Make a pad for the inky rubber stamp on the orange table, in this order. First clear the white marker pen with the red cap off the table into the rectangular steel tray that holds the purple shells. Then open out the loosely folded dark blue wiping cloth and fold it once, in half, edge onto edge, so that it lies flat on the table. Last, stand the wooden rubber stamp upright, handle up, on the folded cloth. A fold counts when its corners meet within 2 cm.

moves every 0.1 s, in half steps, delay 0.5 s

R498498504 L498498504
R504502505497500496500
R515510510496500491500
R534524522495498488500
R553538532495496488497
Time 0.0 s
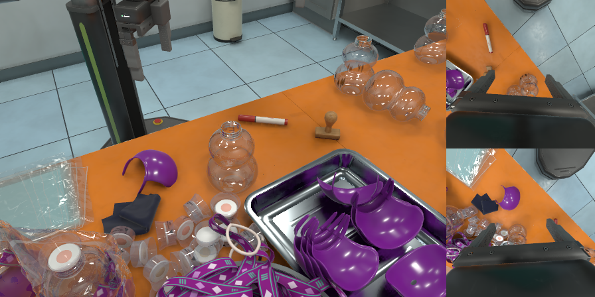C543 R461586411500600500532500595110e389541402 L545581480500600500532500595110e499552531

R569550540496496487500
R575556546496496487479
R577558547498496490500
R575560547501494494465
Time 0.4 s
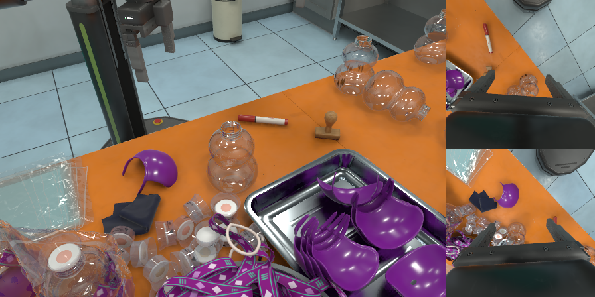C543 R464589413505600498532500595110e391549405 L545581480500600500532500595110e499552531

R574560549502494496500
R574560549503496499460
R573560547501496503460
R570560547501494507460
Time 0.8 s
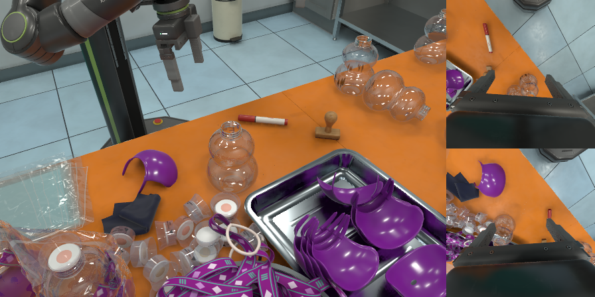C543 R481601422514599496528500596110e407578423 L546581480500600500532500595110e499552531

R570560547501494512460
R567562546500494513470
R558562541500496513500
R548560534501498512500
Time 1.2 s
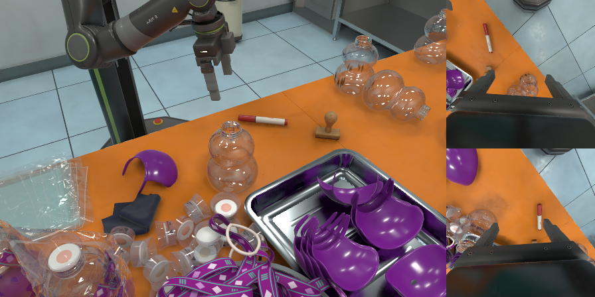C543 R498615432514599499525498597083e424591445 L545581480500600500532500595110e499552531

R534550522500500509500
R519536512
R508520506
R500506504499500497500
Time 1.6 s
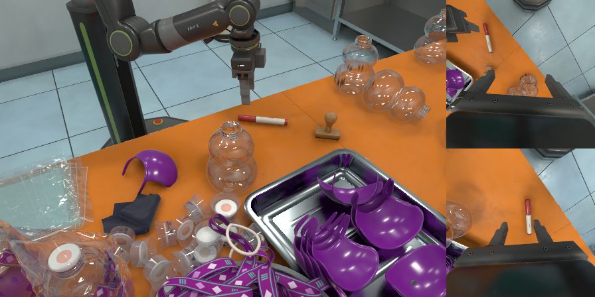C543 R512630442504600500521499598041e441592460 L546581480500600500532500595110e499552531

hold
hold
R499498502
hold
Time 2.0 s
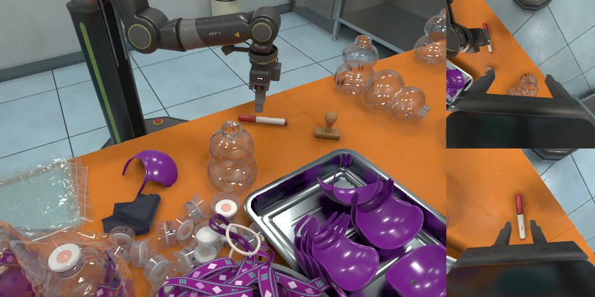C543 R518638445499600500520500598040e447591464 L545581480500600500532500595110e499552531

hold
R498496504
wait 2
R499500502
R499510502
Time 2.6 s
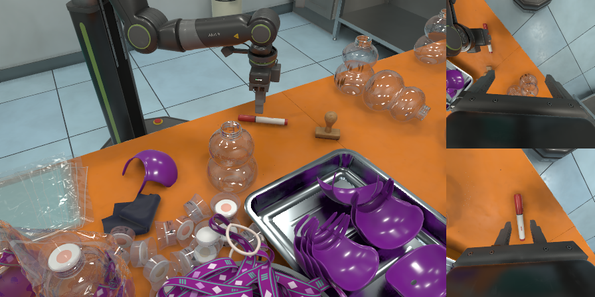C543 R518639445500600500520500598040e447591464 L545581480500600500532500595110e499552531

R500524500
R500538500
R499542502500498500500
R499536502
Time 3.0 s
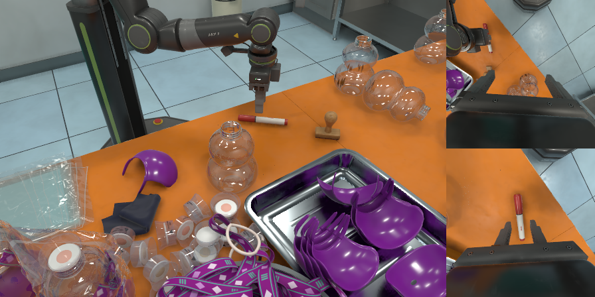C543 R518639445500600500520500598040e447591464 L545581480500600500532500595110e499552531

R499528502
R499514502
hold
hold
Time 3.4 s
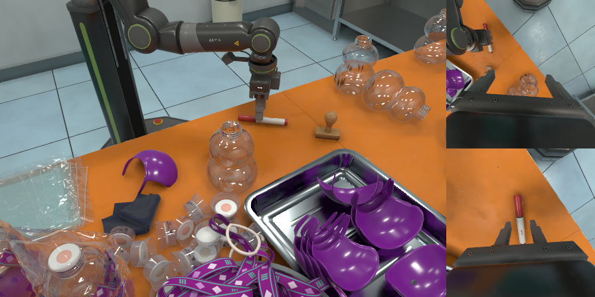C543 R518646445500600500520500598040e447591464 L545581480500600500532500595110e499552531

R498498504500500500469
hold
R499498502
hold
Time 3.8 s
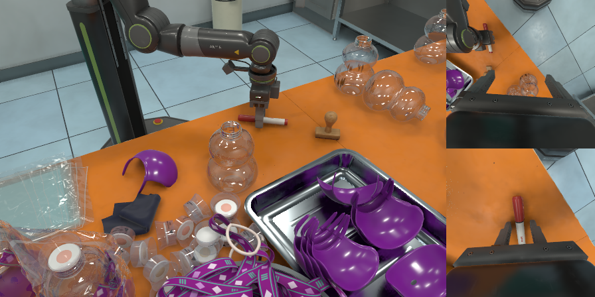C543 R518651445500600500519500598040e447591465 L545581480500600500532500595110e499552531

hold
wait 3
R499496502498500499493
R499486502
R498474499500500500500
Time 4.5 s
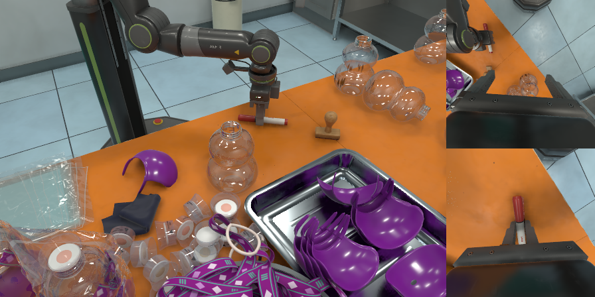C543 R518651445500600500519500598016e447591464 L545581480500600500532500595110e499552531

R500456496
R501444494
R500452496
R498468499
R499484502
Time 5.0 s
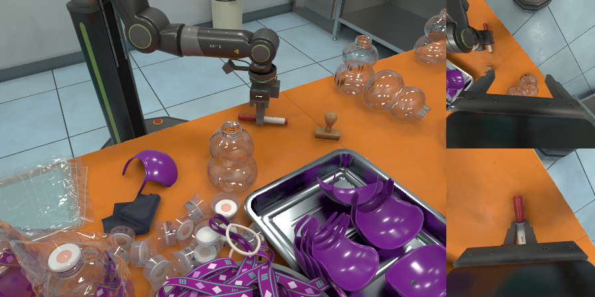C543 R518648445500600500519500598015e447591464 L545581480500600500532500595110e499552531

hold
R499498502
hold
R500496500500502500500
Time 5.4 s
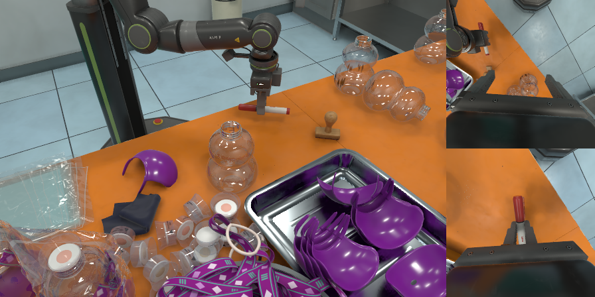C543 R518639443500600500519500598015e447590462 L545581480500600500532500595110e499552531

R500494496501508498500
R504488488499518497500
R507480474499532493500
R513470462498546490500
R516464452499558488500
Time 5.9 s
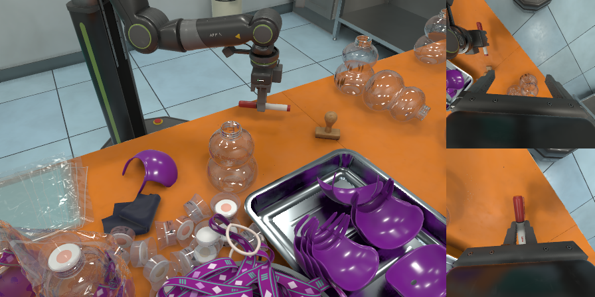C543 R518638443500600500520500598015e448590462 L545581480500600500532500595110e499552531

R516462447500562487500
R514462447500564487500
R514462447497564487500
R515464445497564487500
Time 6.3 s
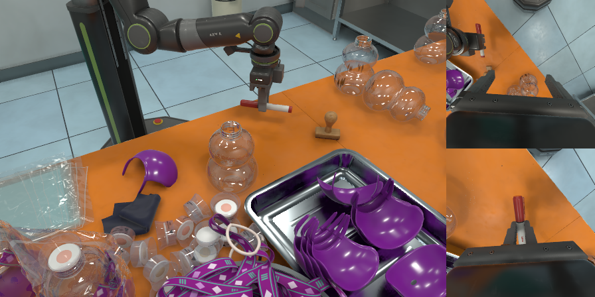C543 R520635439504600500538499593015e447589457 L545581480500600500532500595110e499552531

R513466444500564487500
R511466443500564487500
R511468440497564487500
R509470439497566487500
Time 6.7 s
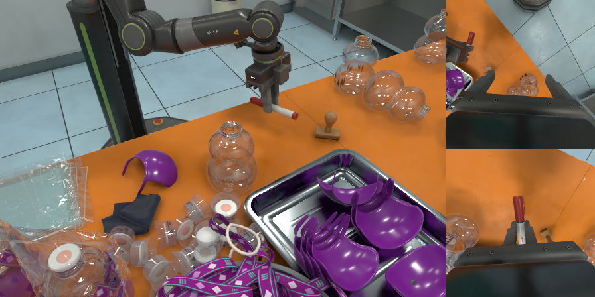C543 R524627426512599495576494565015e448585449 L545581480500600500532500595110e499552531

R509472439498566486500
R507472438500564487500
R505474437499564488500
R503476437497564487500
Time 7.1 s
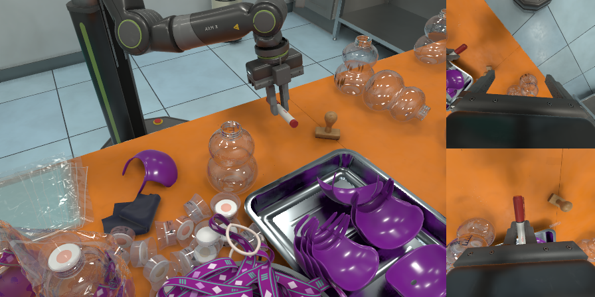C543 R527620413517598488597485521015e449581441 L545581480500600500532500595110e499552531

R503478434497564487500
R501480433498564486500
R501482433498564486500
R498484434499564488500
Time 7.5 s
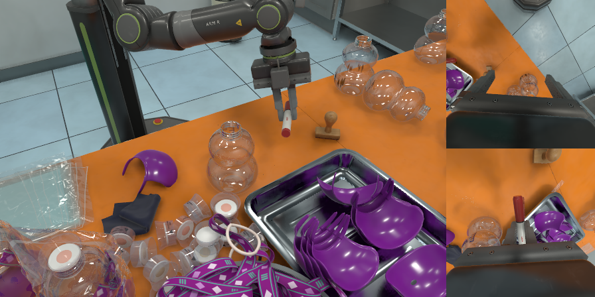C543 R529614399518596478593476473015e452575435 L545581480500600500532500595110e499552531

R498482434499564488500
R498482438497560487500
R498484447497552487500
R497488462497538492500
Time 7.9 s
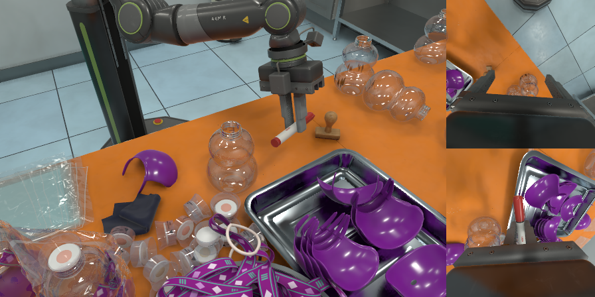C543 R530611384514594469566468432015e456568430 L545581480500600500532500595110e499552531

R498490479500522496500
R498494495499510497500
hold
hold
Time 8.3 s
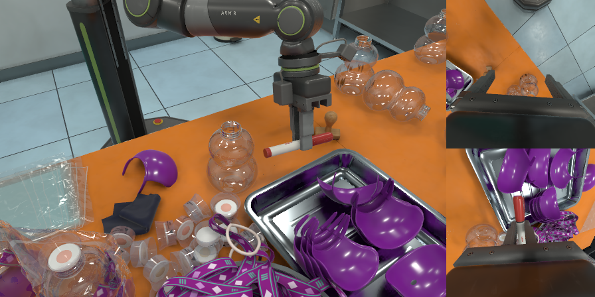C543 R530608369507593464525463410015e464557426 L545581480500600500532500595110e499552531

hold
R495496504
hold
R498496504500502500500
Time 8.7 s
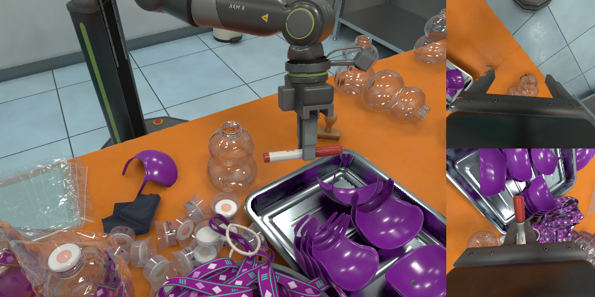C543 R531607364504593463510462408015e467553426 L545581480500600500532500595110e499552531

R499496502499508497500
R504494500498514495500
R508494497496520491500
R508494497496520491500
R504496500496514494500
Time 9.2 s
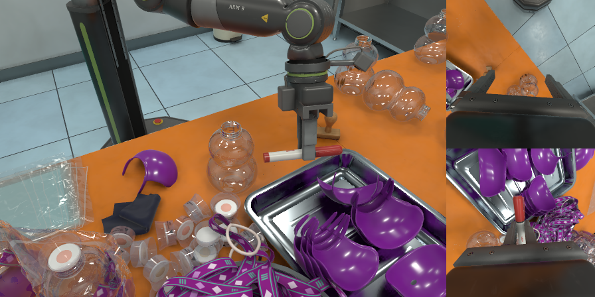C543 R531607364504593463510462408015e467552426 L545581480500600500532500595110e499552531

R501496503497508496500
hold
R495494504
hold
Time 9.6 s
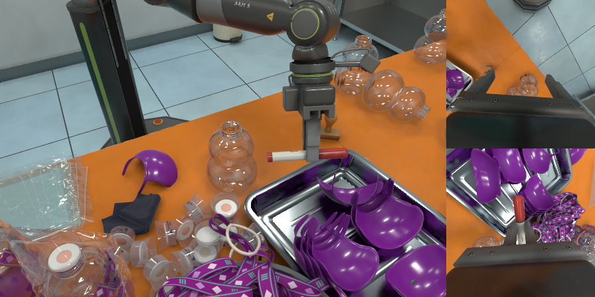C543 R533607362504592460495460408015e470549426 L545581480500600500532500595110e499552531

hold
hold
hold
R493502505e510494503 L498506504e506500501
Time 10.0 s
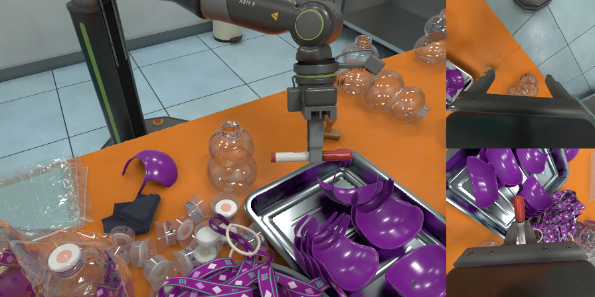C543 R534607362504591459492460409015e471548427 L545581480500600500532500595110e499552531

R493514505e510506503 L498518504e506512501
R495528506e510520503 L498530504e506526501
R497538505e512526504 L498540504e504534500
R495546504e513526505 L498548504e504540500
R495544506e512526504 L496548503e504538500
R495538506e510528503 L496540503e504534500
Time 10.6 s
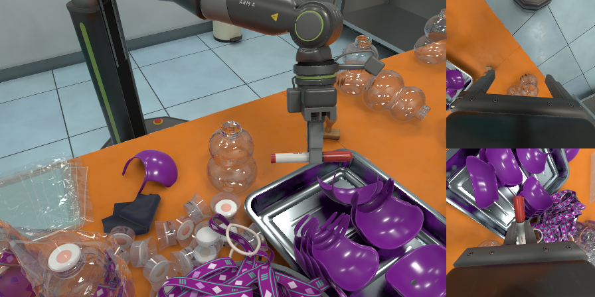C543 R533609362504591459492460409015e471549427 L545583480500600500532500595110e499554531

R495534506e508528502 L496536503e506534501
R493534505e508530502 L498536504e506534501
R495534506e508530502 L498538504e506534501
R495534506e508530502 L498538504e506534501
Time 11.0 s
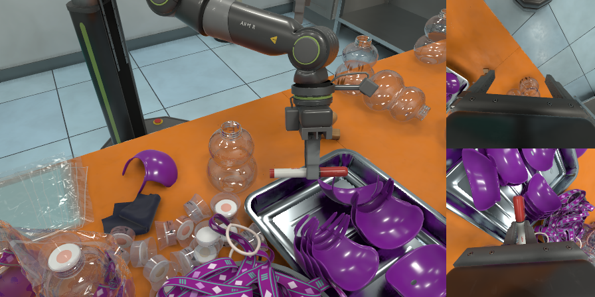C543 R534619362504591459492460409015e472557427 L545594480500600500532500595110e499563531

R495534506e508530502 L498536504e506534501
R493534505e508530502 L498536504e506534501
R493534505e508530502 L498536504e506534501
R495534506e508530502 L498538504e506534501
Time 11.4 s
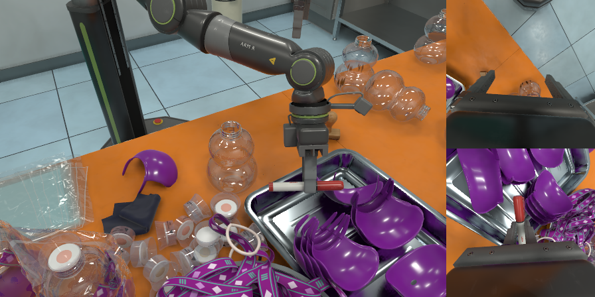C543 R534628362504591459492460409015e472566427 L545603480500600500532500595110e499572531

R495534506e508530502 L498536504e506534501
R495528506e506532501 L498530504e507532499
R495518506e503528499 L498520504e507524499
Re505510498
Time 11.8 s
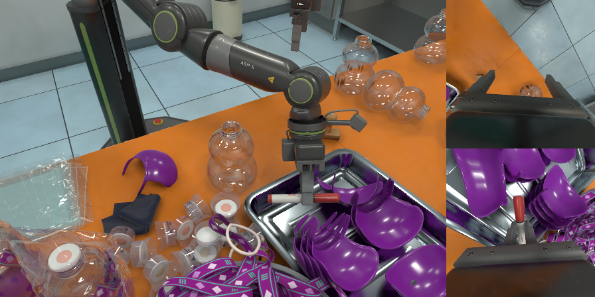C543 R534637362504591459492460409015e472575427 L545611480500600500532500595110e499581531

hold
hold
hold
hold
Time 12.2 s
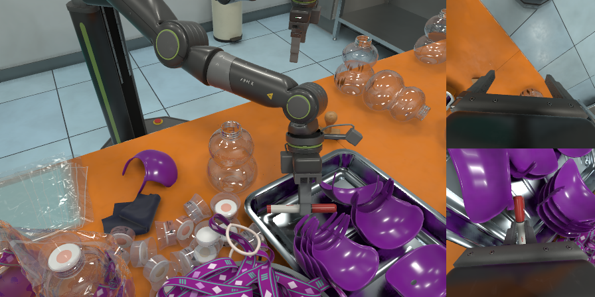C543 R534644362504591459492460409015e472584427 L545618480500600500532500595110e499589531

R495504504
R495510504
R495514506
R495512506498502499511
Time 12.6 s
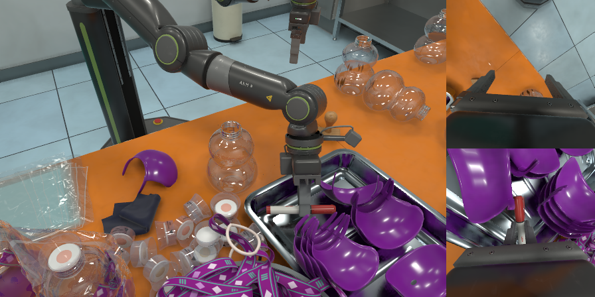C543 R533644362504591459492460409015e471585427 L545618480500600500532500595110e499589531

hold
R495498506
hold
hold
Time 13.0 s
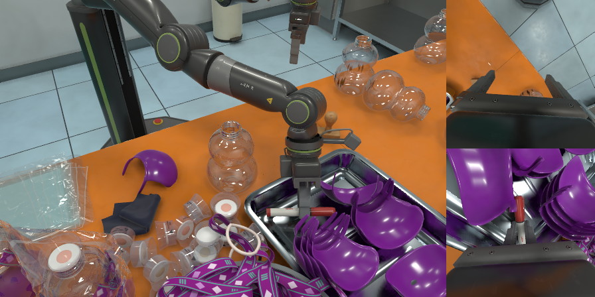C543 R534647362504591459492460409015e473584427 L545618480500600500532500595110e499589531

hold
hold
hold
hold
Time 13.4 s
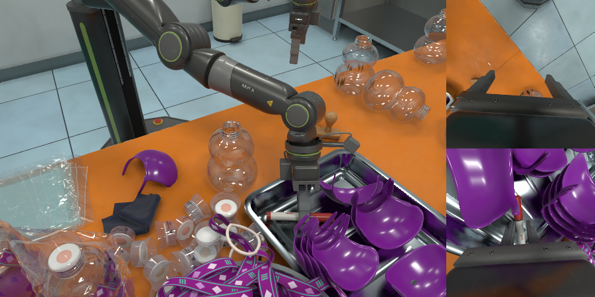C543 R534648362504591458491459409026e473584428 L545618480500600500532500595110e499589531

R495494506 L496496503
R495484506e506478501 L496486503e504482500
R495472506e506464501 L498474504e504468500
R493458505e506454501 L498462504e504458500
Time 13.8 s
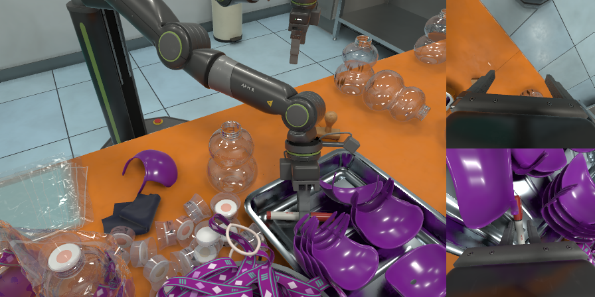C543 R534648362504591458491459409026e473584428 L545618480500600500532500595110e499589531

R492448507e503454499 L498454504e506452501
R493440505e499456497 L498446504e507446499
R493448505e503452499 L498450504e507450499
R493454505e506450501 L498456504e506452501
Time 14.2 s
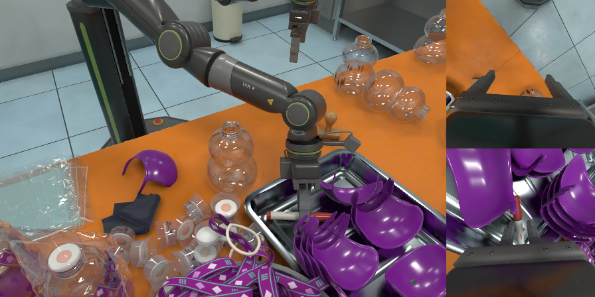C543 R534645362504591459491459409026e473581428 L545615480500600500532500595110e499587531

R495454506e508448502 L498458504e504452500
R495454504e508446502 L498456504e504452500
R495454504e508448502 L496458503e504454500
R495458506e508450502 L496460503e504456500
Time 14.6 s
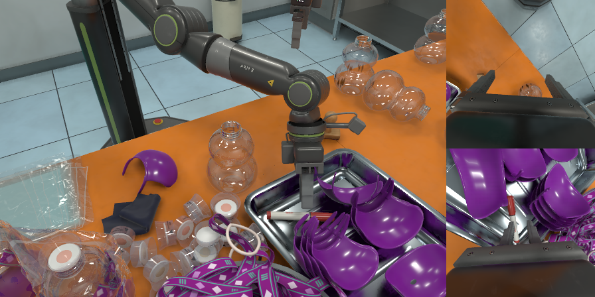C543 R533634362504591459491459409026e472573427 L545605480500600500532500595110e500577531

R495458506e508448502 L498460504e504454500
R495454506e508448502 L498458504e506452501
R495454506e508448502 L498460504e506454501
R493458505e508448502 L498460504e506454501
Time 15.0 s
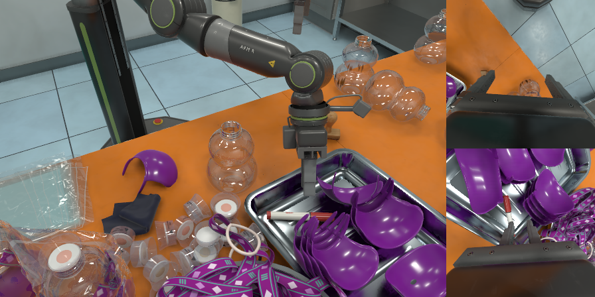C543 R534625362504591459491459409026e472564427 L545595480500600500532500595110e500568531

R493458505e508448502 L498460504e506454501
R495454506e508448502 L498456504e506452501
R495458506e510446503 L498460504e504454500
R495468506e516442504 L498470504e502458501
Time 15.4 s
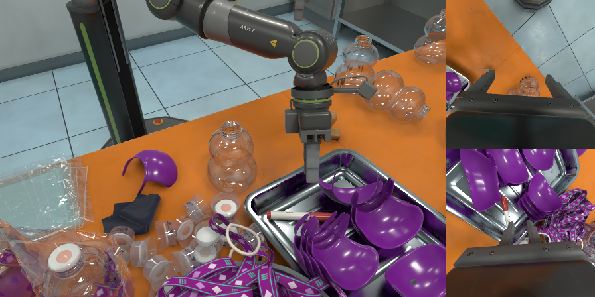C543 R534616362504591459491459409026e472555427 L545587480500600500532500595110e500559531

R495480506e514456503 L496484503e502472501
Re510478503
L498500504
L498498504
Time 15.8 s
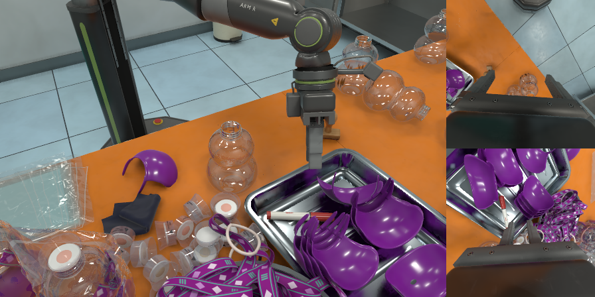C543 R534607362504591459491459409026e472546427 L545578480500600500532500595110e500550531

hold
hold
R479496505502496501500
R462502499503490504500
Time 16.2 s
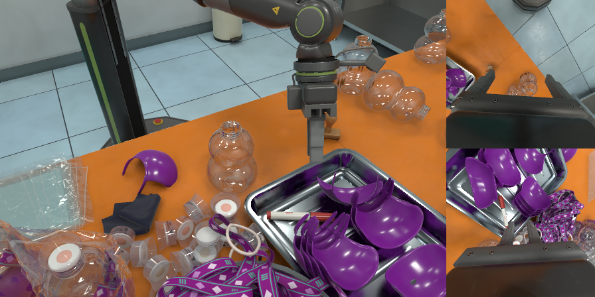C543 R534606362504591459491459409026e473541428 L545576480500600500532500595110e499547531

R437512488503484508500
R416518484503478511500
R402522485505476512500
R397524490507474513500
R395526498508470515500
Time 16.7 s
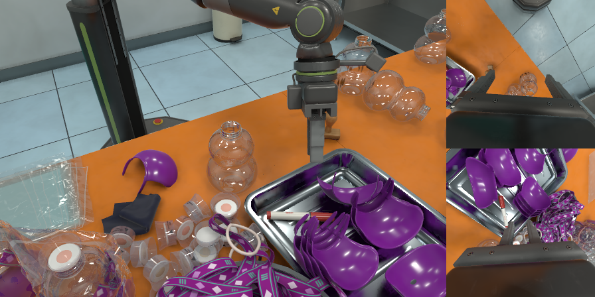C543 R532606362504591460493460409026e469546426 L545576480500600500532500595110e499547531

R394528509507466517500
R395528520507464517500
R395528525509464518500
R396528527510466516500
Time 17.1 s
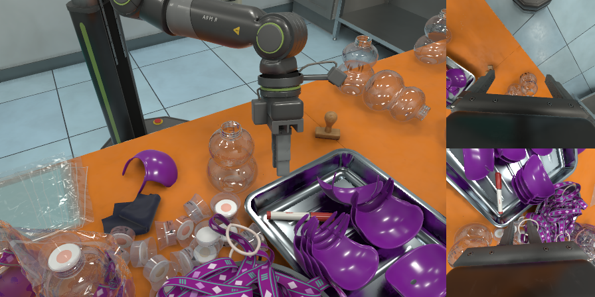C543 R513611357503593463512463408026e449558420 L545576480500600500532500595110e499547531

R398528528508468515493
R398528528507468517500
R396528527507468517500
R396528527508468515500
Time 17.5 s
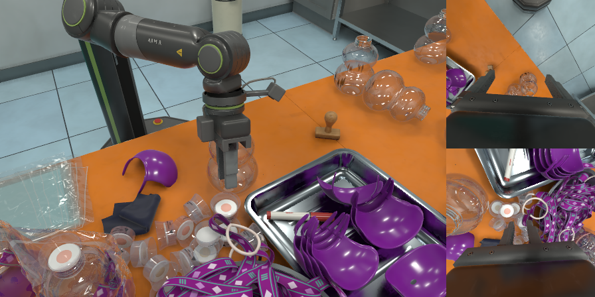C543 R490618360500595469540471413026e426565417 L545576480500600500532500595110e499547531

R398530528508466515500
R406530526507466517500
R417532520507468517500
R430542518505480512500
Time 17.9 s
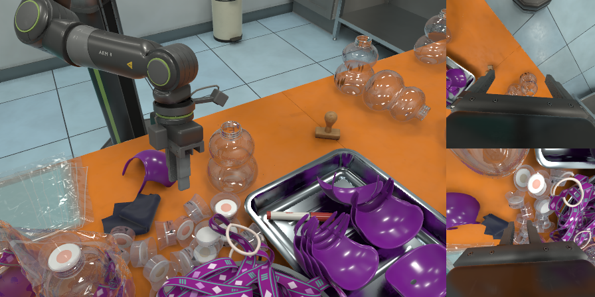C543 R468624365495596473564483425026e404566417 L545576480500600500532500595110e499547531

R441552514
R460546508
R479530505
R492512503
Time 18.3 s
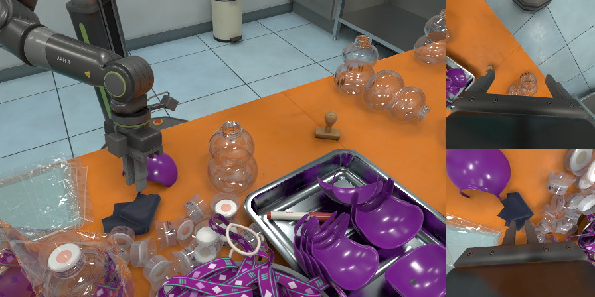C543 R446632370489597477583496444019e388564419 L545576480500600500532500595110e499547531

R498502504
hold
hold
hold
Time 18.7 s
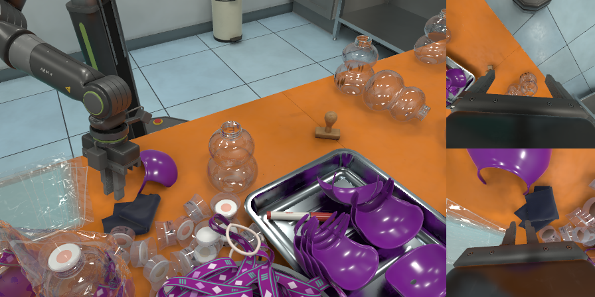C543 R435642372487597478586500449019e383566423 L545576480500600500532500595110e500547531

hold
R505508503501498498500
R509520505
R506524505498498499500
R503522504
R499518502
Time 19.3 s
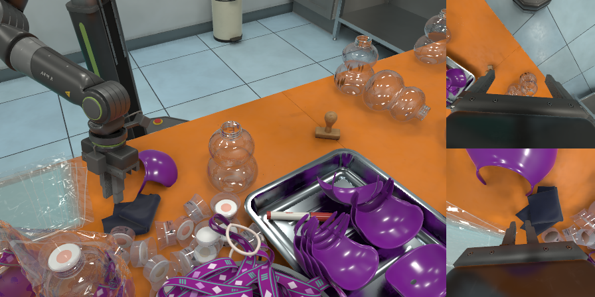C543 R435643373487597478586500449019e383567423 L545576480500600500532500595110e500547531

R499512502
R498506504
hold
hold
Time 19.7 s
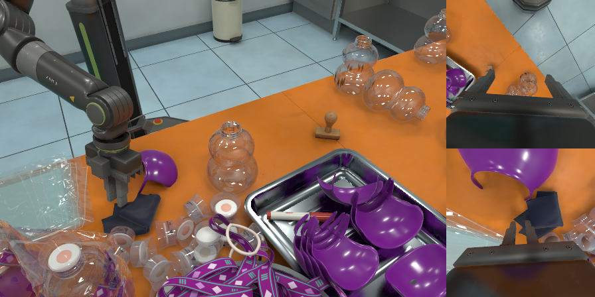C543 R436648373488597477587499450019e386570425 L545576480500600500532500595110e500547531

hold
R497502501
R497504501500500500490
R499504502500500500490
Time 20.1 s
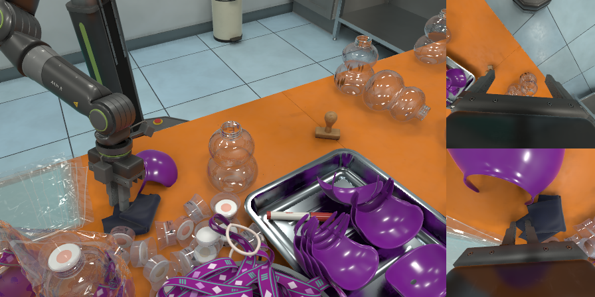C543 R436650373488597477587499450019e387571426 L545576480500600500532500595110e500547531

R499504502500500500490
hold
hold
R495504504502502501495
hold
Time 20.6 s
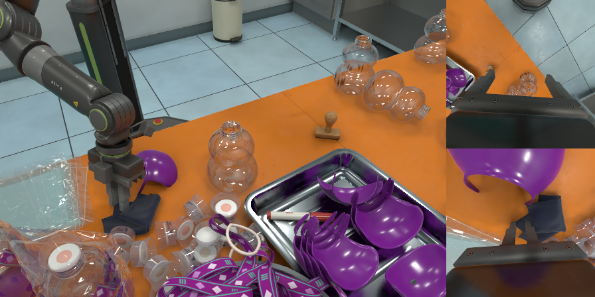C543 R436650373488597477587498450019e387571426 L545576480500600500532500595110e500547531

hold
hold
hold
hold
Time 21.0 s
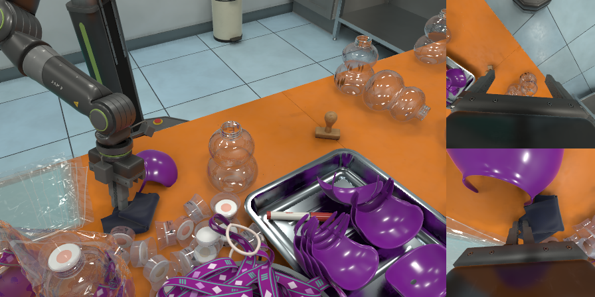C543 R437650373489597477587498450009e387571426 L545576480500600500532500595110e500547531

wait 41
R495502502
R495492502
R496480503
R498464504
R498454504
R498452504
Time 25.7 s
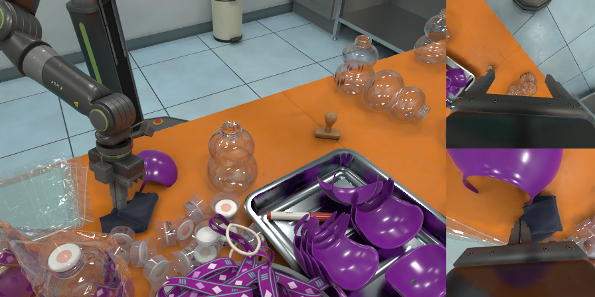C543 R437650373489597477586498450002e387571426 L545576480500600500532500595110e500547531

R499450502
R499446502
R499440502
R499438502
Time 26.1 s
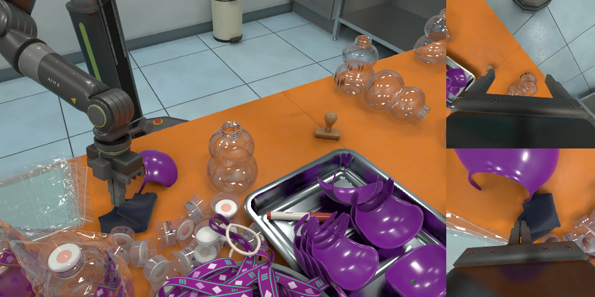C543 R436645373488597478586499450002e384567424 L545576480500600500532500595110e499547531

R497438501
R500438500
R503438499
R504438497
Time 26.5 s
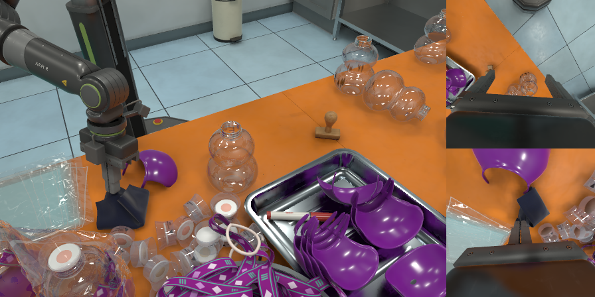C543 R436632373488597477586499450002e380560419 L545576480500600500532500595110e500547531

R505438498
R508438497
R510438494
R511438492
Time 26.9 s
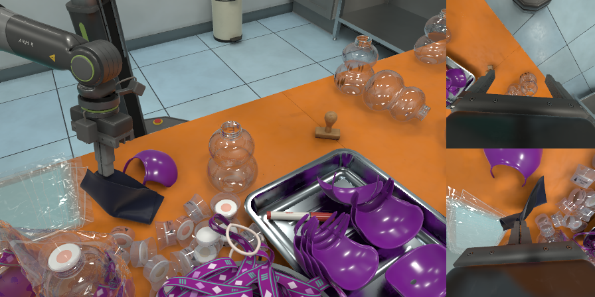C543 R436620373488597477586499450002e377549413 L545576480500600500532500595110e500547531

R513440493
R513440493
R514440491
R512440490
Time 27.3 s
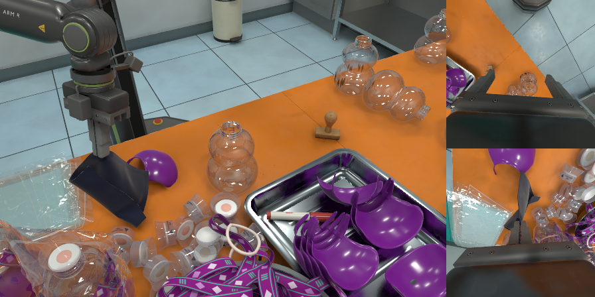C543 R438607372488597478586499450002e377537407 L545576480500600500532500595110e500547531

R511442492
R510452494
R506466496
R500482500
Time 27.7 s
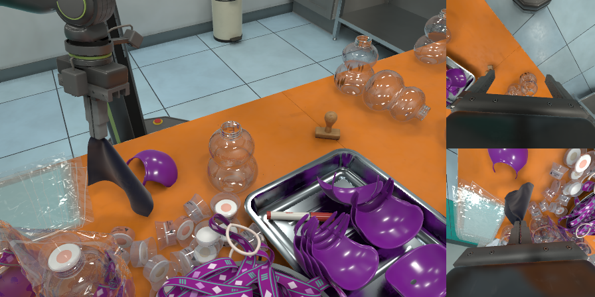C543 R441594369488597478586499450002e379526402 L545576480500600500532500595110e500547531

hold
hold
hold
hold
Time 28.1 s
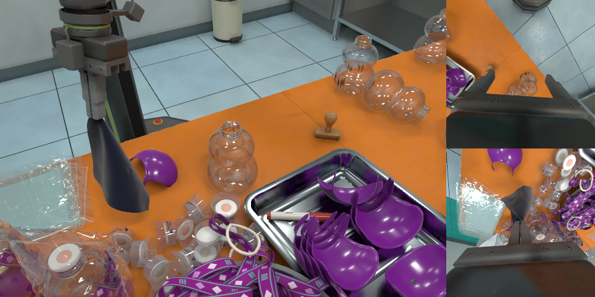C543 R444583367488597478586499450002e381518400 L545576480500600500532500595110e500547531

hold
R495496504
hold
hold
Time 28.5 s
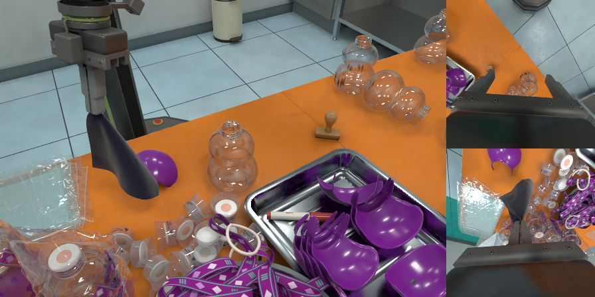C543 R445582367488597478586499450002e381517400 L545576480500600500532500595110e499547531

hold
hold
hold
hold
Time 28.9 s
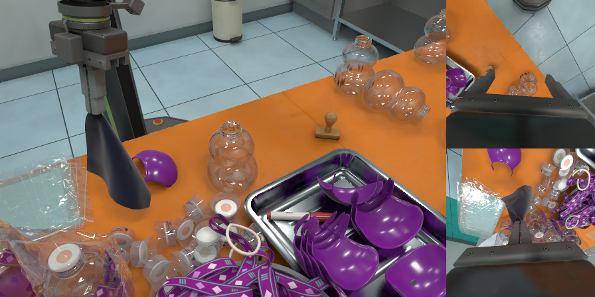C543 R444582367488597478586499450002e381516400 L545576480500600500532500595110e499547531

hold
hold
hold
hold
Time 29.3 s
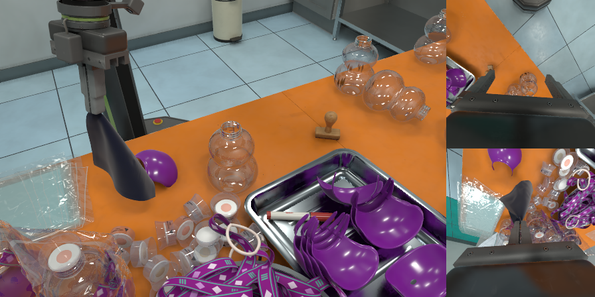C543 R444582367488597478586499450002e381516400 L545576480500600500532500595110e499547531

hold
hold
hold
hold
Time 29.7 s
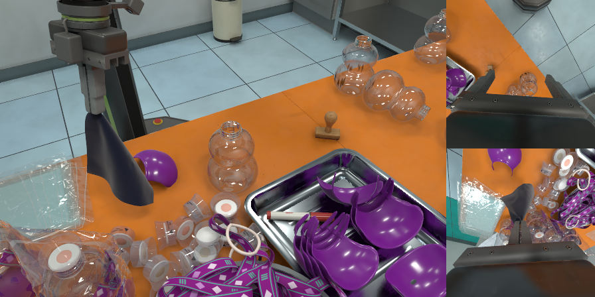C543 R444582367488597478586499450002e381516400 L545576480500600500532500595110e500547531

hold
hold
hold
hold
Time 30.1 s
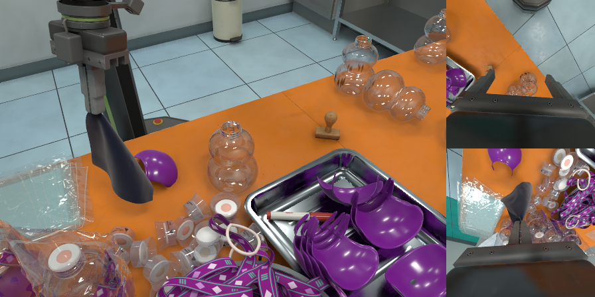C543 R444582367488597478586499450002e381516400 L545576480500600500532500595110e500547531

hold
hold
hold
hold
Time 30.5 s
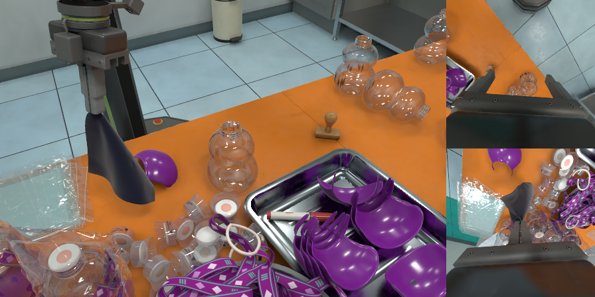C543 R444582367488597478586499450002e381516400 L545576480500600500532500595110e500547531

hold
hold
hold
hold
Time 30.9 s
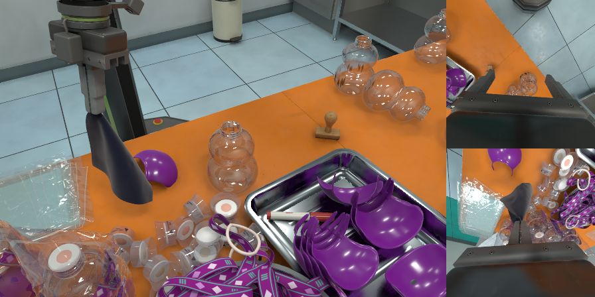C543 R444582367488597478586499450002e381516400 L545576480500600500532500595110e499547531

hold
hold
hold
hold
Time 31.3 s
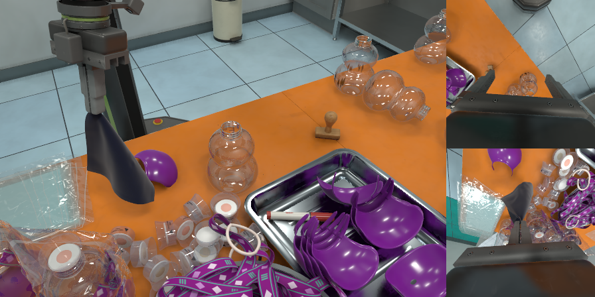C543 R444582367488597478586499450002e381516400 L545576480500600500532500595110e499547531

hold
hold
hold
hold
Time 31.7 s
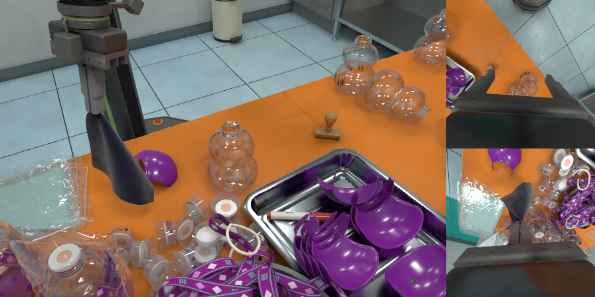C543 R444582367488597478586499450002e381516400 L545576480500600500532500595110e499547531

R503498511498496499500
R509498522499492497500
R519500537500486496500
R532502552499478493500
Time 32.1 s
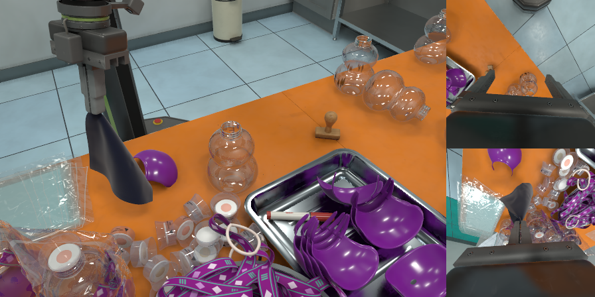C543 R444582367488597478586499450002e381516400 L545576480500600500532500595110e499547531

R540506566497472492500
R546508573497468492500
R548510577498466490500
R549512575498466490500
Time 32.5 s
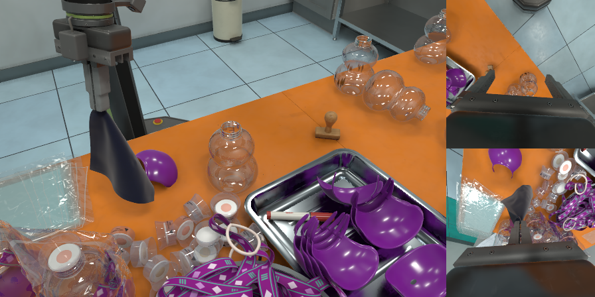C543 R447582371491597477589497455002e381517400 L545576480500600500532500595110e499547531

R550516573500468491500
R550520573500470491500
R551524571498470490500
R552524570497472492500
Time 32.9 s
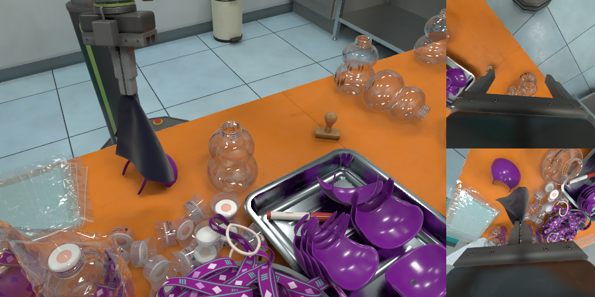C543 R457585386503597474597491477002e382528402 L545576480500600500532500595110e500547531

R548524561499474493500
R541522552499478493500
R526514536500484496500
R515506523499490497500
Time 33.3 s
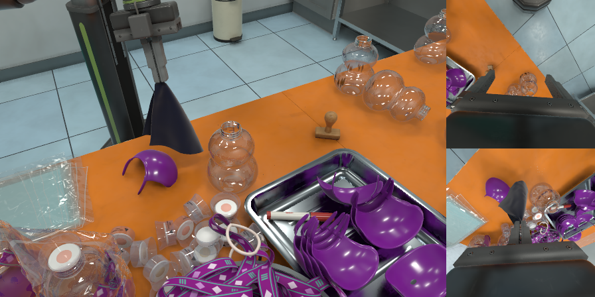C543 R469589402516596476599484501002e388551409 L545576480500600500532500595110e499547531

R505502512
R500500504
hold
hold
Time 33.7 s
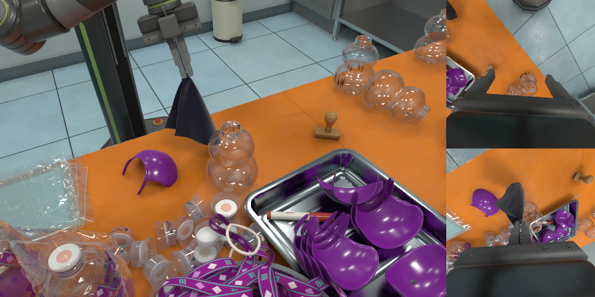C543 R478594413524595479596479518002e396568420 L545576480500600500532500595110e499547531

hold
hold
R499498502
hold
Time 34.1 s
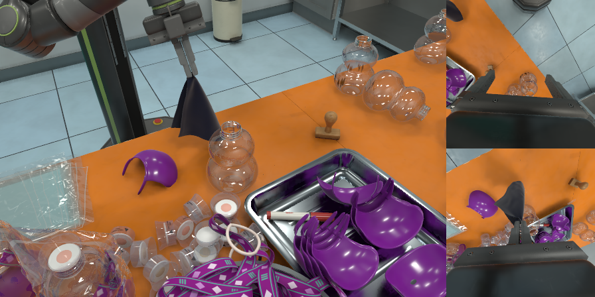C543 R479595414525594479596479519002e397570422 L545576480500600500532500595110e499547531

hold
R499498502
hold
hold
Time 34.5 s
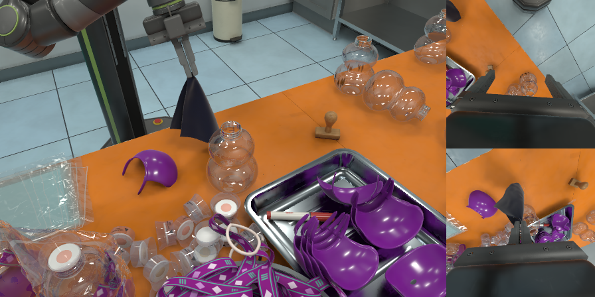C543 R479595414525594479596479519002e397570422 L545576480500600500532500595110e499547531

hold
hold
hold
hold
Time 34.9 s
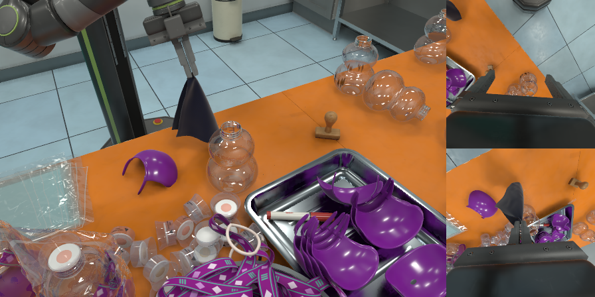C543 R479595414525594479596479519002e397570422 L545576480500600500532500595110e499547531

hold
hold
hold
hold
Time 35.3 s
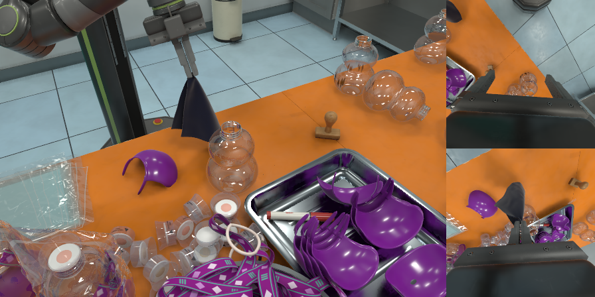C543 R479595414525594479596479519002e397570421 L545576480500600500532500595110e499547531

hold
hold
hold
hold
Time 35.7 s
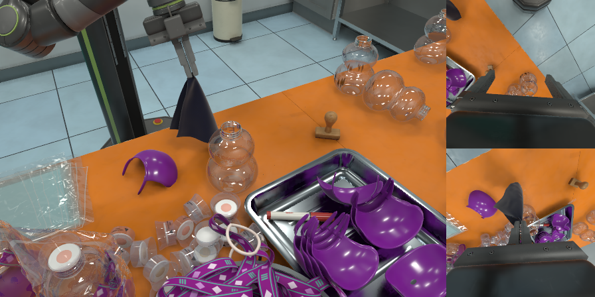C543 R479595414525594479596479519002e397570421 L545576480500600500532500595110e499547531

hold
hold
hold
hold
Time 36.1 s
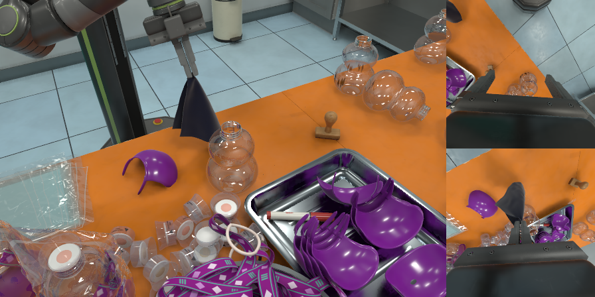C543 R479595414525594479596479519002e397570421 L545576480500600500532500595110e499547531

hold
hold
hold
hold
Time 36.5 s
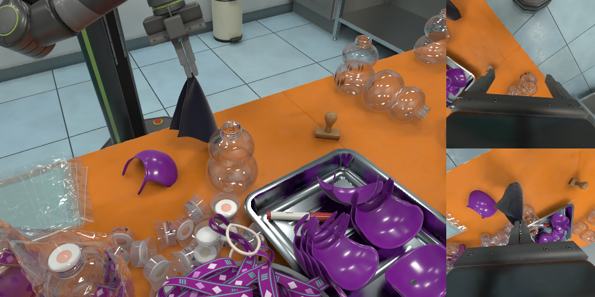C543 R479595414525594479596479519002e397570421 L545576480500600500532500595110e499547531

hold
hold
hold
hold
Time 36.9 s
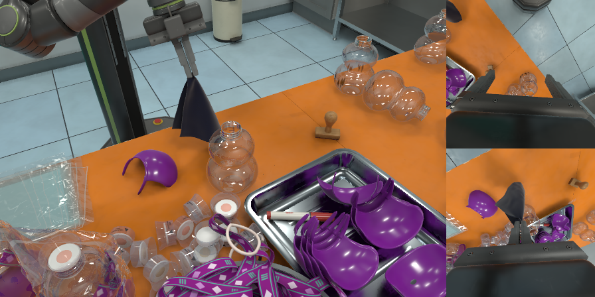C543 R479595414525594479596479519002e397570421 L545576480500600500532500595110e499547531

hold
hold
hold
hold
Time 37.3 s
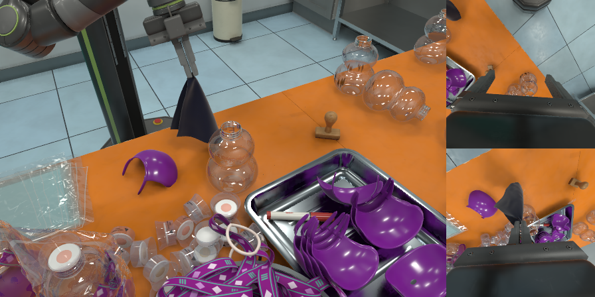C543 R479595414525594479596479519002e397570421 L545576480500600500532500595110e499547531

hold
hold
hold
hold
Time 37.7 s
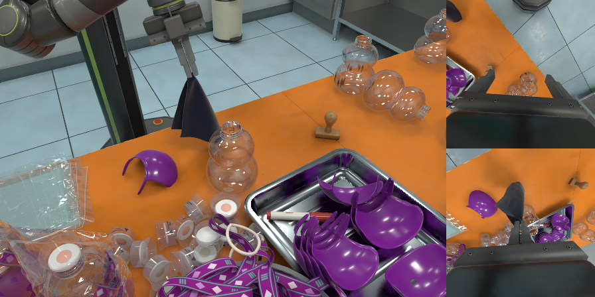C543 R479595414525594479596479519002e397570421 L545576480500600500532500595110e499547531

hold
hold
hold
hold
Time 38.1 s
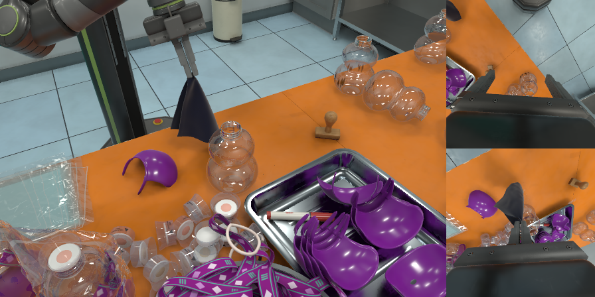C543 R479595414525594479596479519002e397570421 L545576480500600500532500595110e499547531

hold
hold
hold
hold
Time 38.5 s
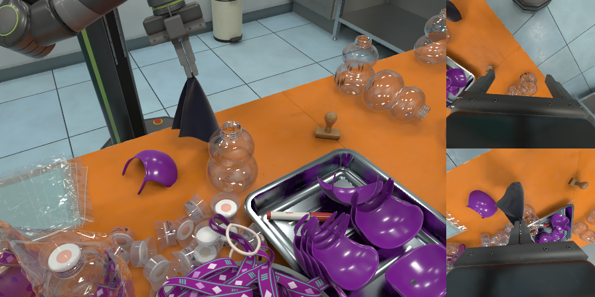C543 R479595414525594479596479519002e397570421 L545576480500600500532500595110e499547531

hold
hold
hold
hold
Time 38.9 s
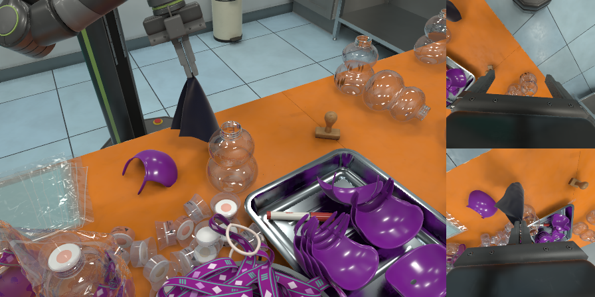C543 R479595414525594479596479519002e397570421 L545576480500600500532500595110e499547531

hold
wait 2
R508504506500500504500
R520512510498500508500
R535520516496500512500
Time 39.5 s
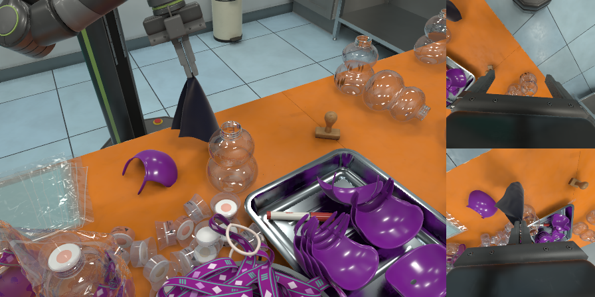C543 R479595414525594479596479519002e397570421 L545576480500600500532500595110e499547531

R544524520497500514500
R551524524497500510500
R552522525497500505500
R549526523499500506500
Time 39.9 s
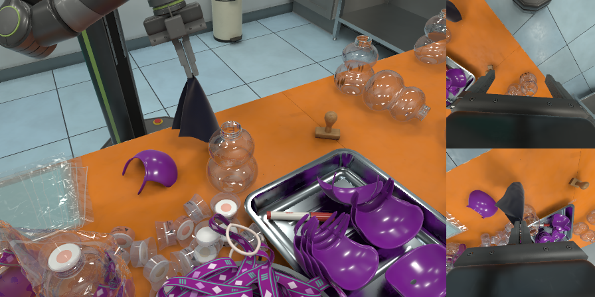C543 R480596414523595479596481519002e402574425 L545576480500600500532500595110e499547531

R545530521497500510500
R544536520496500512500
R542540519496500512500
R542540519498500508500
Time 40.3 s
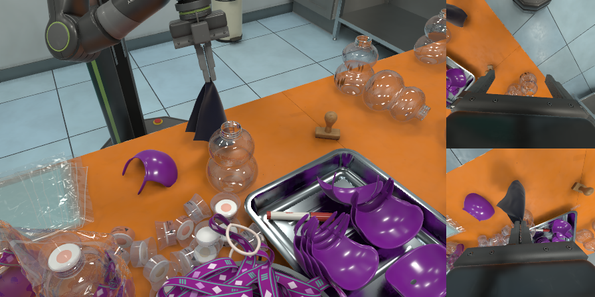C543 R491601419515596477597489520002e420584439 L546576480500600500532500595110e499547531

R542540519
R542540519
R542540519
R544540520
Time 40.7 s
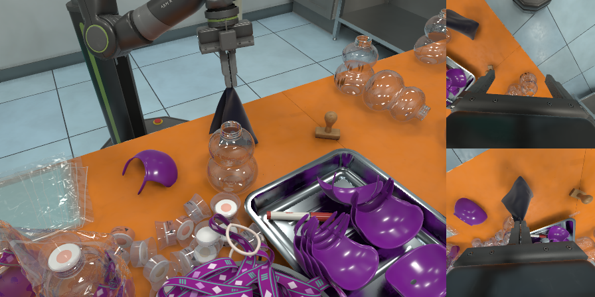C543 R501609423508597476598497520002e433587451 L545576480500600500532500595110e499547531

R544540520
R544538520
R542538519
R544538520
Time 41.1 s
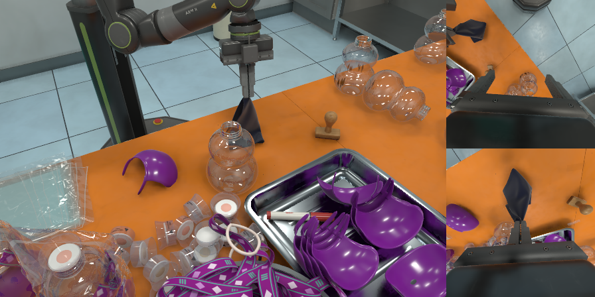C543 R511619426505597475598500520002e441587458 L545576480500600500532500595110e499547531

R545538518
R544538520
R544538520
R542536519
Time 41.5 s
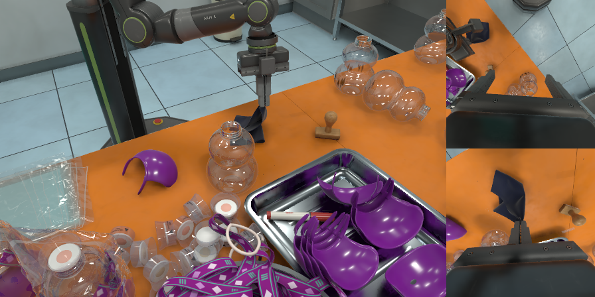C543 R521628431505597475598500520002e449585463 L545576480500600500532500595110e499547531

R538532517
R533528515
R527524514
R520518513
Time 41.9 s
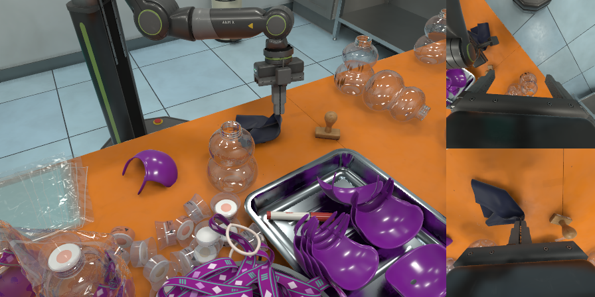C543 R531638434505597475598500519002e458581466 L545576480500600500532500595110e499547531

R515512510
R506504505
hold
hold
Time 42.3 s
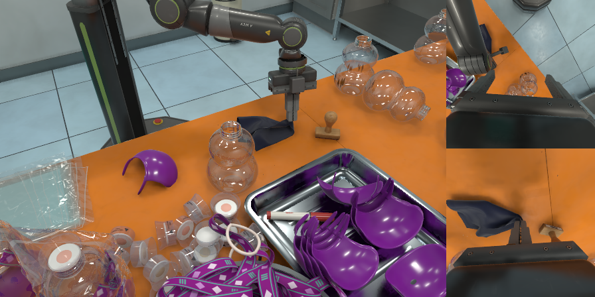C543 R540645438505597475598500519002e468574467 L545576480500600500532500595110e499547531

hold
hold
hold
R495496502
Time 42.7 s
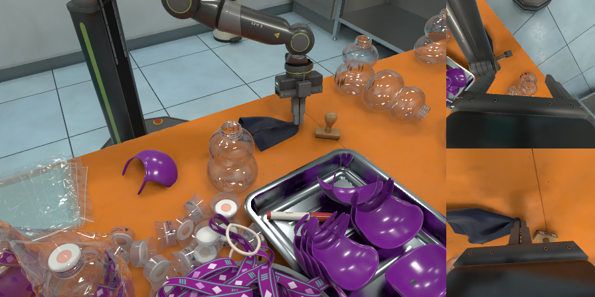C543 R543648439505597475598500520002e471571467 L545576480500600500532500595110e499547531

hold
hold
hold
R508490506 L503498511479500498500
R517482511 L510496521457500496500
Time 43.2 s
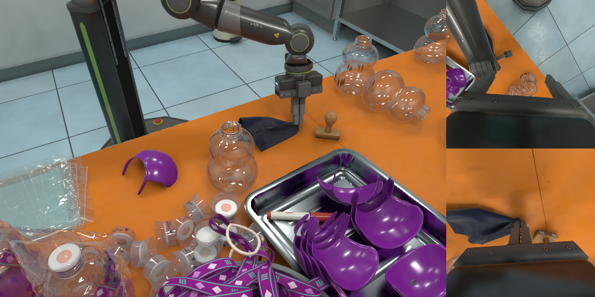C543 R543648439505597475598500520002e471571467 L545576480500600500532500595110e499547531

R523482516 L518494543446502499500
R524486519503500499500 L524490562446504504500
R523492516508500493500 L526490572454504510500
R516496513514500489500 L524490575465504516500
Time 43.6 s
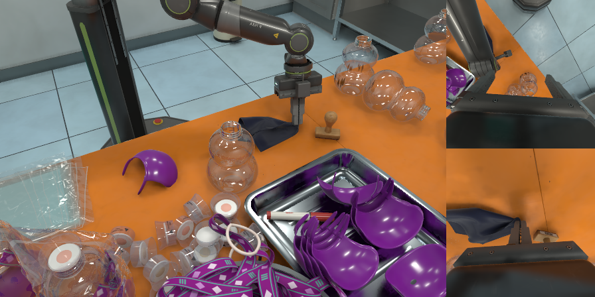C543 R542648439505597475598500519002e472570467 L545576480500600498532502595110e499550533

R511500510517500489500 L522490575471504517500
R511502510517500489500 L521490569476504517500
R510502512517500489500 L513494554488504519500
R510502512515498488500 L506496537501502516500
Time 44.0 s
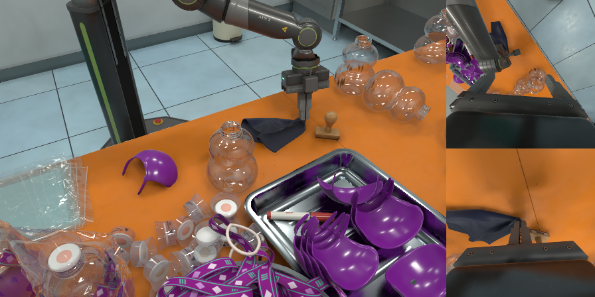C543 R549646442506597477598498520002e478564467 L550575490499592460533538586110e501565551

R508504511514498489500 L502496519503500511500
R505502507511500492500e527462491 L498498504503500504500
R500498504507500495500e521470495
L497498501
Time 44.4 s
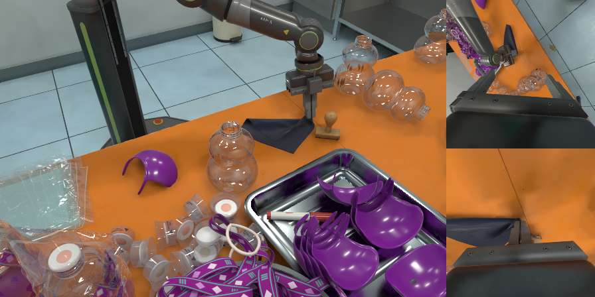C543 R552647444514598489598488518002e478563464 L555573506487581443529558576110e510567570

hold
hold
hold
hold
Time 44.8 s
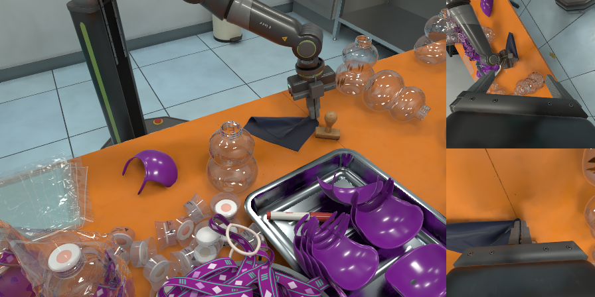C543 R556648446522598499596479517002e481559462 L556573509481581444526559577110e512566571

L496498500
hold
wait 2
R495494504501500494520
R497494505501500489500
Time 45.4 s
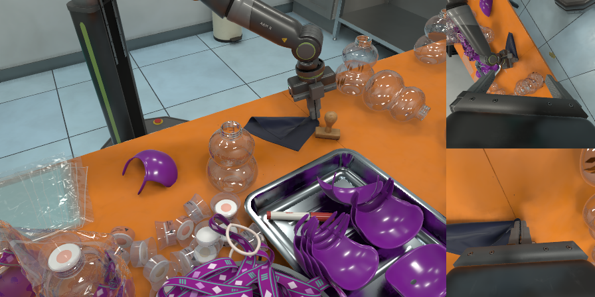C543 R555648446522598499596479517002e481559462 L556573509481581444526559577110e512566571

R504492506501500489500
R517486511501500489500
R530484516504500484500
R535480520504500479500
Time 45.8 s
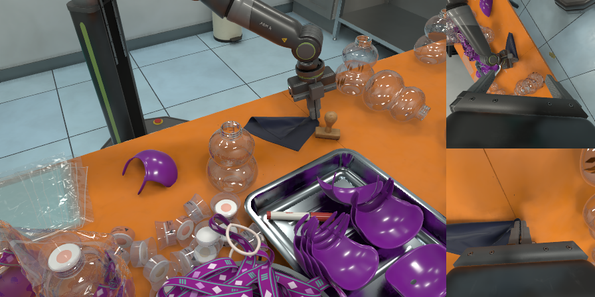C543 R556648446523597500596477517002e479561462 L556573509481581444526559577110e512566571

R523466516502500488500
R503452513500498500500
R478448504495486509500
R457456496490472515500
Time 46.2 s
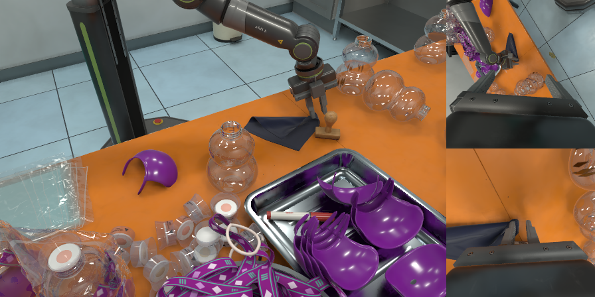C543 R560647448532595501593468517022e477563463 L556573509481581444526559577110e512566571

R453470487487456511500
R455482486485444508500
R455492483486440506500
R456494480486440506500
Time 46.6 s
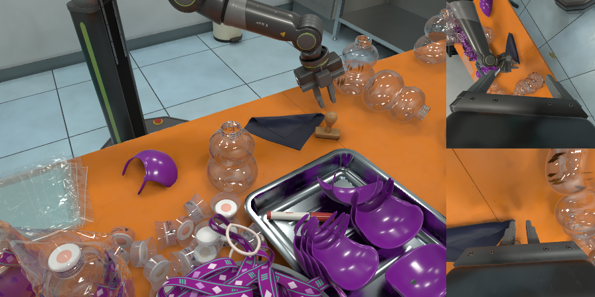C543 R562638450534594502592466521022e473568464 L556573509481581444526559577110e512566571

R459498474486440506500
R464502470487438504492
R469508464488438501500
R472512459489438499500
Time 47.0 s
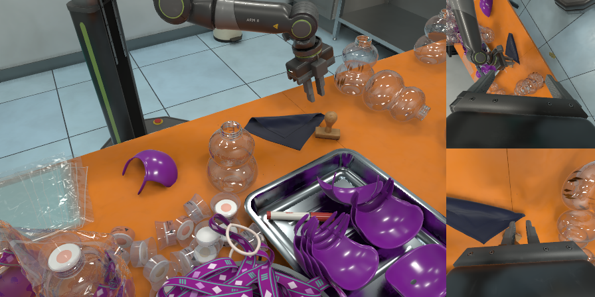C543 R552634447527596504578476558022e466574462 L556573509481581444526559577110e512566571

R476516454489438499500
R483518451489440499500
R486518452489444499500
R487516460492450498500
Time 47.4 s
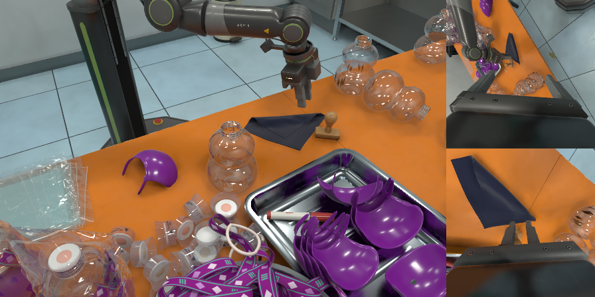C543 R545635440522597505543485589022e462575457 L556573509481581444526559577110e512566571

R488510471494464499500
R490502484496478498500 L496498503
R494500495498490499500
hold
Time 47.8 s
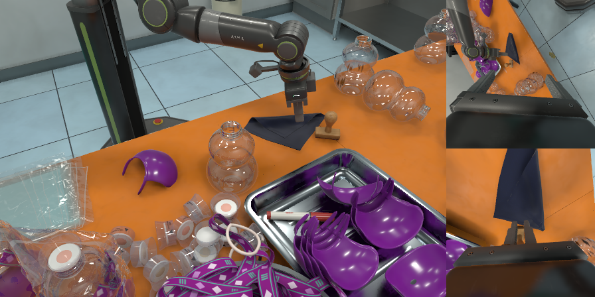C543 R541639429520598507499493600014e462572450 L556573509481581444526559577110e512566571

hold
hold
hold
hold
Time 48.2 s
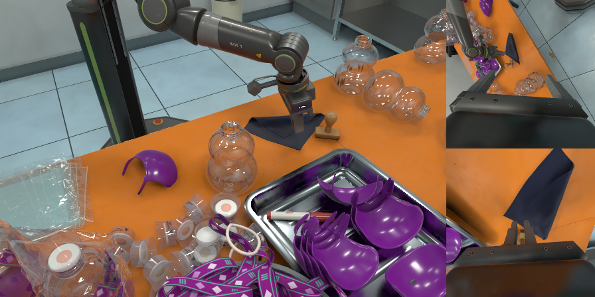C543 R539641424519598508480495598014e462571447 L556573509481581444526559577110e512566571

R498498504
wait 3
R501508507
R503520513498500499500
R503528513
R502530510
R499526506
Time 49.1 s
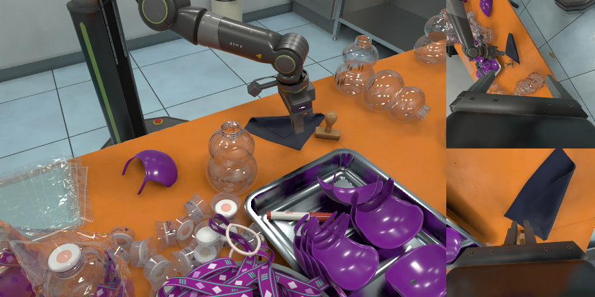C543 R540641425519598508480496598014e462570447 L556573509481581444526559577110e512566571

R498518504500500500516
R496508503
hold
hold
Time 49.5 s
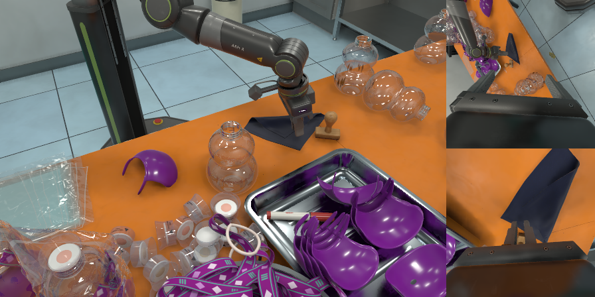C543 R541647426519598508480496598014e466568449 L556573509481581444526559577110e512566571

hold
hold
R494502504500500500516
R492502512
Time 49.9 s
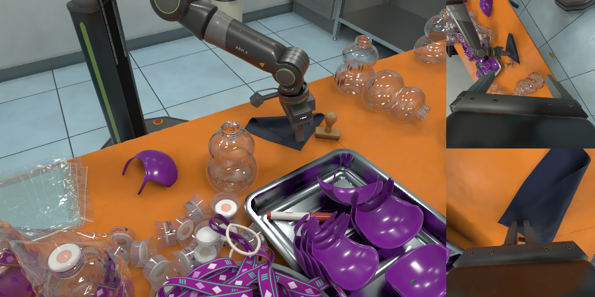C543 R541650427520598507480496598014e469566450 L556572509481581444526559577110e512566571

R488502519502500501517
R488502523
R487502520502500501517
R489502521
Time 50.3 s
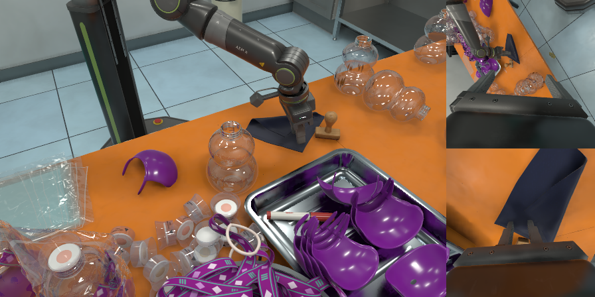C543 R542650427520598507480497598037e469566450 L556573509481581444526559577110e512566571

R490502520502500501517
R491502522
R490502520502500501517
R491502522502500501500
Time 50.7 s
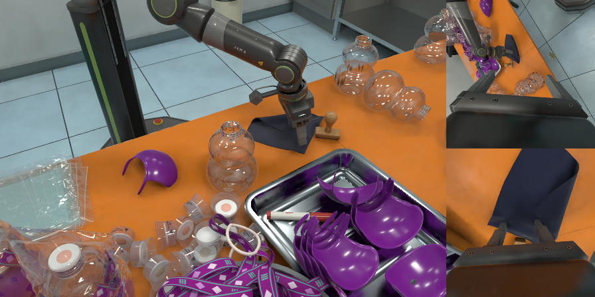C543 R541650430520598507480497598068e466570452 L556572509481581444526559577110e512566571

R489502521
R491502522
R492500520
R491496522
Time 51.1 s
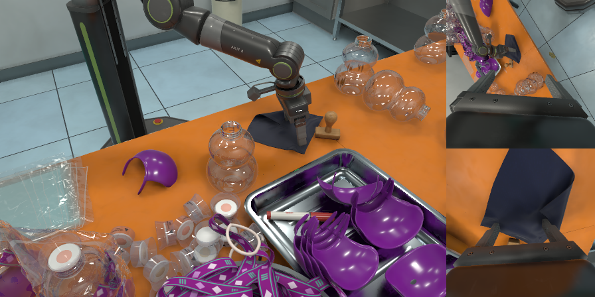C543 R540650433520598507480497598099e463573454 L556573509481581444526559577110e512566571

R491492522
R491490527
R492492534
R491488538
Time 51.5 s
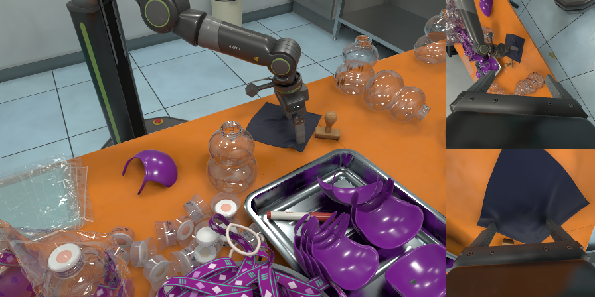C543 R539650437520598507480497598108e461576456 L556573509481581444526559577110e512566571

R490480537
R493466528
R495454518
R497444505
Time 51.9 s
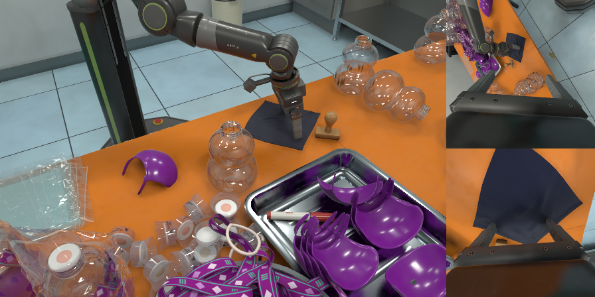C543 R538649442519598507480497598108e458579460 L556573509481581444526559577110e512566571

R498442499
R499452497
R498470499
R497486501
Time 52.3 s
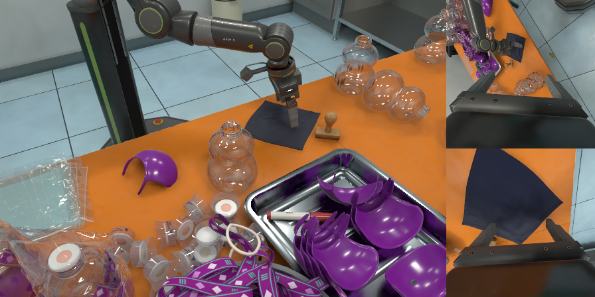C543 R537643449520598508480496598108e455582464 L556573509481581444526559577110e512566571

hold
hold
hold
hold
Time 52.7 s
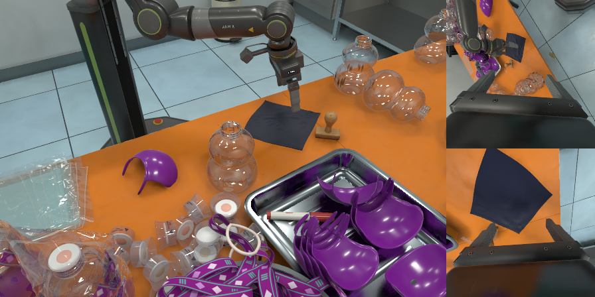C543 R536633449519598508480496598108e454582463 L556573509481581444526559577110e512566571

R498498499
hold
R498500499
hold
R499498502
hold
R496498498500504500460
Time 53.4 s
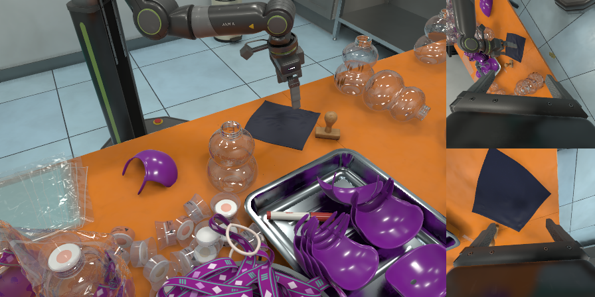C543 R536632449519598508480496598108e454582463 L556573509481581444526559577110e512566571

R493502492500508500460
R486506479498516499460
R479510467497528501500
R476512459497534501460
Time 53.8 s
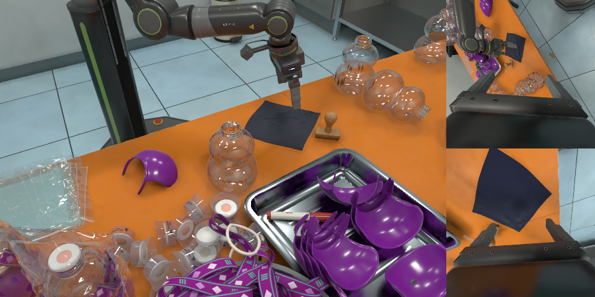C543 R537632449519598508480496598108e454582463 L556573509481581444526559577110e512566571

R476512454498536499460
R475514453498538499460
R475514453498540499460
R473514457497538501460
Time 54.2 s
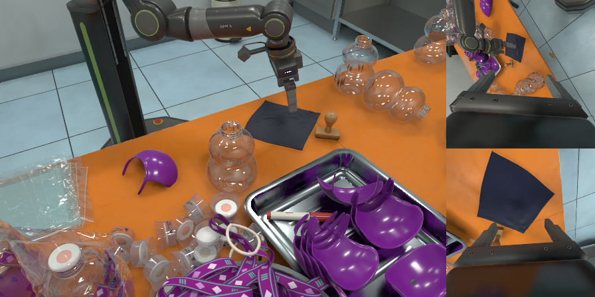C543 R534633444520598504493497600088e452583461 L556573509481581444526559577110e512566571

R473512457497536501465
R478510464498530499500
R485506477500520500500
R491502486500512500500
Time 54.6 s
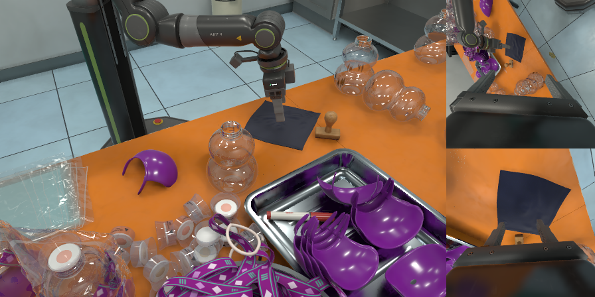C543 R529637434520598497522498597057e447584457 L556573509481581444526559577110e512566571

hold
hold
R498498504
hold
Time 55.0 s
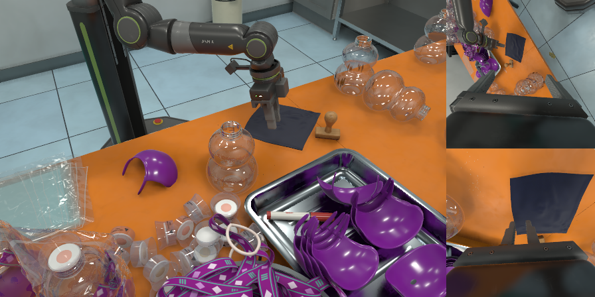C543 R525639426519598492544499590022e444584453 L556573509481581444526559577110e512566571

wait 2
R501508503
R503518504
R503526504
R503530504
R503528504
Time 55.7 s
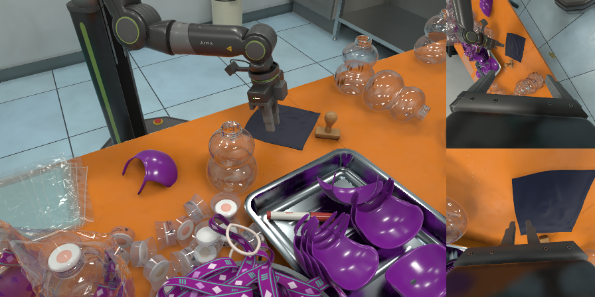C543 R524640425519598491545499589022e444584453 L556573509481581444526559577110e512566571

R501524503
R497520501
R497516501
R499508502
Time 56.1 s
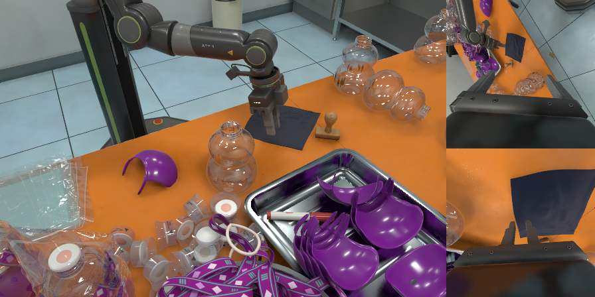C543 R525645425518598491545499589022e446583454 L556573509481581444526559577110e512566571

hold
R496506503500500500490
R496506503500500500490
R496506503502500501490
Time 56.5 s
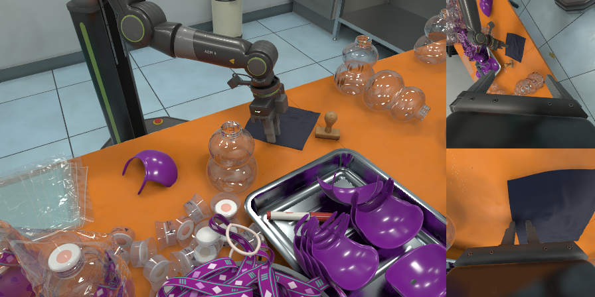C543 R525650426519598491545499589022e447583455 L556573509481581444526559577110e512566571

R496506503502500501490
R495506502500500500494
R495506502500500500494
R496506503502500501494
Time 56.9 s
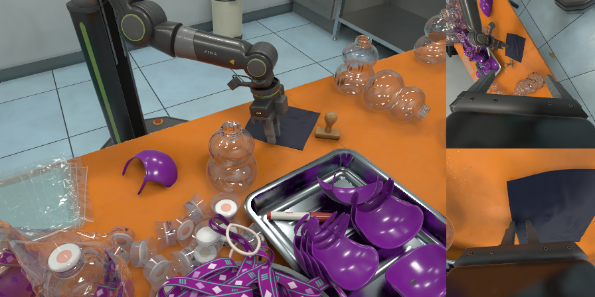C543 R526650426519598491545500589022e447583455 L556573509481581444526559577110e512566571

hold
R495506502500500500495
hold
hold
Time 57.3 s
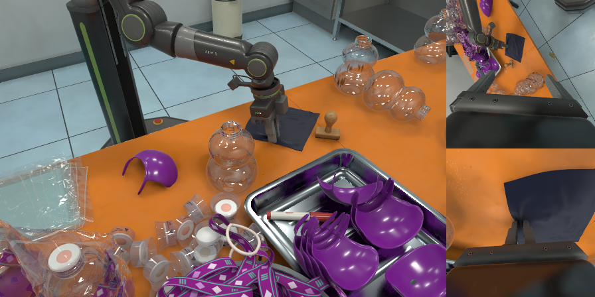C543 R526650425519598491545500589012e447583455 L556573509481581444526559577110e512566571

hold
hold
hold
R497500505
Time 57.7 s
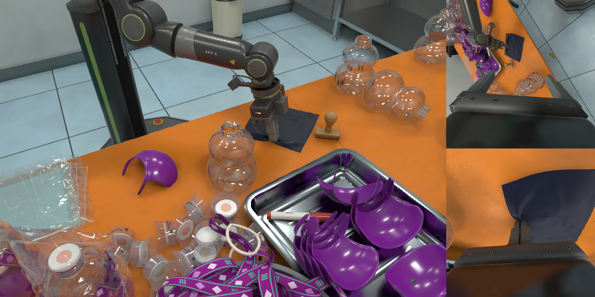C543 R526650425519598491545500589002e447583455 L556573509481581444526559577110e512566571

R499490511
R504476518
R511460531
R518456543
R524462550
R526476554
R527490557
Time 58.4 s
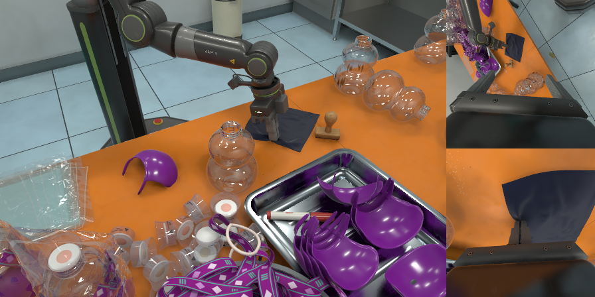C543 R526649427519598491545500589002e447584456 L556573509481581444526559577110e512566571

R528504555
R525516551
R520522544
R516522535
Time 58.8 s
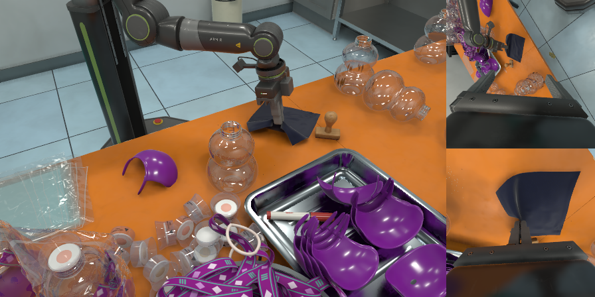C543 R531641436519598491545500589002e450584462 L556572509481581444526559577110e512566571

R510520528
R507518522
R504512513500500500520
hold
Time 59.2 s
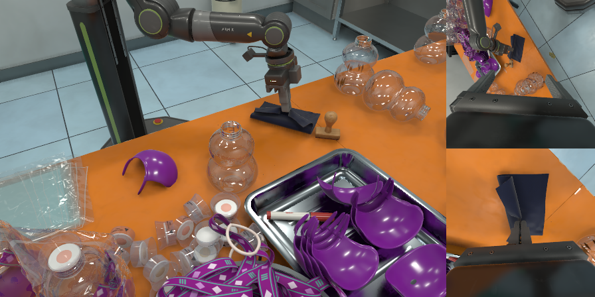C543 R537643448518598491545500589002e455583470 L556573509481581444526559577110e512566571

hold
R497498501
hold
hold
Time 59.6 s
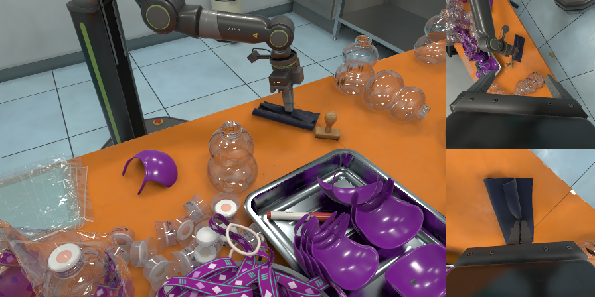C543 R539648453518598491545500589002e458581472 L556573509481581444526559577110e512566571

R501496507
R505494516
R511490526
R516488535
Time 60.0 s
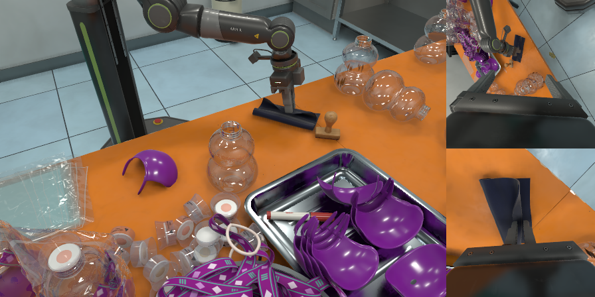C543 R540648453518598491545500589022e458581472 L556573509481581444526559577110e512566571

R518478534
R516464526
R512448508
R507434490
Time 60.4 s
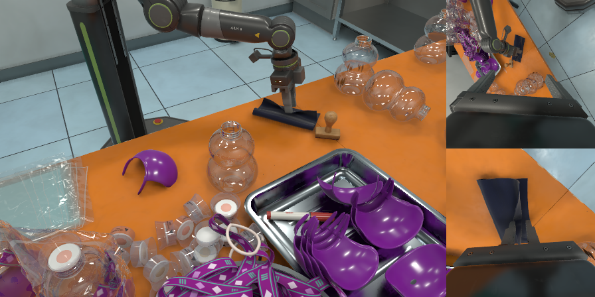C543 R541647456518598491545500589022e459581474 L556573509481581444526559577110e512566571

R505436482
R501452485
R499474493
R499488497
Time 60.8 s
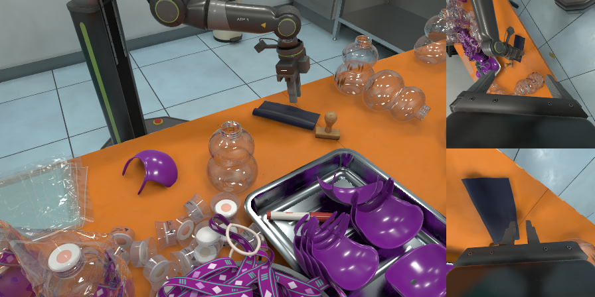C543 R545642462518598491545500589022e462579477 L556573509481581444526559577110e512566571

hold
hold
hold
R502490492501498498500
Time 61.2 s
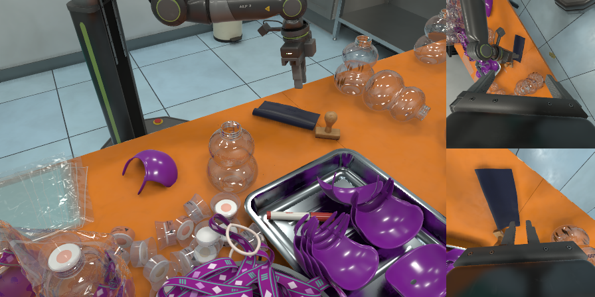C543 R546630459518598491545500589022e463578475 L556573509481581444526559577110e512566571

R507480481500496496503
R518468460497492492500
R529466439495486488530
R540480422494476481500
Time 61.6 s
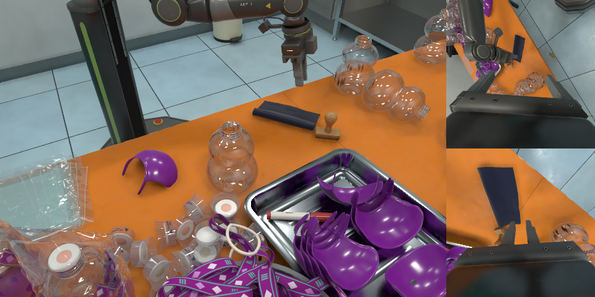C543 R546629459518598491545500589022e463578475 L556573509481581444526559577110e512566571

R544500415492470476536
R540510417492476480500
R535510428495486488500
R524506449
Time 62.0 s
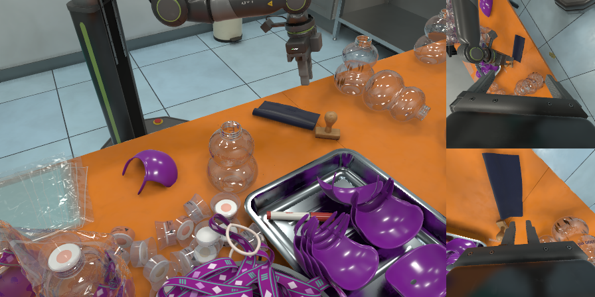C543 R551624450525596491539499592022e465576469 L556573509481581444526559577110e512566571

R514504469
R505500487
hold
hold
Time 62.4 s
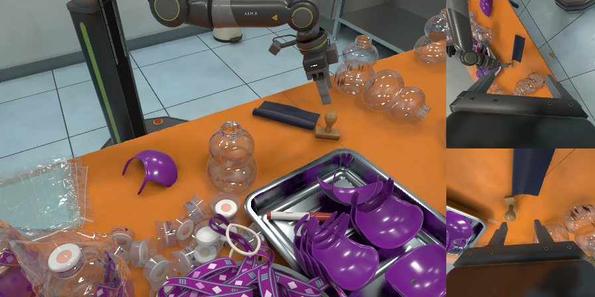C543 R560625432539592492522499597058e468570456 L556573509481581444526559577110e512566571

hold
hold
R496498503
hold
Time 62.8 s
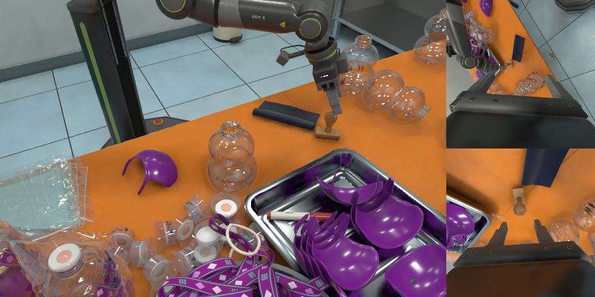C543 R563626428539592492522500598058e471566454 L556573509481581444526559577110e512566571

hold
R494512504
R494528504
R496542503
R499546502
R496542503
R496530503
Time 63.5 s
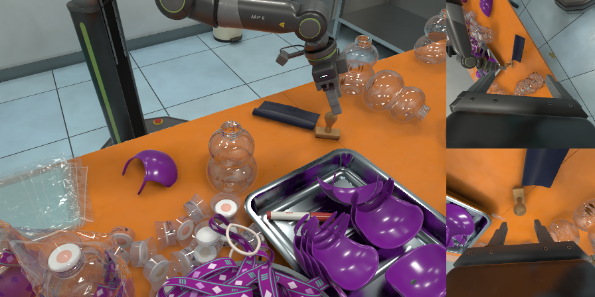C543 R562626428539592491522500598058e471567454 L556573509481581444526559577110e512566571

R496514503
R494500504
hold
R494496504500500500466
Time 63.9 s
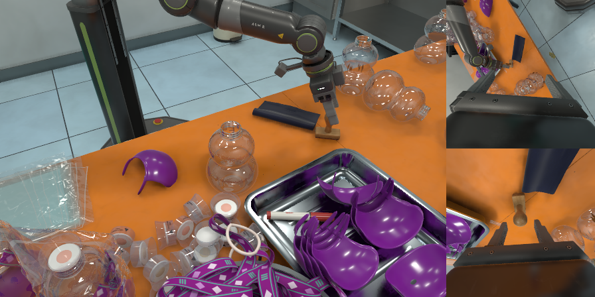C543 R562636428539592492522500598058e474563455 L556573509481581444526559577110e512566571

hold
hold
R494494504
hold
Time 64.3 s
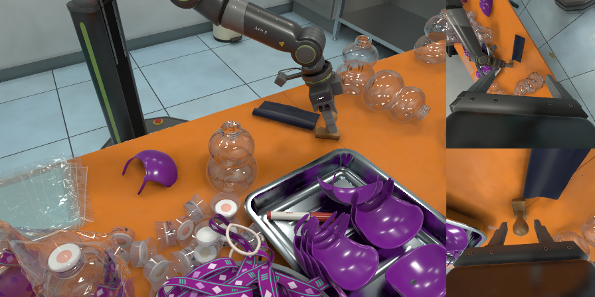C543 R562640428539592491522500598058e476562455 L556573509481581444526559577110e512566571

hold
R495494502
R495486502
R495476502500500500492
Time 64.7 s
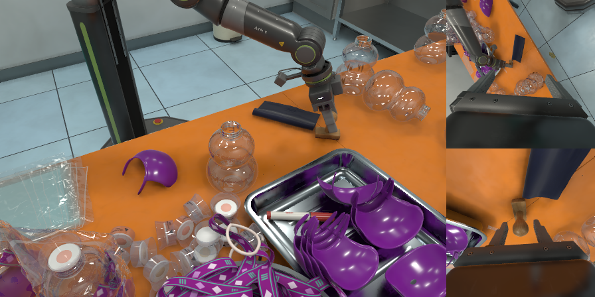C543 R563640428539592492522500598041e476561455 L556573509481581444526559577110e512566571

R494462504
R494452504
R495460502
R495474502
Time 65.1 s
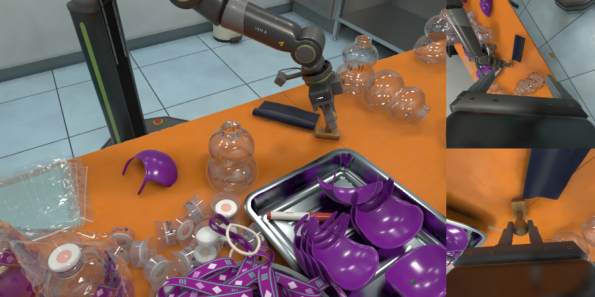C543 R562640428539592492522500598030e476562455 L556573509481581444526559577110e512566571

R497486501
R497494501
hold
R496496503
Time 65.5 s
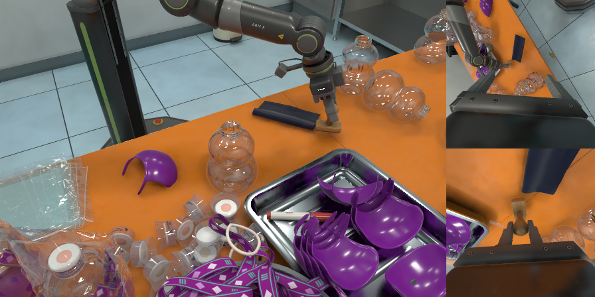C543 R562632428539592492522500598030e471566454 L556573509481581444526559577110e512566571

hold
hold
hold
R490498511
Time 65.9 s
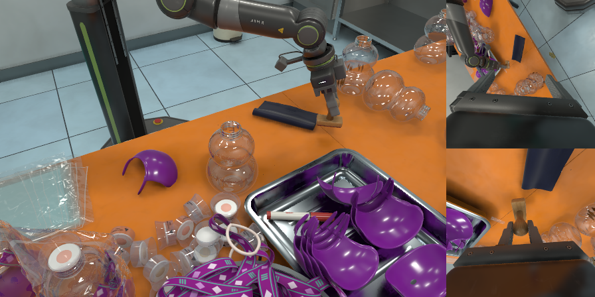C543 R562630428539592492522500598029e471566454 L556573509481581444526559577110e512566571

R480496521498504499500
R464496535498510499500
R450496549501514498500
R441496557501516498500
R437496562500518500500
R439498561499518502500
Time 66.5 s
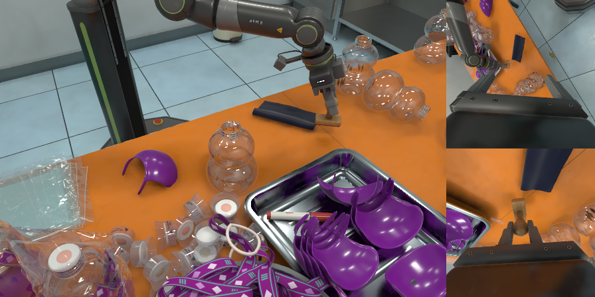C543 R560630430539592491523500597029e468570456 L556573509481581444526559577110e512566571

R447502556500516500500
R460516542500512500500
R474528525
R487532511
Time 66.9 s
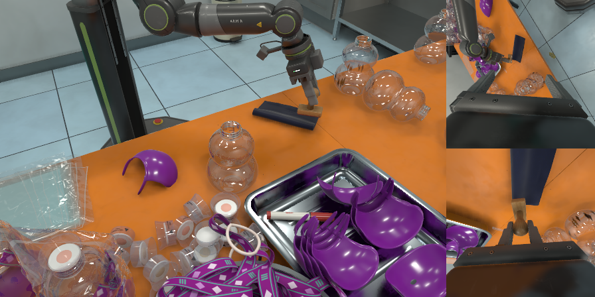C543 R548629442538591486535500594029e455582466 L556573509481581444526559577110e512566572

R494532504
R499524502
R499516502500500500529
R497508501
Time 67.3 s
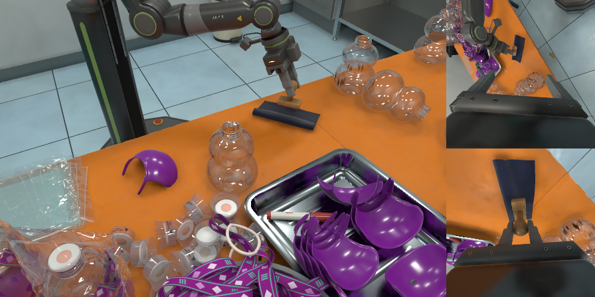C543 R539632451537591483543500590029e447587477 L556572509481581444526559577110e512566571

hold
hold
hold
hold
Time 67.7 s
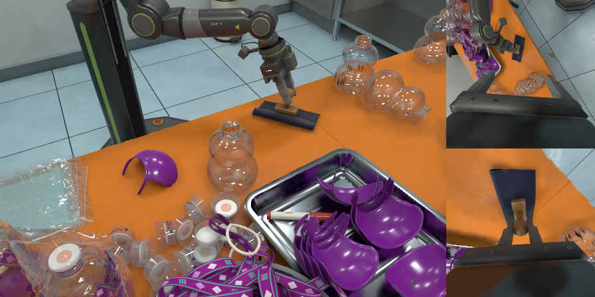C543 R539638451536592483543500590029e447588477 L556573509481581444526559577110e512566571

hold
hold
hold
hold
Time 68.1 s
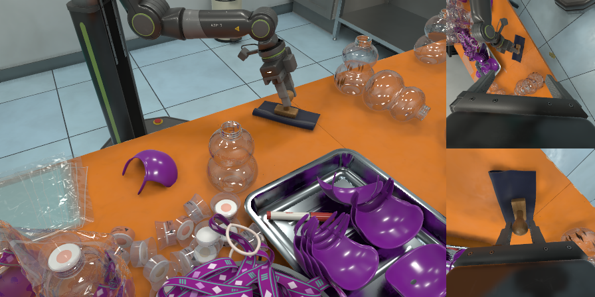C543 R539639451536592483543500590051e447588477 L556573509481581444526559577110e512566571

hold
hold
R501498498
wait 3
R497488501
R497476501
R497458501
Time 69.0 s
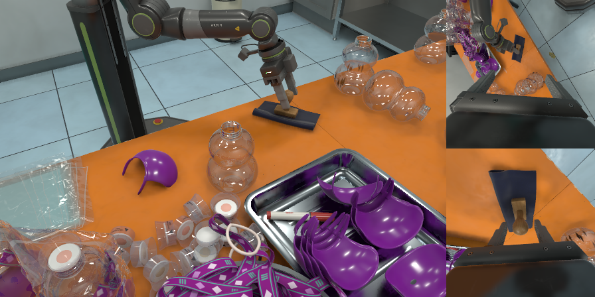C543 R539639451536591483543500590058e447588477 L556573509481581444526559577110e512566571

R497442501
R493430496
R487428491
R481436481
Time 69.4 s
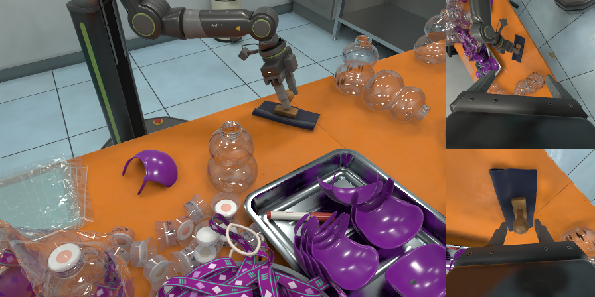C543 R539637451536591483543500590058e447588477 L556573509481581444526559577110e512566571

R474446476
R475464478
R483480485
R492492494
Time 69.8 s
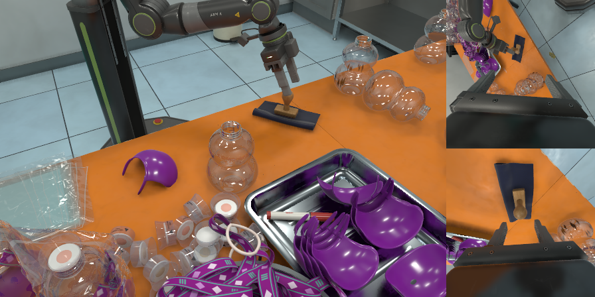C543 R538624450537591483543500590058e447587476 L556573509481581444526559577110e512566571

hold
hold
R497498501
hold
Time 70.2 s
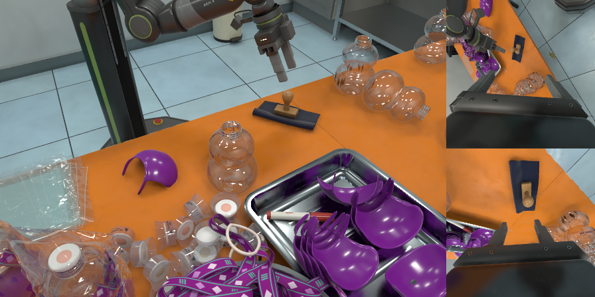C543 R533614446537591483543500590058e445588471 L556573509481581444526559577110e512566571

hold
hold
R499498502
hold
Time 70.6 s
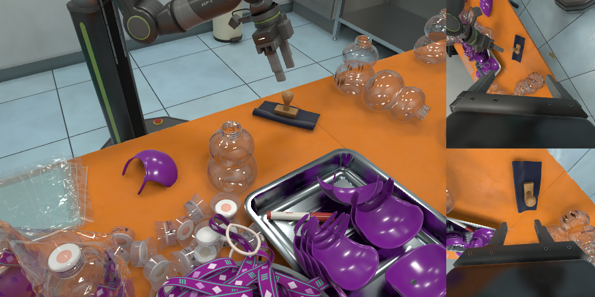C543 R533614445536592483543500590058e445588471 L556573509481581444526559577110e512566571

hold
hold
hold
hold
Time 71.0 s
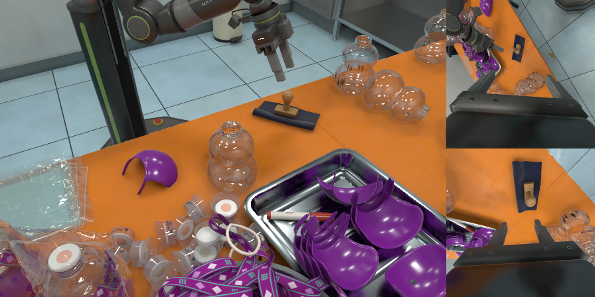C543 R533614445536592483543500590058e445588471 L556573509481581444526559577110e512566571

hold
hold
hold
hold
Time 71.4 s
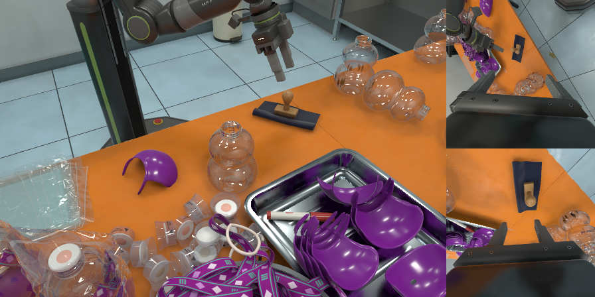C543 R533614445536592483543500590058e445588471 L556573509481581444526559577110e512566571

done
